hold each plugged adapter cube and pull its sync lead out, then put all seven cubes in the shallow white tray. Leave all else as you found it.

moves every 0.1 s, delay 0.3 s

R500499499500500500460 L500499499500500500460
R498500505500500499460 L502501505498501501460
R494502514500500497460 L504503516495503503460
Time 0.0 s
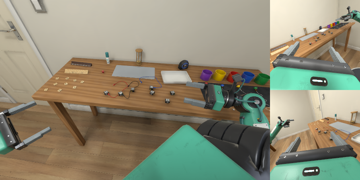C543 R554588344408507538539507592110e608634244 L415591314570507571565536433110e379633194

R489505528500501495460 L508507530491505505471
R485507539499501494500 L510510541488506507500
R482508545499502493500 L511511547486507508500
R480508547499502492500 L511511549485507509500
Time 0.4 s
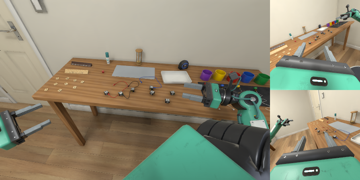C543 R552589348408510538539506592058e610634247 L416592319571512569562534430056e378632198

R477509546499502492500 L512511550485507509500
R474509545498503491500e519478552 L512511550485508509500
R470510542498504491500e517474551 L511512550485508509500
R466509538498505491500 L510513549485507510500
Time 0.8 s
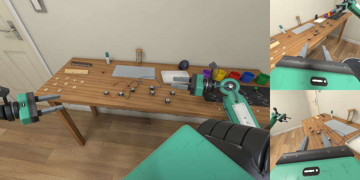C543 R544593366410520540541503591047e617630265 L421597338576533557551525418047e374622221

R461510533497506492500 L511517547485507509500
R458510529496506492500 L512522546486507508500
R456510526496507492500 L512529537489505507500
R454510524496507492500 L512534526493503505500
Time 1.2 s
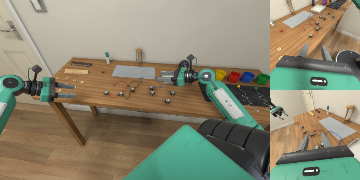C543 R531598383415532543546501589047e624621287 L426603359576553538538511408047e378608247

R457508520496506493500 L509531514496502503500
R463506517497506494500e489466550 L506521506
R468506515497505495500e488465545 L503514501
R471506514497505496500e482476540 L502509498
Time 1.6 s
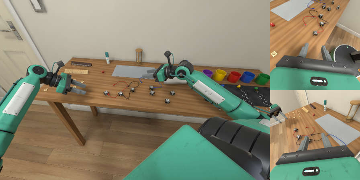C543 R512603394423543547553501585047e624607309 L431616373574563524530500405047e391596267

R472505514498504496500e472503532
R472505512498504496500e464522526 L500499499
R475504509498503496500
R481502506498502497500
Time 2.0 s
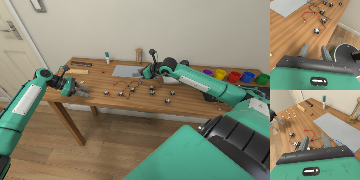C543 R500606400429550550558501582047e619595328 L432621374573564523530499405047e394597269

R490500503
R497499500
hold
hold
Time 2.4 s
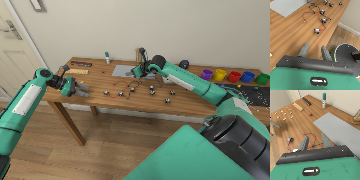C543 R490609405435556551562500579047e606602337 L432621374573564523530500405047e395597268

hold
hold
R500498498
L501498498
R501498498
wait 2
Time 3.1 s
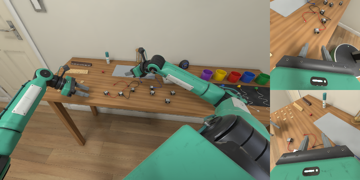C543 R490609405435556551562500579047e605603337 L432621374573564523530500405047e394597268

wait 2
R497499497
R493501495499500500500e494501504
R489503492497501500500e492499507
R485504489496501499500e489499509
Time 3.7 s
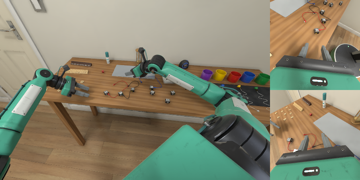C543 R490609405435556551562500579047e606602337 L432621374573564523530500405047e394597268

R480506485496501499500e486501511
R476506482496501499500e484499513
R474507480495501499500e482497515
R473506479495501499500e480495516 L500498498
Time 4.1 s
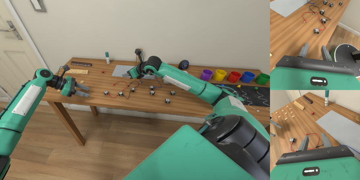C543 R485611402435558549562503578047e603603339 L432621374573564523530500405047e394597268

R473507477495502498500e479493517
R473506476496503497500e477490519
R474505476497504497500e477488519
R477504477498504497500e477486519
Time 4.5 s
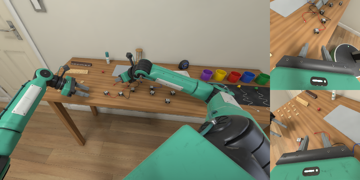C543 R474614394437563546564508576047e596601345 L432621374573564523530500405047e394597268

R480503479499504497500e478483518
R483503481500505497500e479480518
R487502483501505498500e480481515
R490501486502505498500e482480514
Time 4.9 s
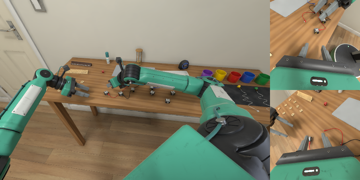C543 R464617385443568547569508572047e587596353 L433621374573564523530500405047e394597268

R493500489502505498500e483480512
R496499491503505498500e485479511
R498499493503505499500e488481509
R499499495503504499500e489484507
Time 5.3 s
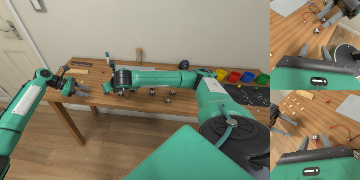C543 R459619379448569551573505568047e579588359 L433621374573564523530500405047e394597268

R500499497502503499500e491487505
R500498497502503499500
Re495494503
hold
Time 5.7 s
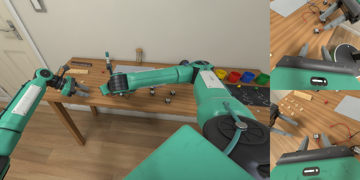C543 R458619377453568557578501563047e574580363 L433621374573564523530500405047e394597268

hold
R499505501
R497510504500501500500
R496514505
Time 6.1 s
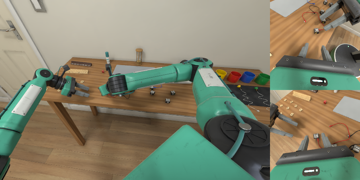C543 R458619376455567559580500561047e572577364 L433621374573564523530500405047e394597268

R495514505
R495514504
R496513505
R497513504500501500500
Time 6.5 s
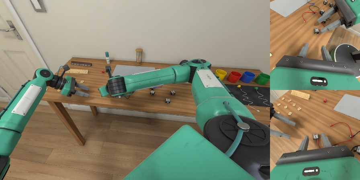C543 R457623378456567559580500560047e572579364 L433621374573564523530500405047e394597268

R497511503
R498505501
hold
hold
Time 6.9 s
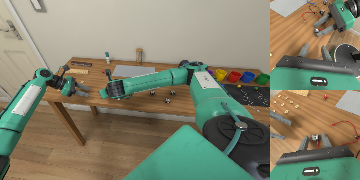C543 R456629380456567560581500559047e570582364 L433621374573564523530500405047e394597268

hold
hold
hold
R499499499
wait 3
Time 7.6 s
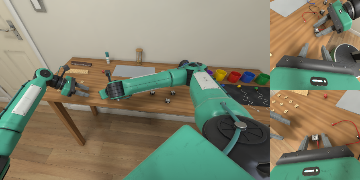C543 R455630381456567560581500559047e569582364 L433621374573564523530500405047e394597268

R499499498500500500460
R499499498500500500460
R500499499500500500460
R500498499501500500475
hold
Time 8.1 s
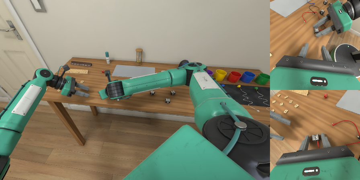C543 R455630381456567560581500559043e569583364 L433621374573564523530500405047e394597268

hold
R500499499
hold
hold
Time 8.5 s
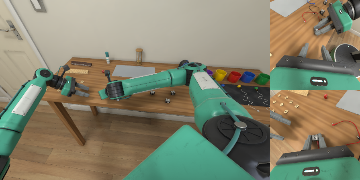C543 R455630381456567560581500559025e569583364 L433621374573564523530500405047e394597268

R498494498500497500500
R496489498500493500500
R493490498500487500500e508490500
R491496498500483500500e509488500
R490499497500480500500
R489499496500479500500
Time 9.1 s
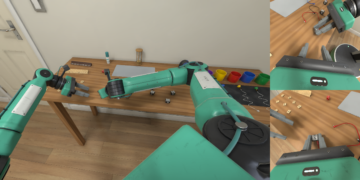C543 R454628381454567558578500563025e570582364 L433621374573564523530500405047e394597268

R489499496500479499500
R489499496500480499500
R490499495499480499500
R491500495499479499500
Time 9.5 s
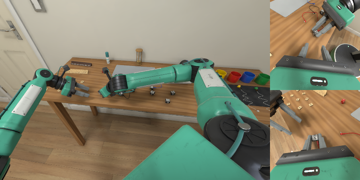C543 R450628380438567542556500583025e574577363 L433621374573564523530500405047e394597268

R491499495500479500500e496485503
R491500495500479500500
R491500494500479499500
R491499494500479499500
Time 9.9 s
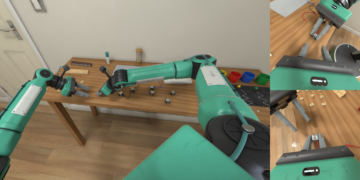C543 R445628379429567522529500596025e575573364 L433621374573564523530500405047e394597268

R491498494500479500500
R492498494499479500500
R493499494499480500500
R493500494500482500500
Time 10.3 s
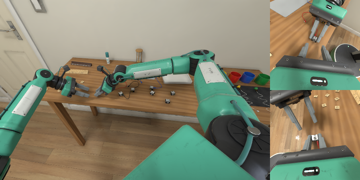C543 R442628377426567501501500600025e572568365 L433622374573564523530500405047e395598268

R495504495500487500500
R497507496500492500500
R499506498
hold
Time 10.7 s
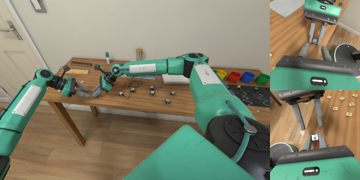C543 R439629376428567481475500597025e567572366 L433622374573564523530500405047e395598268

hold
hold
R500501499500500499517
hold
hold
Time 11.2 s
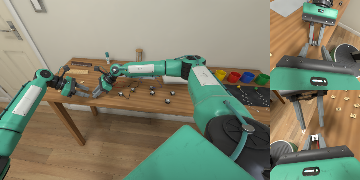C543 R438630376429566478471500596025e565575366 L433622374573564523530500405047e394598268

R500499498501500500500
hold
hold
hold
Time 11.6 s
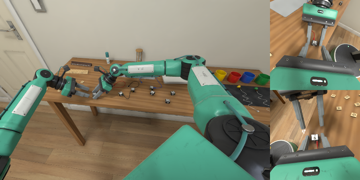C543 R438631376429567478471501596042e565575366 L433622374573564523530500405047e395598268

R506499501 L505504500500501500500
R512499503500502501500 L510509502500502500500
R513500504499504502500 L513512502500503500500
R510500504499506502500 L513511502501503500500
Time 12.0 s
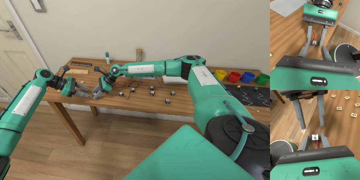C543 R439631376429567478470500596042e565575366 L433622374573564523530500405047e395598268

R506500502500506502500 L511510502501503500500
R503500501500504501500 L509509501500503500500
R501500500500502501500 L506505500
R501500500500501500500
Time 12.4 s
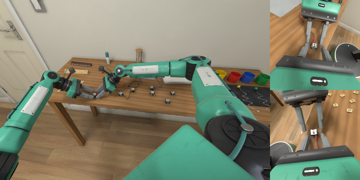C543 R443631378426565482477500597042e570575365 L438627375574564520526500403047e399598270

hold
hold
R500500499501500500460 L500499499500500500460
R500500499501500500460 L500499498500500500460
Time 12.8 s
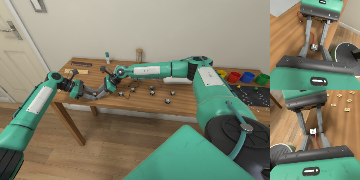C543 R444631378425564484480500598042e572575364 L440629376575564518524500403047e402598272

R500500500500500499466 L500499498500500500460
hold
L499499499
R500500498501500500500
hold
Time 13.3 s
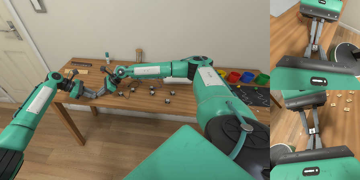C543 R444631378425564485480500598006e572575364 L440629376575564518524500403025e401598273

hold
R504500499
R509500500
R517500503 L499499499
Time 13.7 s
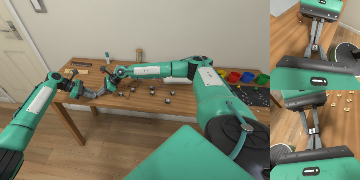C543 R444631378425564485480500598005e572575364 L440629376575564518524499403025e401598272

R521500506
R518500509
R513500510
R508500507
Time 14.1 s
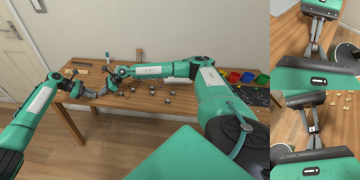C543 R447631379425564485480500598005e575575363 L440629376575564518524499403025e402598272

hold
R500499499500500500500
hold
hold
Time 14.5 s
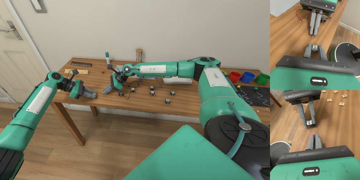C543 R453631383425564484480500598005e579575362 L440629376575564518524500403025e401598273

R499499499500500500521 L500499499501500500515
hold
hold
hold
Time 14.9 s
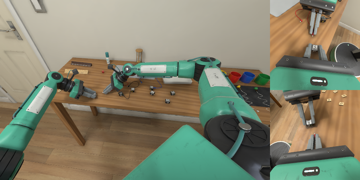C543 R453631383425564484480500598005e579575362 L440629376575564518524499403025e402598273

hold
hold
hold
hold
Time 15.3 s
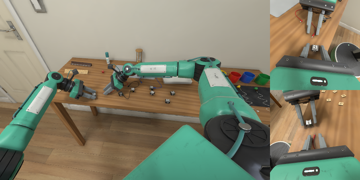C543 R453631383425564484480500598026e579575362 L440629376575564518524500403040e401598272

hold
L499499498
hold
hold
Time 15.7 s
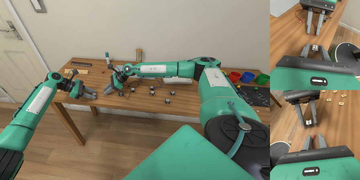C543 R453631383425564484480500598026e579575362 L440629376575564518524500403040e401598272

hold
R503489499500500500521 L498492498500500500507
R507478499500501500500 L497486497
R513470499501507500500 L496482497
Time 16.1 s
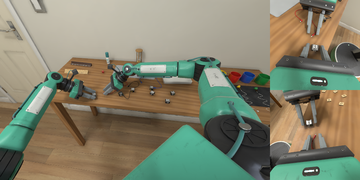C543 R453631383425564484480500598026e579575362 L439629376575564518524500403040e401598272

R517472497501513499500e521480494 L497483497
R518482496500517499500e521480493 L499482496500499500500
R516494495500519499500 L502484496
R514500495500520500500 L507487496500498500500
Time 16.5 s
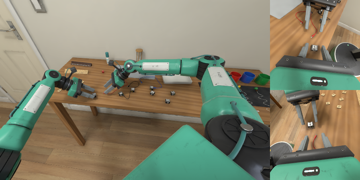C543 R456624383425564487483500599047e583572361 L439625375575564518524500403047e400597272

R514501494500520500500 L512490495500498500500
R515501494500520500500 L514494494500498500500e497503497
R515501494501521500500 L515497495500497500500
R515501495500521500500 L515499496
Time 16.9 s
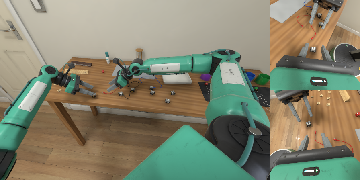C543 R462620381424565506509500600047e592565358 L439618375574564520526500403047e398596271

R515501494500520500500 L516501496500498500500
R516500494500520500500 L516501496500498500500
R516500493500520500500 L516501495500497500500
R516500493500521500500 L515500495501497500500
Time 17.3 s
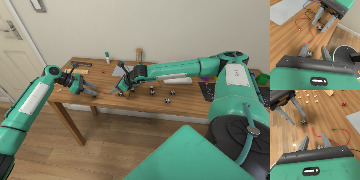C543 R468620379429566525533500594047e597566355 L445617373573565522529500404047e397598269

R516501493500520500500 L515500496501497499500
R514500493501518500500 L515501496
R513500494501516500500 L516502496500498500500
R510500495500511500500e494500503 L514501496500498500500
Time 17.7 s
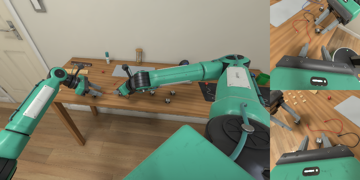C543 R475621376441567545561501579047e599568354 L452618372572565525533500405047e397601268

R506500497500507500500 L512500496500498500500
R502499498 L507499497
L504499498
hold
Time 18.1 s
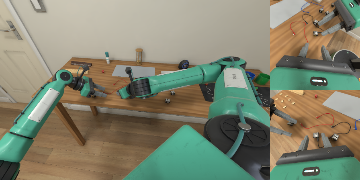C543 R480622374451567557576500565047e597570354 L457619371572564527535500406047e398604267

hold
R500499499
hold
hold
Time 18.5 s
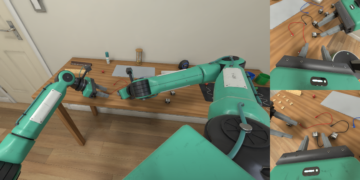C543 R481622374454567558578500562047e597570355 L460619371571564528536500407047e398605267

R497505502500501500500
R494511505
R492514507
R492513508500501500500
R493512507
R494510505
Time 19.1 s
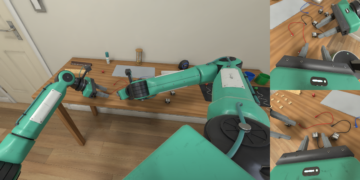C543 R480625375454567559579500561047e595571356 L460619371571564528536500407047e398605267

R497505503
R499501500
hold
hold
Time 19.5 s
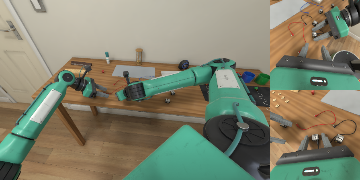C543 R478630379455567559580500561047e592574357 L460619371571564528536500407047e399605267

R500499499500500500460
R500499499500500500460
R500498499500500500468
hold
hold
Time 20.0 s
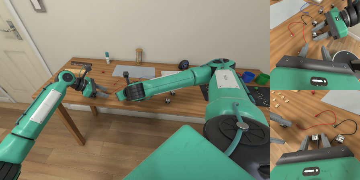C543 R477631379455567559579500561043e592574357 L460619371571564528536500407047e398605267

hold
R498494498500497500500
R497489498500494500500
R496490497500489499500
R494496497500484499500
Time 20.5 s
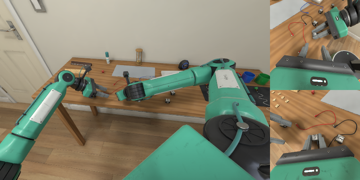C543 R477631379455567559579500561025e592574357 L460619371571564528536500407047e398605267

R493500496500481499500
R493500496500480500500
R494499496500480500500e506489497
R494499495500480500500
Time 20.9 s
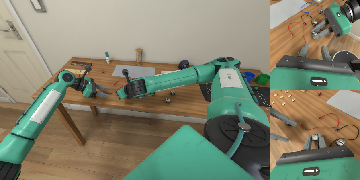C543 R476628378449567553572500569025e595572356 L460619371571564528536500407047e398605267

R494499495500480499500
R494500495500480499500
R494499495500480500500
R495500494499480500500
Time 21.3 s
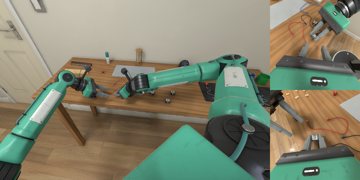C543 R473628377434567535547500588025e598568354 L460619371571564528536500407047e398605267

R495500494499480499500
R495499494500480499500
R495498493500480500500
R495498493500480500500
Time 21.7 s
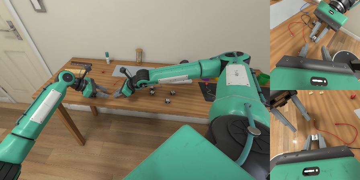C543 R471628376428567518524500597025e598565354 L460619371571564528536500407047e398605267

R495498493500480500500
R496498494500480500500
R497498495500481500500e486505507
R497499495500483500500
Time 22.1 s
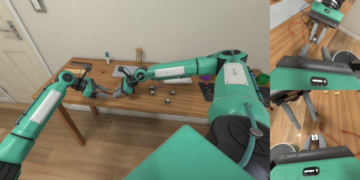C543 R469628375426567498497500600025e595564356 L460619371571564528536500407047e398605267

R497504496500488500500
R498508497500493500500
R500506498
hold
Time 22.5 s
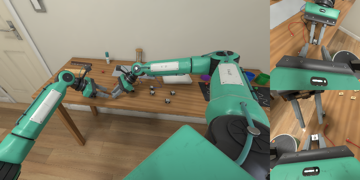C543 R467628373429567478470500596025e590566358 L460619371571564528536500407047e398605267

hold
R500500498500500500500
hold
hold
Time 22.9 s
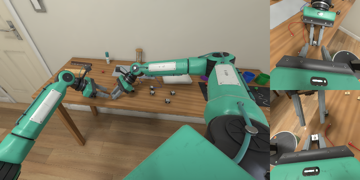C543 R467630373431567472462500592025e589568359 L460619371571564528536500407047e398605267

hold
R500500498500500499517
hold
hold
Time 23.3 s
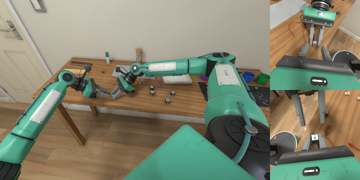C543 R467630373431567472462500593025e589568359 L460619371571564528536500407047e398605267

hold
hold
hold
hold
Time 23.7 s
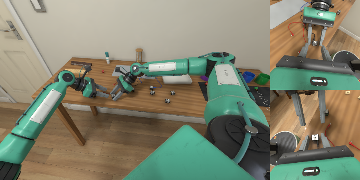C543 R467631372431567472462500592042e589568359 L460619371571564528536500407047e398605267

R505499501 L504504500
R510499504500501501500 L508509501
R512499506499503502500 L511512502500501500500
R510499506499505502500 L510511502
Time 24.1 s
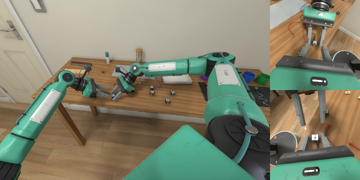C543 R467631372431567472462500592042e589568359 L460619371571564528536500407047e398605267

R507499504499505502500 L510511502500501500500
R504499503500503502500 L510511502500501500500
R502499501 L510510501
L507509501500501500500
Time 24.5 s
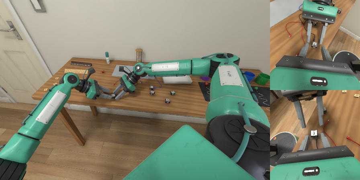C543 R470631375430566473465500594042e593568357 L463623372572564527536500407047e402606268

L504504500
hold
hold
R500499499500500499460 L500499498501500500460
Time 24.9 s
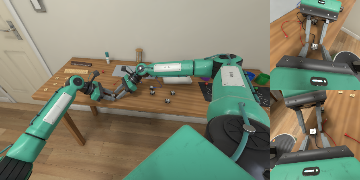C543 R472631376427564476468500595042e594569356 L468628373572564526534500406047e405608269

R500499499500500499460 L500499499501500500460
R499499499500500500469 L500499499500500500460
R499499499
hold
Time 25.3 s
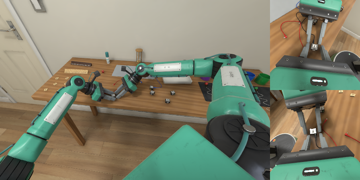C543 R472631376428564475468500595020e594569356 L468629373572564526534500406030e405608269

hold
R504499500
R509499502
R516499505
R519499509
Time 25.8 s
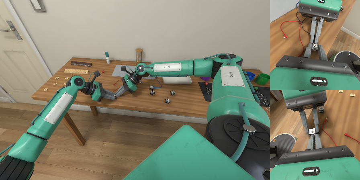C543 R472631376427564475468500595005e594569356 L468629373572564526534500406025e405608269

R516499511
R511499512
R506499507
hold
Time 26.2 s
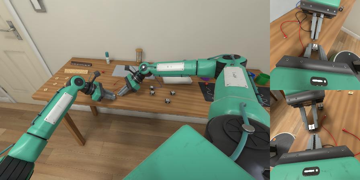C543 R477631378427564476468500595005e598568354 L468628373572564526534500406025e405608269

R500499499
hold
hold
hold
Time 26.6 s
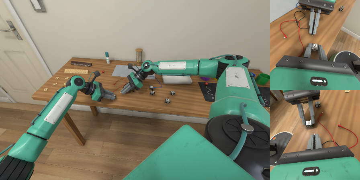C543 R481631382427564475468500595005e599569353 L468629373572564526534500406025e405608269

R499499499500500500521 L499499498500500500516
hold
L500499499
R500499498
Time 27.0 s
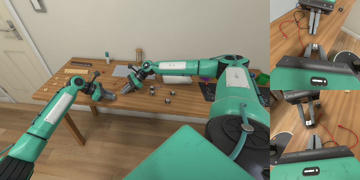C543 R481631382427564475468500595005e599569354 L468628373572564526534500406025e405608269

hold
hold
hold
hold
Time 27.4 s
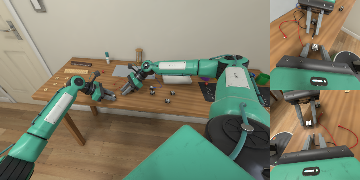C543 R480631382427564475468500595026e598569354 L468629373572564526534500406041e406608269

hold
hold
hold
hold
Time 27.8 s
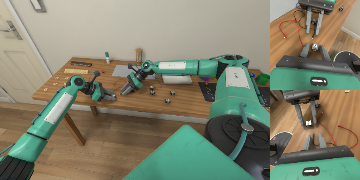C543 R481631382427564475468500595026e599569354 L468629373572564526534500406041e405608269

hold
R503489500501500500508 L497491498500500500506
R507479501501501500500 L496482497
R517471502500503500500 L497476495e493490502
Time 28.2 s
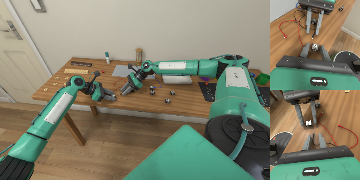C543 R481631382427564475468500595026e599569354 L468629373572564526534500406041e405608269

R528471504500505500500 L500477494501499500500e491490501
R539481506500509499500 L506481494500498500500e495494501
R546493507500512499500 L514485493500497500500
R550502507500513499500 L520492493500497500500
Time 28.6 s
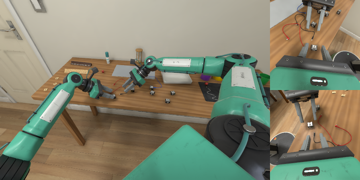C543 R484624383427564477470500595034e602566351 L467623372572564526534500406047e404606269

R551503508500514499500 L522497493500497500500
R550503508500514499500 L522501493500497500500
R549503507500513499500 L522501493500497500500
R546503506500512499500 L522501493500497500500
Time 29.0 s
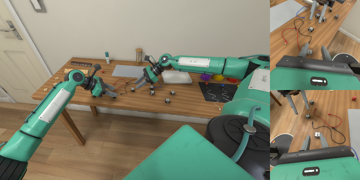C543 R505620386425565490487500599034e616562340 L473617370571565529538500407047e402605269

R541503506500511499500 L523501493501497500500
R529502504500508499500 L522501493501497500500
R518501502500505500500 L521501493500497499500
R508500500e503502496 L518501494
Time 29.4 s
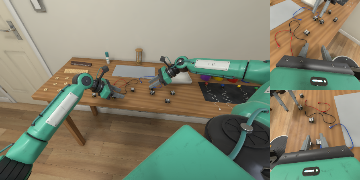C543 R525621390426567505506500600034e628558326 L482618368569565532542500409047e404607269

R504499500500501500500e502504499 L514501495500498500500
L508500497
L504499497
hold
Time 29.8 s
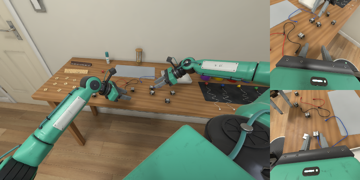C543 R532622391426567509513500599034e631557321 L490618366568564535545500411047e407609269

hold
L500498499
hold
hold
hold
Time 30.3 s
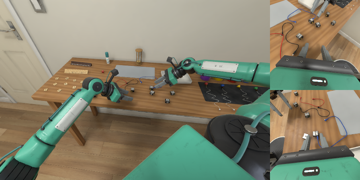C543 R532622391426567510513500599034e632558320 L492619365568564535546500411047e408610269

R495504499
R490510500
R488513501
R488512502
R489510501500501500500
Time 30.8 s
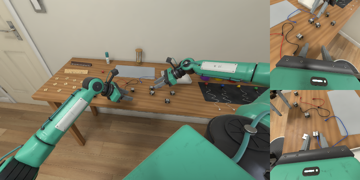C543 R531624391426567509513500599034e631558321 L492619365568564535546500411047e408610270

R490508500
R495504499
R498501499
hold
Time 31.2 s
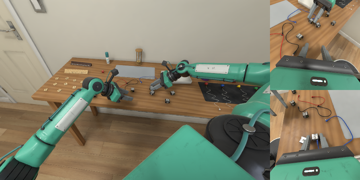C543 R526629392426567510514501599034e628559326 L492619365568564535546500411047e408610269

hold
R500498499501500500466
hold
hold
hold
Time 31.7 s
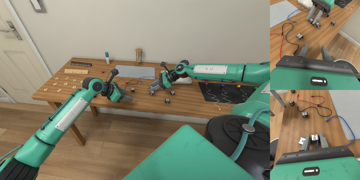C543 R525630392426567510514500599034e627559327 L492619365568564535546500411047e408610269

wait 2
R498489498500499500500
R495481496500497500500
R486482491500492499500
R477490486500487499500
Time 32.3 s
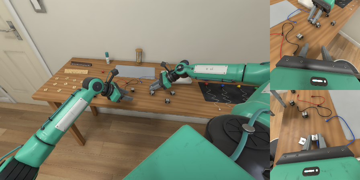C543 R525630392426567510514500599025e628559327 L492619365568564535546500411047e408610269

R471497482500483500500
R472500479500482501500
R474502476500482500500
R475502474500482500500
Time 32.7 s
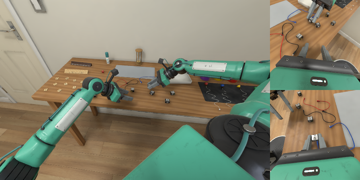C543 R520624390426567502503500600025e626560329 L492619365568564535546500411047e408610270

R475502473500483500500
R476503473500483500500
R479503475500484500500
R482504479500486500500
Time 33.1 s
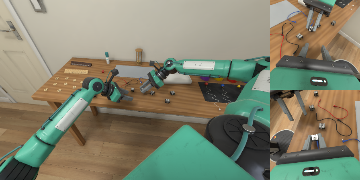C543 R509625381428567483478500597025e619562337 L492619365568564535546500411047e408610269

R488507485500490500500
R494510492
R498507496
hold
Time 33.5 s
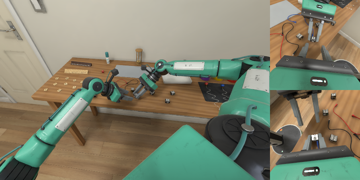C543 R499627371433567467456500590025e613564344 L492619365568564535546500411047e408610269

hold
hold
R500499499500499500517
hold
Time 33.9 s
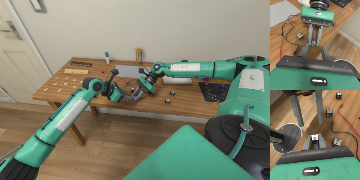C543 R498630369434567465453500588025e611565345 L492619365568564535546500411047e408610269

hold
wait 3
R506499502 L503504501
R511499506500501501500 L507509503500499500500
R512499509499501502500 L510512504
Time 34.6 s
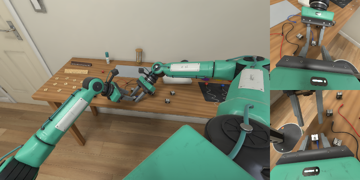C543 R498630369435567464452500588042e610565345 L492619365568564535546500411047e408610269

R509499509499501503500 L509512504500499500500
R505500505 L508512505
L508511504501498500500
R500499499 L508509503
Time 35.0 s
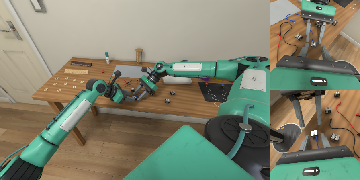C543 R502630372433565464453500588042e612565344 L495623367568564536547500412047e410611270

L506508503500499500500
L503504502
L501501500
hold
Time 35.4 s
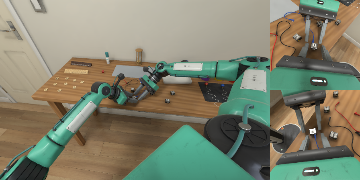C543 R503630373432564464453500588042e612565344 L499628369567564537549500413047e414613270

hold
R500499499500500500460 L500499498500500500460
R500499499500500500460 L500499498500500500460
R500499499500500500471 L500499499500500500460
L500499499500500500476
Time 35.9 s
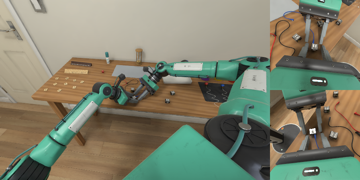C543 R503630373432564464453500588042e612565344 L499629370567564537549500413047e415613271

hold
hold
hold
hold
R503499501
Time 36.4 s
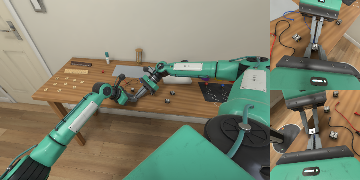C543 R503631373432564464453500588005e612565344 L499629370567564537549500413025e415613271

R507499503
R514499507
R518499511
R515499513 L499499499
R510499512
R505499507
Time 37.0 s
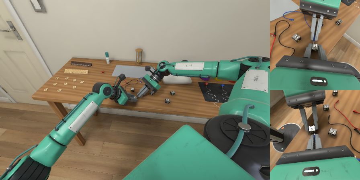C543 R507631375432564464453500588005e613565343 L499629370567564537549500413025e415613271

R502499502
hold
hold
R499499498500500500521 L500499499501500500516
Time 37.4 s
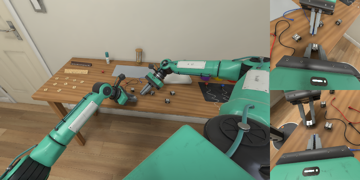C543 R510631379432564464453500588005e614565342 L499629370567564537549500413025e415613271

hold
L500499498500500500500
L500498498
R500499499
hold
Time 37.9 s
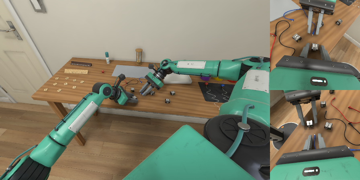C543 R510631379432564464453500588026e614565342 L499629370567564538549500413041e415613271

hold
hold
hold
R503488500500500500518 L497487497e495493503
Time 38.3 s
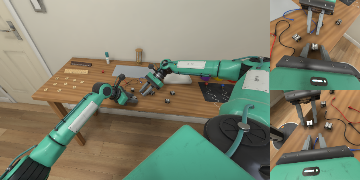C543 R510631379432564464453500588026e614565342 L499629369567564537549500413041e415613271

R506477501500502500500 L493475495e489488503
R510470501501507499500 L483464488
R513471501501512499500 L474463479
R513481499500516499500 L464471471
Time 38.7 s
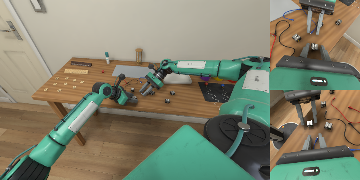C543 R511629380432564464453500588032e614565342 L499627369567564537549500413041e414612271

R511493498500518499500 L458483465
R510500497500519499500 L454490463e460505470
R510501497500519499500 L455492462e461504467
R510502497500519499500e515497480 L455493462
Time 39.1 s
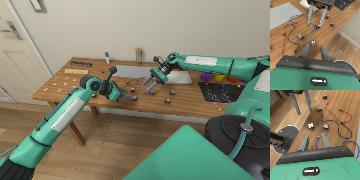C543 R515619381428565475467500594044e622561334 L489614362567564538549500413041e403609268

R511502497500519499500e513497481 L455493461
R511502497500519499500e513496480 L454493461
R511501497500519499500 L454492462
R511502497500519499500 L454493462
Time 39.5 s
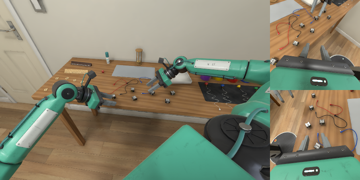C543 R520619380425566495494501600044e629558325 L470610347567564538549501413041e387611254

R512502497500519498500 L454493462
R512502497500519498500 L454493462
R512502497500519499500 L454493462
R511501498501518499500 L455493462
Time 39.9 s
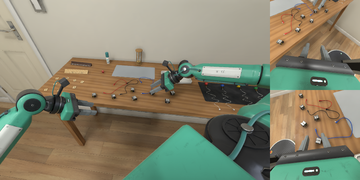C543 R525620379428567515521501598044e634555317 L451607332567564538549500413041e374612237

R510500499501515499500 L454493462
R507499498500511500500 L456493464
R505499499500507500500 L461494467
L470496474
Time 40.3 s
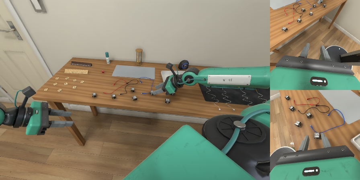C543 R530621378435569533546500589044e636550312 L433604317567564538549501413041e365610218

L480497483
R500500499 L490498492
hold
hold
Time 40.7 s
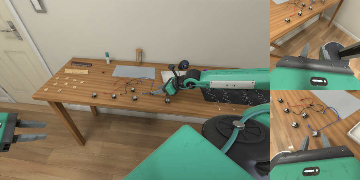C543 R532621378439569540555500584044e637549310 L418602305567564538549500413041e359607202

hold
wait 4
R496504501500501500500
R491510504
R489513506
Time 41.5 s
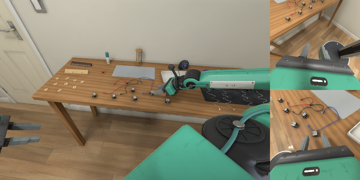C543 R532622378439569540555500584044e637549310 L414601302567564538549500413041e359606199

R489513506
R490511504
R491509503
R495505502
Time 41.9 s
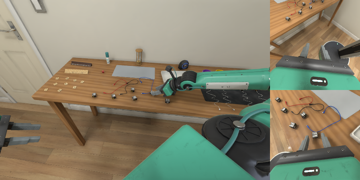C543 R529625380440569540555500583044e635552314 L414601302567564538549500413041e359606199

hold
hold
hold
R500499499501500500460
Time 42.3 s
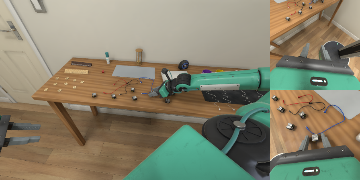C543 R525630381439569540555500583044e633554319 L414601302567564538549500413041e359606199

R500499499501500500460
R500499499500500500460
R500499498500500500478
hold
hold
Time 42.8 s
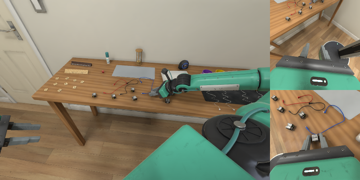C543 R525630382439569540555500583032e633554319 L414601302567564538549500413041e359606199

hold
hold
R501487500
R504476502500502500500
R514470511500507500500
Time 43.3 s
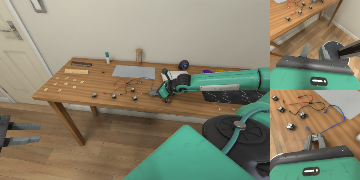C543 R525630381439569540555500583022e633554319 L414601302567564538549500413041e359606199

R525472521500512500500
R534483530500516500500
R539495533500519500500e505502491
R540501535500520500500e503505495
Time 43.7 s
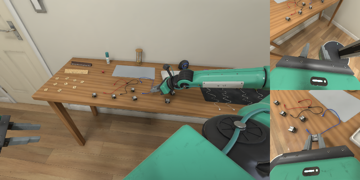C543 R528622383441569543559500581022e635553316 L414601302567564538549500413041e359606199

R541501535501520500500e501505498
R541502535501520500500e500505500
R542501534501520500500
R541501533500520500500
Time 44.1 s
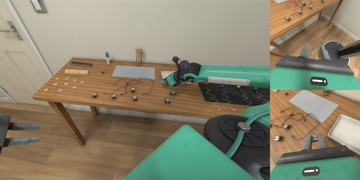C543 R543619397454569556577500564022e637553311 L414601302567564538549500413041e359606199

R541500534500520500500 L500499499
R541501533500520500500
R541502532501519499500
R538501530501518499500
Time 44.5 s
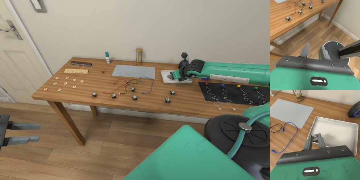C543 R560619412471569567592500540022e637553311 L414600302567564538549500413041e359606199

R534500527501517500500
R525500519500513500500
R516499512500508500500
R508499505
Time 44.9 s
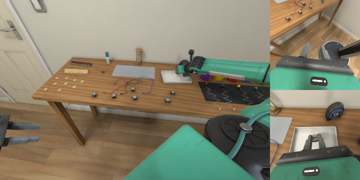C543 R577621426490569572599500514022e635555315 L414601302567564538549500413041e359606199

hold
hold
hold
hold
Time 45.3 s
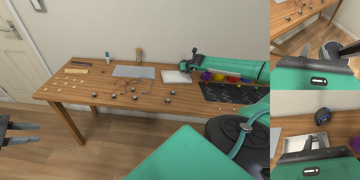C543 R585621432499569573600500501022e633556318 L414601302567564538549500413041e359606199

R499505499
R499512498500501500500
R499515498
R499513498
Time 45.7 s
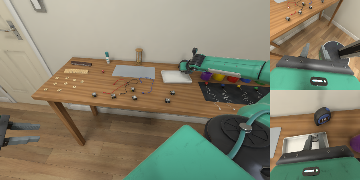C543 R585621432499569573600500501022e633556318 L414601302567564538549500413041e359606199

R499507499
R499502499
hold
hold
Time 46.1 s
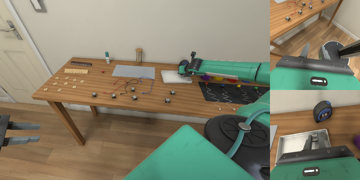C543 R585628431500569572600500500022e632556320 L414601302567564537549500413041e359606199

R500498499500500499510
R500498499500500499508
hold
hold
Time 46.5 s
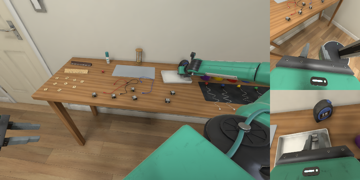C543 R585628432500569572600500500022e632556320 L414601302567564538549500413041e359606199

hold
hold
R500487495
R499476490
R494469478500498500500e510498482
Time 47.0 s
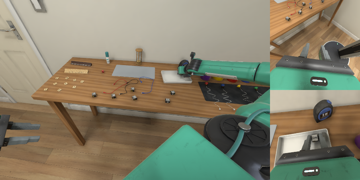C543 R584628432501569572600499500030e632556320 L414601302567564538549500413041e359606199

R488472466499496500500e513498475
R482483456499494500500
R478496449498493500500
R475503447497493500500
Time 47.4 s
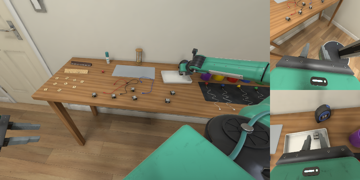C543 R584621427500569572600499501030e635555316 L414601302567564537549500413041e359606199

R474505447497492500500
R474505446497492500500
R475505446497492500500e506496481
R477505450497493500500e505499484
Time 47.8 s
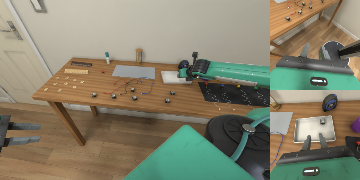C543 R575618408494571570600499510030e639553305 L414601302567564538549500413041e359606199

R478504454498493500500
R484503466498495500500
R490502478499497500500
R495501489
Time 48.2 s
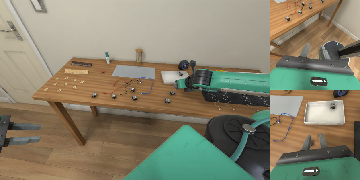C543 R564620385486574566598500521030e642552297 L414601302567564537549500413041e359606199

R498500495500499500500
hold
hold
hold
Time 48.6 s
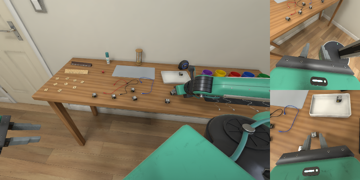C543 R560621377483574565597500525030e643551294 L414602302567564537549500413041e359606199

R496504502500501500517
R493510505500503500500
R493514507
R496515508
R498513506
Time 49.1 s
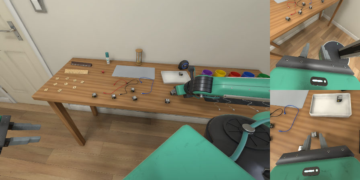C543 R560621377483575564597500525030e643552295 L414602302567564538549500413041e359606199

R498511505
R499506502
hold
hold
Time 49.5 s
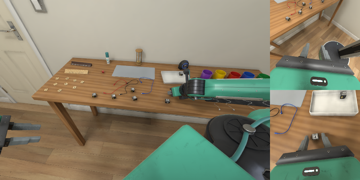C543 R557628380485575565597500523047e641554302 L414602302567564538549500413041e359606199

hold
R500499499500500500460
R500499500500500500460
R500499499500500500462
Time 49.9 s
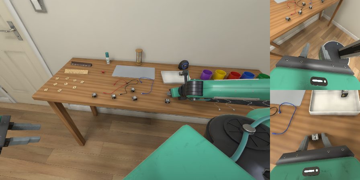C543 R557630381485575565597500523047e640554304 L414602302567564538549500413041e359606199

hold
hold
hold
R500488500
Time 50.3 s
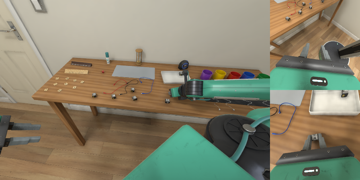C543 R557630381485575564597500523025e640554304 L414602302567564538549500413041e359606199

R501478502
R504471512500502500500
R508472525500504500500
R512482538500505500500
R515495545500506500500
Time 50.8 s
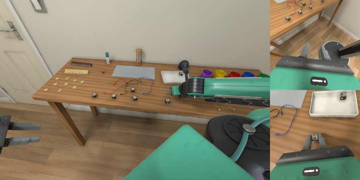C543 R557626382485575564597500523025e641553302 L414602302567564537549500413041e359606199

R516502549500507500500
R516503550501507500500e489509527
R516502549501507500500e487511527
R515501548501507499500
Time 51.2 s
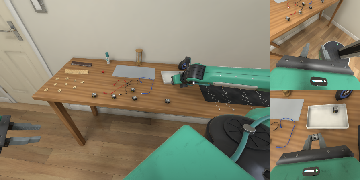C543 R562619396489575565599500516025e639554307 L414602302567564538549500413041e359606199

R514502544500506499500
R512502539500505500500
R510501529501504500500
R506499518501503500500
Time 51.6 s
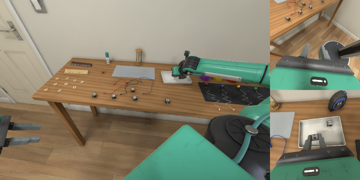C543 R568621417496575566600500506025e634557317 L414602302567564538549500413041e359606199

R503498508
hold
R500499499
hold
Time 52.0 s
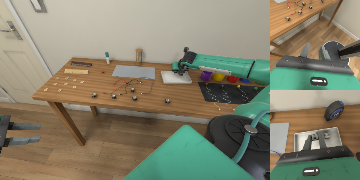C543 R573622430500575566600500501025e630558324 L414601302567564538549500413041e359606199

hold
hold
R500506498
R500512498500501500500
R499515499
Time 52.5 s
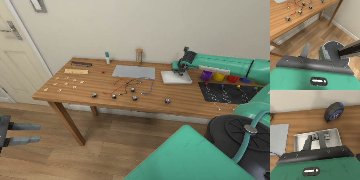C543 R573622431500575566600500500025e629558325 L414601302567564538549500413041e359606199

R499512499
R500507499
hold
hold
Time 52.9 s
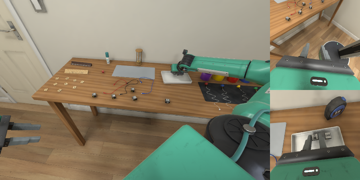C543 R573627431500575566600500499025e629559326 L414601302567564538549500413041e359606199

R499499498
hold
R500499499500500500510
R500498499500500500508
hold
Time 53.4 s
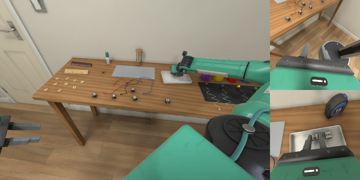C543 R573629431500575566600500499025e628559326 L414601302567564538549500413041e359606199

hold
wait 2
R500488496
R500477492
R498470484501495500500
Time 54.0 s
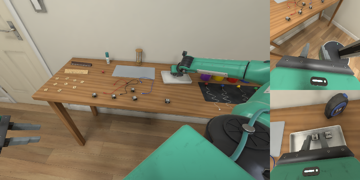C543 R573629431500575566600500499033e628559326 L414601302567564538549500413041e359606199

R494470476501489500500
R492481472501484500500
R490492471500482501500
R490500472500481501500e511498478
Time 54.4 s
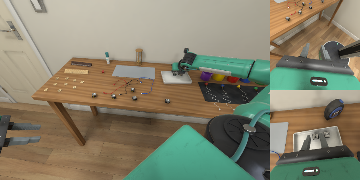C543 R572622428499575566600500502033e631558323 L414601302567564537549500413041e359606199

R490502472500480501500
R490503471501480501500
R490503470500480501500
R490502470500480501500
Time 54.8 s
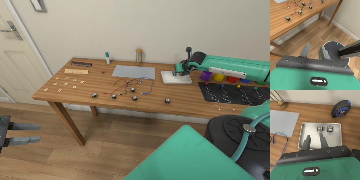C543 R569617418485574565597501522033e636555312 L414601302567564538549500413041e359606199

R490502470500481501500
R490502470501481501500
R490502469501480501500
R491501469501480501500
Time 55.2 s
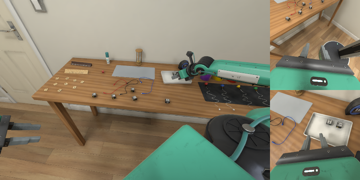C543 R564618405464573558586501552033e640553304 L414601302567564537549500413041e359606199

R490500470501480501500e504509487
R490501470500480501500e504513488
R491501469500480501500e504514488
R491501469501480501500e504513488
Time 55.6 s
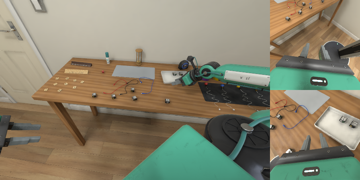C543 R561619393449572547569501573033e642551297 L414601302567564537549500413041e359606199

R491501469501480501500
R492501469501480501500
R493501469501481501500
R493501472501483501500
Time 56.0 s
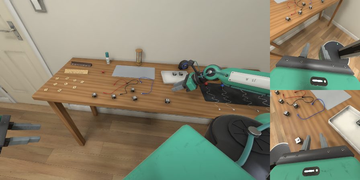C543 R558620382439571534549501587033e644556291 L414601302567564537549500413041e359606199

R494501476500485500500
R496500482500489500500
R498500488500493500500e499505501
hold
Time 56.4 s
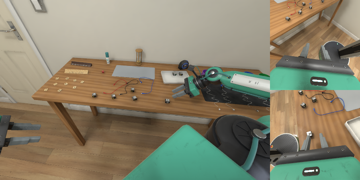C543 R554621369430570515521500598033e644560288 L414601302567564538549500413041e359606199

R500499498500499500500
hold
hold
R495505499500500500511
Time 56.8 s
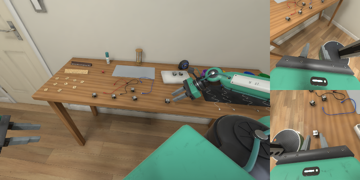C543 R553621364429570507510500599033e645561288 L414601302567564538549500413041e359606199

R490511500500501500500
R487514501
R487513501500502500500
R489512500
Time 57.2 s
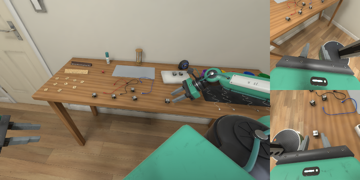C543 R552622364429570507510500600044e644561288 L414601302567564538549500413041e359606199

R490510499
R494506499
R498501500501501500500
hold
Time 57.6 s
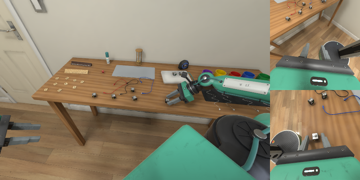C543 R546629365429570508512500599044e643560294 L414601302567564538549500413041e359606199

hold
R500499499500500500460
R500499499500500500460
R500499499500500500469
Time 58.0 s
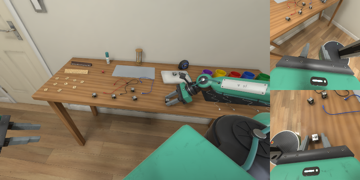C543 R545630365429570509513500599044e643560295 L414601302567564538549500413041e359606199

hold
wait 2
R500487500
R501475502500502500500e502499494
R502470511500508500500e502499494
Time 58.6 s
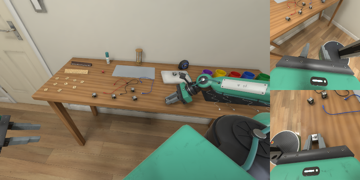C543 R546630365429570509513500599022e643560295 L414601302567564538549500413041e359606199

R504473522500514500500
R505483530500518500500
R505494532500520500500
R505500532501521500500
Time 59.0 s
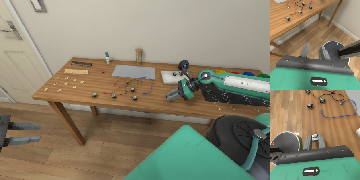C543 R546622367429570512517500598022e643560293 L414601302567564538549500413041e359606199

R507501533501521500500
R507501532501521500500
R508501532501521500500
R508500532501520499500e493497519
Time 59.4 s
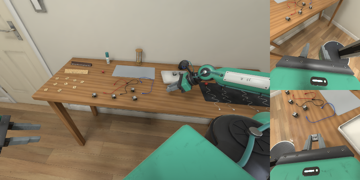C543 R548618380435570531543500590022e642556296 L414601302567564537549500413041e359606199

R508500533501521499500e494503518
R508500532501521500500
R508500531500521500500
R509498532501521500500
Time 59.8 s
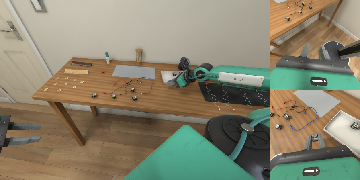C543 R551620394447570548567500574022e640553303 L414601302567564538549500413041e359606199

R509500532501521500500
R509500531501521500500
R509500530500521500500
R509499529500521500500
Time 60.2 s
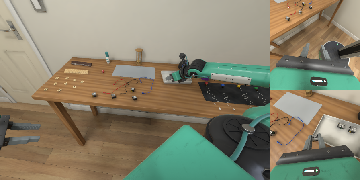C543 R554620407463570561585500552022e637555311 L414601302567564538549500413041e359606199

R508499528501520500500
R507499526501518500500
R506500523501516500500
R505499516500512500500
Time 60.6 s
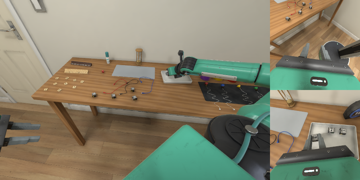C543 R558621420482570569597500525022e632558320 L414601302567564538549500413041e359606199

R503499509500508500500
hold
hold
hold
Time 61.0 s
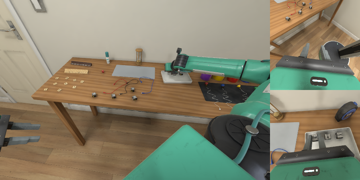C543 R561621430498570572600500503022e627560329 L414601302567564538549500413041e359606199

R500506499
R500513500
R499515500
R499513500500501500500
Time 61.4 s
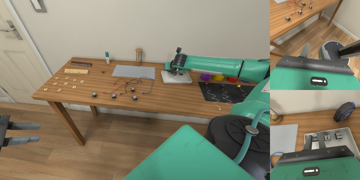C543 R561621431500570572600500500022e626560330 L414601302567564538549500413041e359606199

hold
R500501499
hold
hold
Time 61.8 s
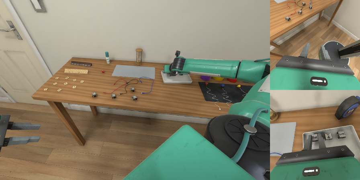C543 R561627431500570572600500500022e625560331 L414601302567564537549500413041e359606199

R500499499500500500510
R500499499500500500508
hold
hold
hold
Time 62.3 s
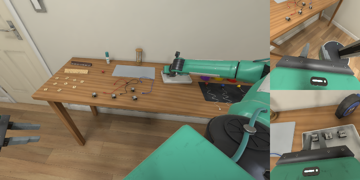C543 R561628432501570572600500499032e624560332 L414601302567564538549500413041e359606199

hold
R499487495
R498476491
R489469483
R478470475501500500500
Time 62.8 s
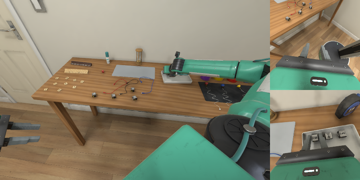C543 R561628431501570571600500499030e624560332 L414601302567564538549500413041e359606199

R465482469
R458494467
R455501468501500500500
R455503467
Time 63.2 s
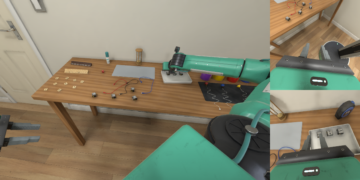C543 R556618425500570572600500499030e626559329 L414601302567564538549500413041e359606199

R454503466501501500500e476504527
R454502466e472503530
R454502466501500500500e468504530
R454503466e465507530
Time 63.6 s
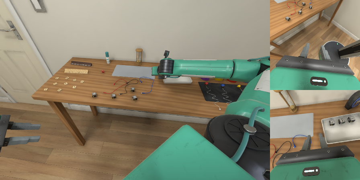C543 R536618410501569572600500499030e621561336 L414601302567564537549500413041e359606199

R455503467501500500500e459506531
R455502467
R457502468
R462503471
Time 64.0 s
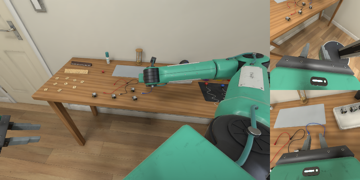C543 R517620396501568573600500499030e609563347 L414601302567564537549500413041e359606199

R472501479
R483500487501500500500
R492500493
R497500496
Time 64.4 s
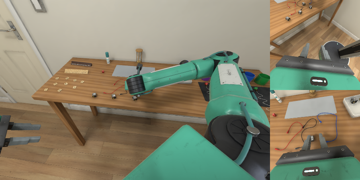C543 R500621384501568573600500499030e591567359 L414601302567564537549500413041e359606199

R499499498
hold
hold
hold
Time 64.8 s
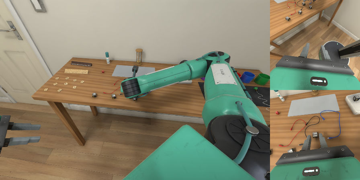C543 R497621382501568574600500498030e585568361 L414601302567564538549500413041e359606199

hold
hold
R501499500
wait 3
R500506503500500500514
R500512508
R501516511
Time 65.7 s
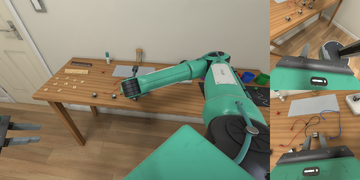C543 R497621382501568574600500499030e585568361 L414601302567564538549500413041e359606199

R501516511e498503500
R501515509500501500500e497503501
R500512507e497501502
R500507504e498502501
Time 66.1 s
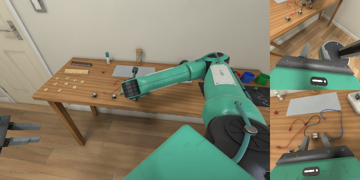C543 R497625384501568574600500498044e585570361 L414601302567564538549500413041e359606199

hold
hold
hold
R500499499500500500460
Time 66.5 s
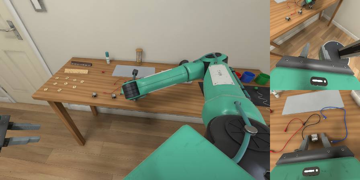C543 R497631388502568573600500498044e584570361 L414601302567564538549500413041e359606199

R500499499500500500460
R500499499500500500469
hold
hold
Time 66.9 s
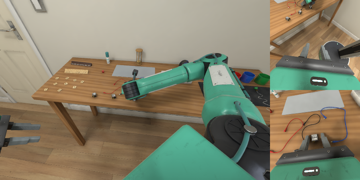C543 R497631388502568573600500498042e584570361 L414601302567564538549500413041e359606199

hold
R501487500
R505475501
R518470505
R533473511
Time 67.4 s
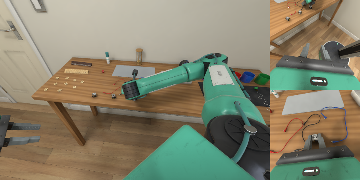C543 R497631388502568573600500498021e584570361 L414601302567564538549500413041e359606199

R545485516
R551495519
R552501520
R553502520500499500500
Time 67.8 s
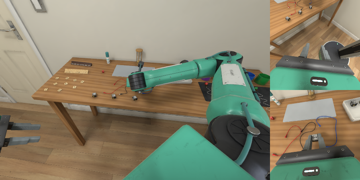C543 R504621391502568573600500498022e594566358 L414601302567564538549500413041e359606199

R553503520
R553502520
R553502520500500500500
R552502519
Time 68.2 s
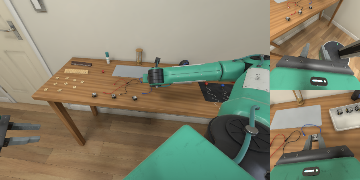C543 R528620401501568574600500498022e613563344 L414601302567564538549500413041e359606199

R553502519
R553502519e520497471 Le500499501
R553502519499500500500
R552502519
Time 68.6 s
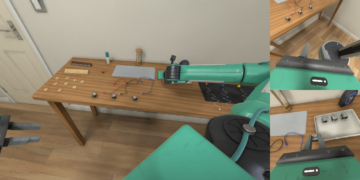C543 R550621409501568574600500499022e627560329 L414601302567564538549500413041e359606199

R549502518
R544501516
R534500512500499499500
R523500507
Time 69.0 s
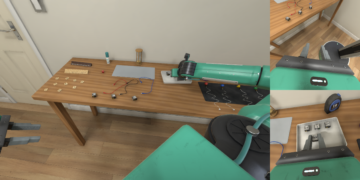C543 R569623417501568573600500499022e634558317 L414601302567564538549500413041e359606199

R510499503
R503498500
R500498499
hold
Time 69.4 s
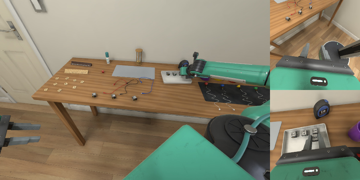C543 R584623423501568573600499500022e636556313 L414601302567564538549500413041e359606199

hold
hold
hold
R499498498
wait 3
R499505499
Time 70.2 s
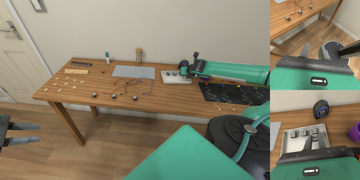C543 R584623423501568573600499499022e636556313 L414601302567564538549500413041e359606199

R499512500
R499514500
R498511500
R499506499
hold
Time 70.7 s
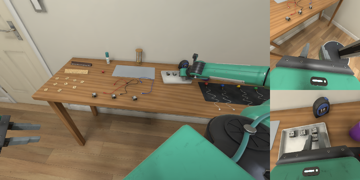C543 R584627423501568573600499499022e636556314 L414601302567564538549500413041e359606199

hold
hold
R500500499500500500510
R500500499500500500508
R500500499
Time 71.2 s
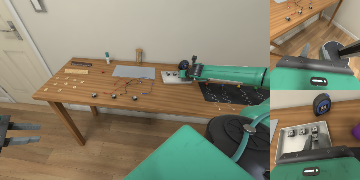C543 R584629423501568573600500499022e635557315 L414601302567564538549500413041e359606199

hold
hold
hold
R500488495
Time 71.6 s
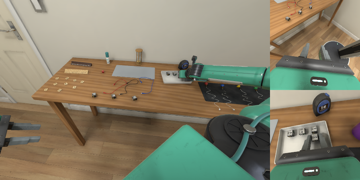C543 R584629423501568574600500499030e635557315 L414601302567564538549500413041e359606199

R498476491e505500490
R487469482499498500500e506501487
R473471473499495500500
R460482468499493500500
R454495467499492499500
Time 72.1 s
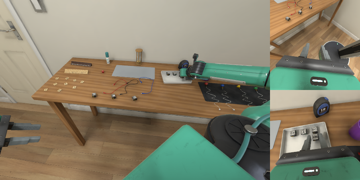C543 R583624421501568573600500500030e636557312 L414601302567564537549500413041e359606199

R449502467498491499500
R450502467498491500500
R449501466499491500500
R450502466499492500500
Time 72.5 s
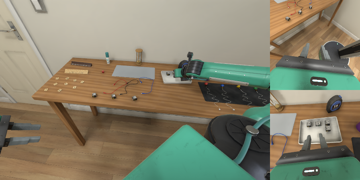C543 R566618408494569572599499510030e638556310 L414601302567564538549500413041e359606199

R449502466498492500500
R449502466498491499500
R450502466498491499500
R450502466499492500500
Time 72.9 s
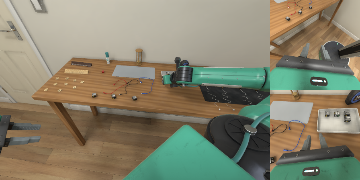C543 R545620395485571569598499522030e635557316 L414601302567564537549500413041e359606199

R450502466499492500500
R450502466498491500500
R452502468498491500500
R457502471499493500500e464508536
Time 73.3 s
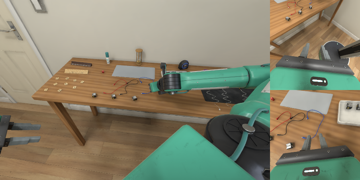C543 R524621380478573565594499534030e627559329 L414601302567564538549500413041e359606199

R468501477499494499500e470506527
R480499486e479503518
R491500492499498500500
R496499496
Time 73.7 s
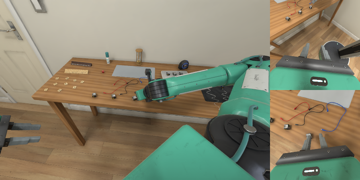C543 R507622369471574560590500543030e613564344 L414601302567564538549500413041e359606199

hold
hold
hold
R500499499
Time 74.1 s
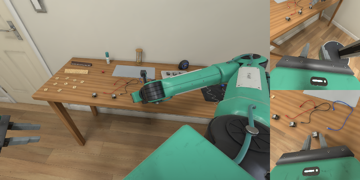C543 R502622365470575559589500546030e608564348 L414601302567564538549500413041e359606199

R500500500500500500514
R498505502
R496511505500499500500
R495514506
R495514506501498500500
R495513506
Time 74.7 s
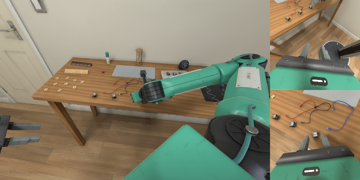C543 R502623366469575558589500546043e608565348 L414601302567564538549500413041e359606199

R497510505
R498506502
hold
hold
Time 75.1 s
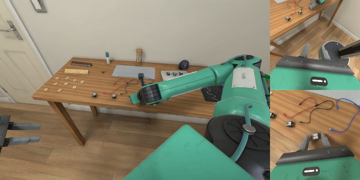C543 R499629369468575558588499548044e606567350 L414601302567564538549500413041e359606199

hold
R500500499500499500460
R500500499500499500460
R501500499500500500460
hold
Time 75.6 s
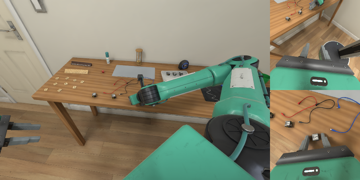C543 R499631369468575558588500548043e605567350 L414601302567564538549500413041e359606199

R501499500
hold
hold
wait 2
R501488499
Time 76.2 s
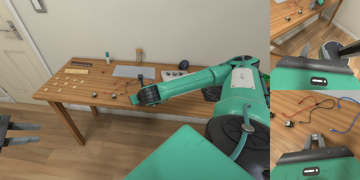C543 R499631369468575558587500549022e605567350 L414601302567564538549500413041e359606199

R503477501500501500500
R514470509500503500500
R526472517500505500500
R536482525500507500500
R542494530500508500500
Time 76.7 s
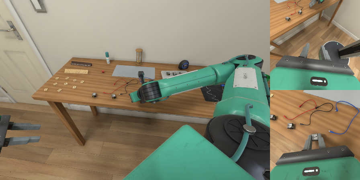C543 R500625370468575558588500548022e607566349 L414601302567564538549500413041e359606199

R545501532500509500500
R545502531500509500500
R545502532500510500500
R546502532500510500500
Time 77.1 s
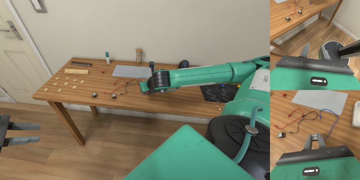C543 R513619380473575561591500540022e618562339 L414601302567564538549500413041e359606199

R545502531500509500500
R545502531500509500500e512499483 Le500500500
R545502531500509500500
R545501532501509500500
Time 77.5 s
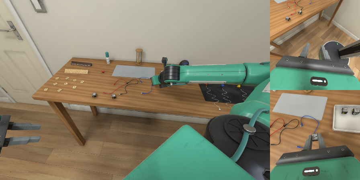C543 R534621395483575564597500526022e627559329 L414601302567564538549500413041e359606199

R545502531500509499500
R544501530500509499500
R541501528500509500500
R537500525501508500500
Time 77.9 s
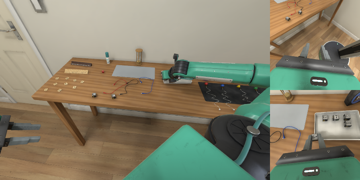C543 R553622409491575566599500514022e631559322 L414601302567564538549500413041e359606199

R528499518501506500500
R518499512
R508499505500502500500
R503499501500501500500
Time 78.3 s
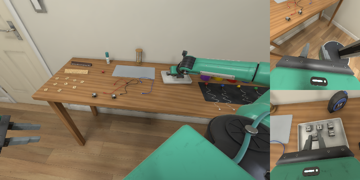C543 R569623420499575566600500502022e632558321 L414601302567564538549500413041e359606199

hold
hold
hold
R499506498
R499513499
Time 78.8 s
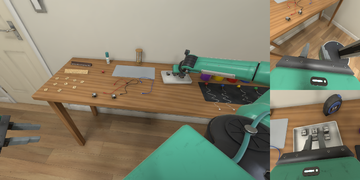C543 R573623423501575566600500499022e632558321 L414601302567564538549500413041e359606199

R500515499
R500512499
R500507499
hold
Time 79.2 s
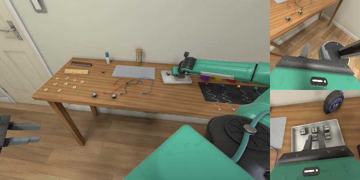C543 R572627423501575566600500499022e632558321 L414601302567564538549500413041e359606199

hold
hold
R500500499500500500510
R500500499500500500508
hold
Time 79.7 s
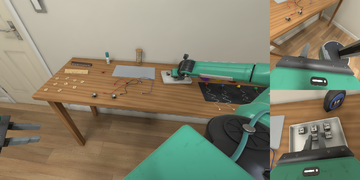C543 R573630423500575566600500499022e631558322 L414601302567564538549500413041e359606199

hold
hold
hold
R500489496
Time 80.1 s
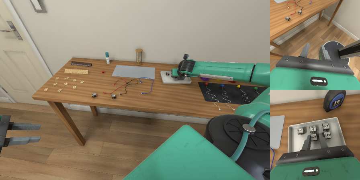C543 R572630423500575567600500499030e631558322 L414601302567564538549500413041e359606199

R498478492e505501493
R488469486500499500500e506503492
R476468479501497500500
R463479476501496500500
R454493474501496500500
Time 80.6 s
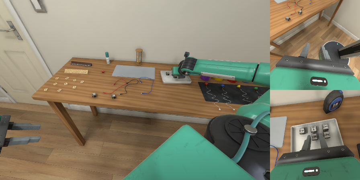C543 R572626422500575566600500499030e632558320 L414601302567564537549500413041e359606199

R449500474502496500500
R449502474502495500500
R449501474502495500500
R449501474502495500500
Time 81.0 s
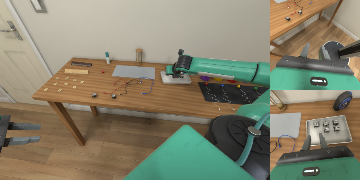C543 R558618413497574567600500504030e632559321 L414601302567564538549500413041e359606199

R449501474502496500500
R449501474501496501500
R448501473501495501500
R450502473502495500500e464507534
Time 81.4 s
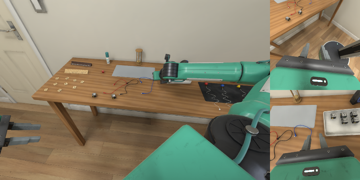C543 R537619402493572569599500511030e625560331 L414601302567564537549500413041e359606199

R450502474502495500500e460506534
R449500474502495500500
R449501474502495500500
R449501473502495501500
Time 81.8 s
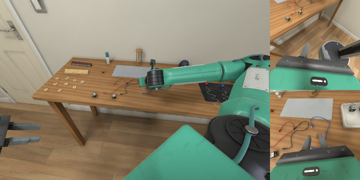C543 R513621390487571569598500518030e613563344 L414601302567564538549500413041e359606199

R450502473501496501500e446510527
R450502474501496501500e443509524
R452501475502496500500e445508521
R458501478502496500500e451508515
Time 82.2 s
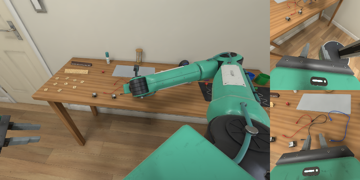C543 R492622380482569570597500525030e594567357 L414601302567564538549500413041e359606199

R469500483501497500500
R481500490500498500500
R491500494
hold
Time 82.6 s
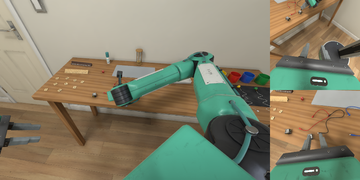C543 R474623370478568570595499530030e572571365 L414601302567564538549500413041e359606199

R500499499
R500499499
hold
hold
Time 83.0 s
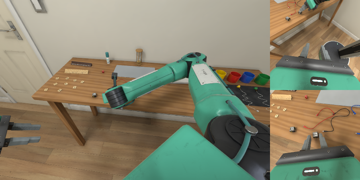C543 R470623368478568570595499531030e566572367 L414601302567564538549500413041e359606199

hold
hold
hold
R502499500
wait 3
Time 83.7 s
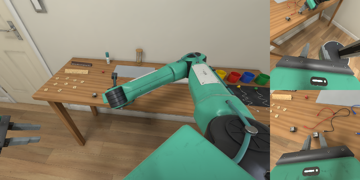C543 R470623368477568570595499531030e566572367 L414601302567564538549500413041e359606199

R500506503500499500514
R499512507
R498515509
R498514509501499501500
R498512508
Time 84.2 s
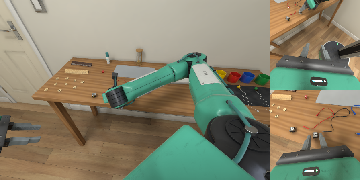C543 R470624369477568570595499532031e566572367 L414601302567564538549500413041e359606199

R499511506500499500500
R499506503
hold
hold
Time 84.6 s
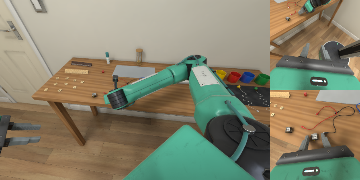C543 R469630373476567570594500533044e567575366 L414601302567564538549500413041e359606199

R500500500500500500460
R500500500500500500460
R501500500500500500463
hold
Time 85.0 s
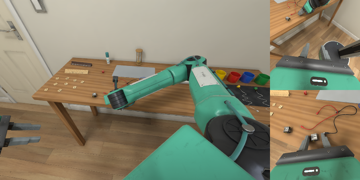C543 R469632374476568569594500533043e567575366 L414601302567564538549500413041e359606199

R501500500
hold
hold
R501489500e500491502
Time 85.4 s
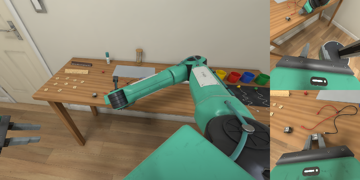C543 R469632374475568569594500534021e568575366 L414601302567564538549500413041e359606199

R504477501500501500500
R515468507500502500500
R528469513500503500500
R541481520500504500500
R547494524500505500500
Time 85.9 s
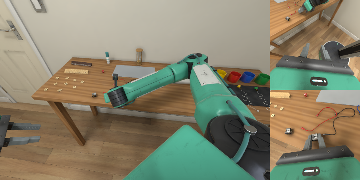C543 R470627374476568569594500533022e568572366 L414601302567564538549500413041e359606199

R550501527500506500500e547491481
R550502527500506500500
R550501526500505500500
R551502525500505500500
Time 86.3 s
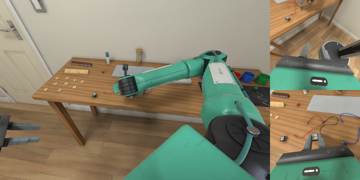C543 R484619382480568570596500528022e585568362 L414601302567564538549500413041e359606199

R551502526500506500500
R550501526500506500500
R550501526500505499500
R551502525500505499500
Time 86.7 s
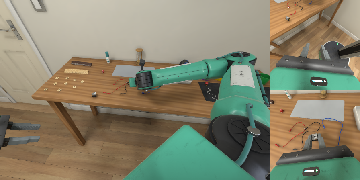C543 R505620393485568572598500521022e604564351 L414601302567564538549500413041e359605199

R550502525501505500500
R549501526501506500500
R550501526500506500500
R550501525500505500500
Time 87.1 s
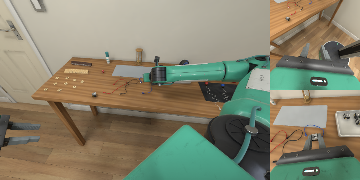C543 R526621404491568573599499513022e617562340 L414601302567564538549500413041e359605199

R547501523500505500500
R542501521500505500500
R531500516
R521499510500502500500
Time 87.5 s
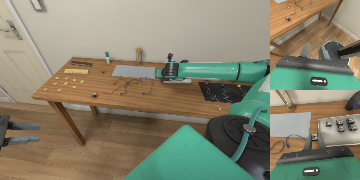C543 R546622415497568573600500505022e625560331 L414601302567564538549500413041e359605199

R510499504
hold
hold
hold
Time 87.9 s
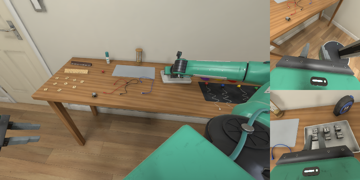C543 R560622423500568574600500500022e628559326 L414601302567564538549500413041e359605199

hold
hold
R499498498
hold
R499498498
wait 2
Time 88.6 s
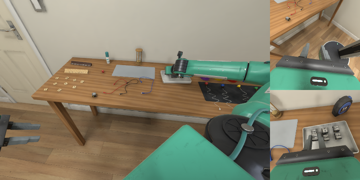C543 R561622423501568573600500500022e629558326 L414601302567564538549500413041e359605199

R499505499
R499512498
R499515498
R499512499
R499506499
hold
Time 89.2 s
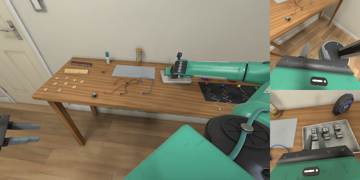C543 R561624423501568573600500500022e628559327 L414601302567564538549500413041e359605199

R500499498
hold
R500499499500500500510
R500498499500500500508
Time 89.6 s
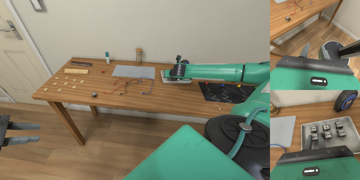C543 R560629423500568573600500500022e627559328 L414601302567564538549500413041e359605199

hold
hold
hold
hold
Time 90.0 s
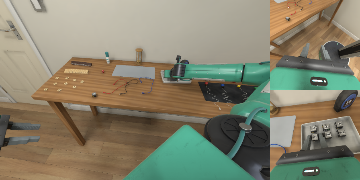C543 R560629423500568573600500500030e627559328 L414601302567564538549500413041e359605199

R500488496
R497476492
R486469485501499500500
R473470479501498500500
R460481477500498500500
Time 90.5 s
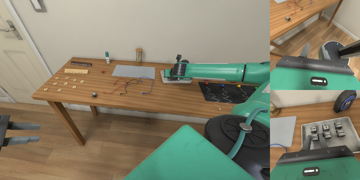C543 R560626422501568573600499500030e628559327 L414601302567564537549500413041e359605199

R451494478500498500500
R446501479501497500500
R446502478501497500500e473507532
R447501477e469505533 Le500498499
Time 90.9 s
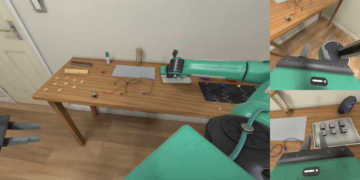C543 R548617414499568574600500502030e628559328 L414601302567564538549500413041e358605199

R447500477500498500500e466505534
R447500478501497500500e462507533
R447502477500497500500e457506533
R447502477500497500500e453507532
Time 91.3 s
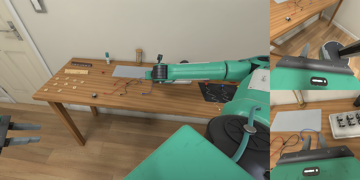C543 R528619406496567574600500505030e617562340 L414602302567564538549500413041e359606199

R446501478500497500500
R446501477501497500500
R447501477501497500500
R448502477500497500500
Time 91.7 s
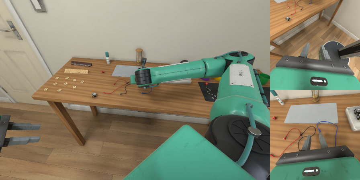C543 R503619396493567574600500510030e600564354 L414601302567564538549500413041e359605199

R447502478500497500500e442506518
R446502477
R446501477501498501500
R447502477500497501500
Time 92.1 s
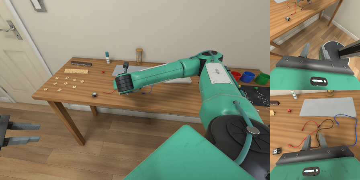C543 R481621387490567573599499514030e579568364 L414601302567564538549500413041e359605199

R448501478500497500500e443507503
R451501479500497500500e445504500
R455501480501497500500e451502498
R468501485e465504497
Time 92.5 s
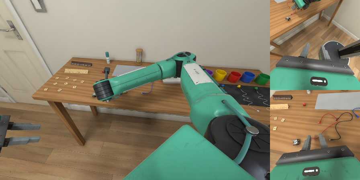C543 R462622379488567573599500517030e555572368 L415601302567564538549500413041e359605199

R480499491
R491499496500499501500
R496499498
hold
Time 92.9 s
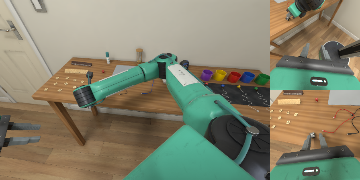C543 R443623371486567573598499520030e535573368 L415601302567564538549500413041e359605199

hold
hold
hold
hold
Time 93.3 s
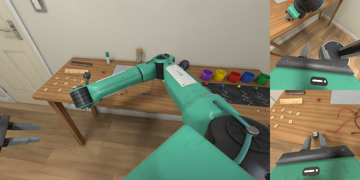C543 R441623371485567573598500521030e533574367 L415601302567564538549500413041e359605199

R502499500
hold
R502499500
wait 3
R499505504500499500514
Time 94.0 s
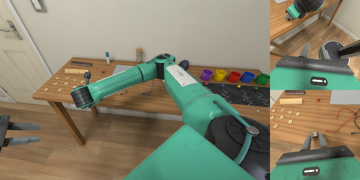C543 R441623371485567573598500521030e533574367 L415601302567564538549500413041e359605199

R498512508
R498516510500498500500
R498514510500498500500
R498513509500498500500
R499511507
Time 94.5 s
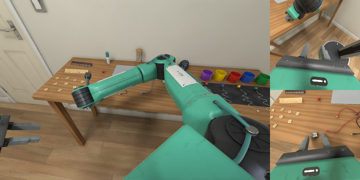C543 R441626373484567573598500521044e533575367 L415601302567564538549500413041e359605199

R500507504
hold
hold
hold
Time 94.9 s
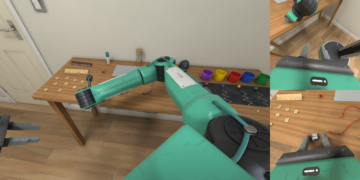C543 R440631376483567572597500524044e534577367 L415601302567564538549500413041e359605199

R501501501500500500460
R501501501500500500460
R501501501500500499460
R502501501500500499479
hold
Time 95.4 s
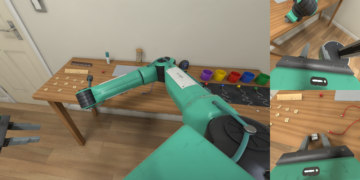C543 R439632377482567572597500524042e535578367 L414601302567564538549500413041e359605199

hold
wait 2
R502490501
R505478501500501499500
R515466504500502500500e512481504
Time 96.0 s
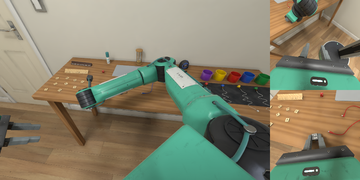C543 R439632377481567572597500525022e535577367 L415601302567564538549500413041e359605199

R528467506
R542477511500502500500
R551492514500503500500
R555500516500503500500
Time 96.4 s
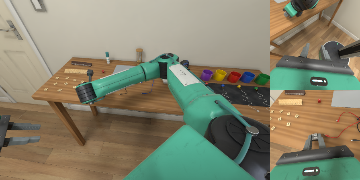C543 R443623378483567573597500523022e537574368 L415601302567564538549500413041e359605199

R555502515500503500500e555494495
R555501515500503500500
R555501515500503500500
R555502515500503500500
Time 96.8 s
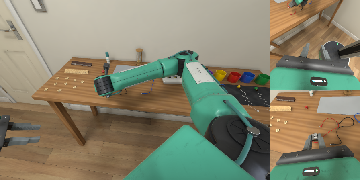C543 R463619384485567573598500520022e557570368 L414601302567564538549500413041e359605199

R555502515500504500500
R555501515e551492478
R555501514500503499500
R554501514500503500500
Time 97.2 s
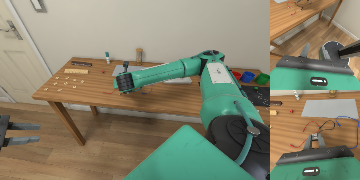C543 R483620389487567574599500517022e580568363 L414601302567564538549500413041e359605199

R554502514500503500500
R555501515500503500500
R555501515500503500500
R554501515500503500500
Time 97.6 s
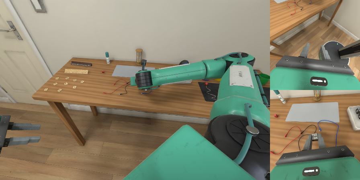C543 R506621396491567574599500512022e601565353 L414601302567564538549500413041e359605199

R554501514500503500500
R554501514500503500500
R554501514500503500500
R554501514500503500500e522494470
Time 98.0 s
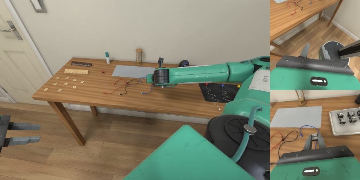C543 R531622403494567574600500508022e618562339 L414601302567564538549500413041e359605199

R554501514500503500500e519496471
R551501514500503500500e517497473
R546501512500503500500
R534500508
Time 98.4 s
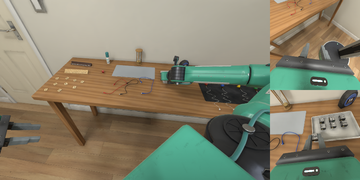C543 R554622409498567575600500503022e630558325 L414601302567564538549500413041e359605199

R522499505
R510499501500501499500
R503499500
hold
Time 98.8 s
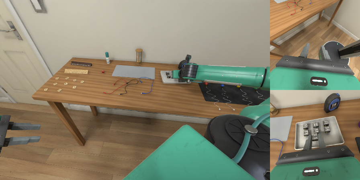C543 R571623414500567575600500500022e635557315 L414601302567564538549500413041e358605199

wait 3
R500498498
R499498498
R499498498
hold
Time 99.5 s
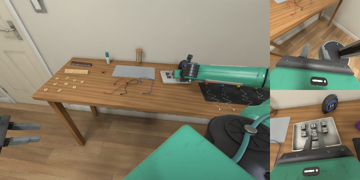C543 R572623415501567575600499499022e636557314 L414601302567564538549500413041e358605199

hold
R499506498
R499513498500499500500
R499515499
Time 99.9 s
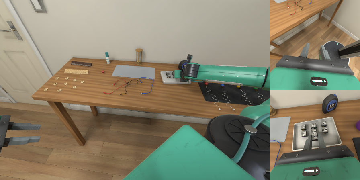C543 R572623415501567575600499500022e636557314 L414601302567564538549500413041e358605199

R499512499
R499507498
hold
hold
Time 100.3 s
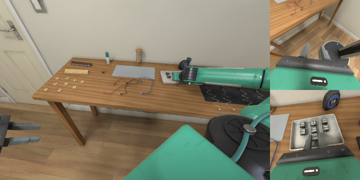C543 R572628414500567574600499500022e635557315 L414601302567564538549500413041e358605199

hold
R500499499500500500510
R500499499500500500508
hold
hold
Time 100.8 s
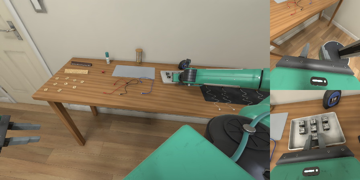C543 R572629414500567574600499500022e635557316 L414601302567564538549500413041e358605199

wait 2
R500487496
R500475492
R500462484
R500456477
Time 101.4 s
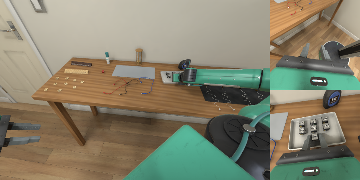C543 R572629414500567574600499500030e635557316 L414601302567564538549500413041e358605199

R501454469
R501457464e512498468
R501461463
R500465465
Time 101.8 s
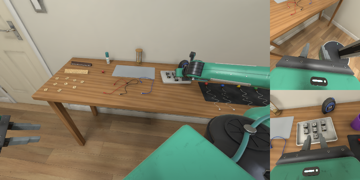C543 R571614407500567574600499500030e638555309 L414601302567564538549500413041e358605199

R500474473
R500483483
R500491492
hold
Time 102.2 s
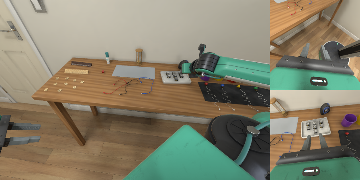C543 R572600395500566575600499500030e643554295 L414601302567564538549500413041e358605199

R500499498
hold
hold
R500499499
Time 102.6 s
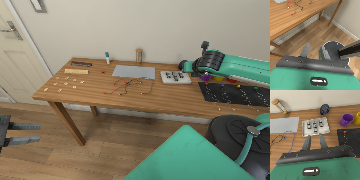C543 R571595390500567575600499500030e644553292 L414601302567564537549500413041e358605199

hold
hold
hold
hold
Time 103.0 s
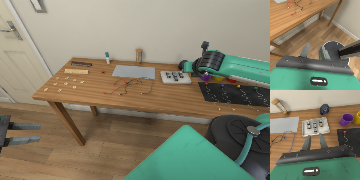C543 R571595390500567575600499500030e644553292 L414601302567564538549500413041e358605199

hold
hold
hold
hold
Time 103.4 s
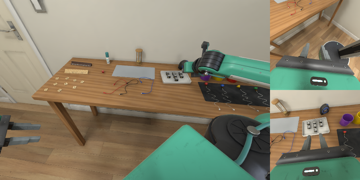C543 R571595390500567575600499500030e644553292 L414601302567564538549500413041e358605199

done
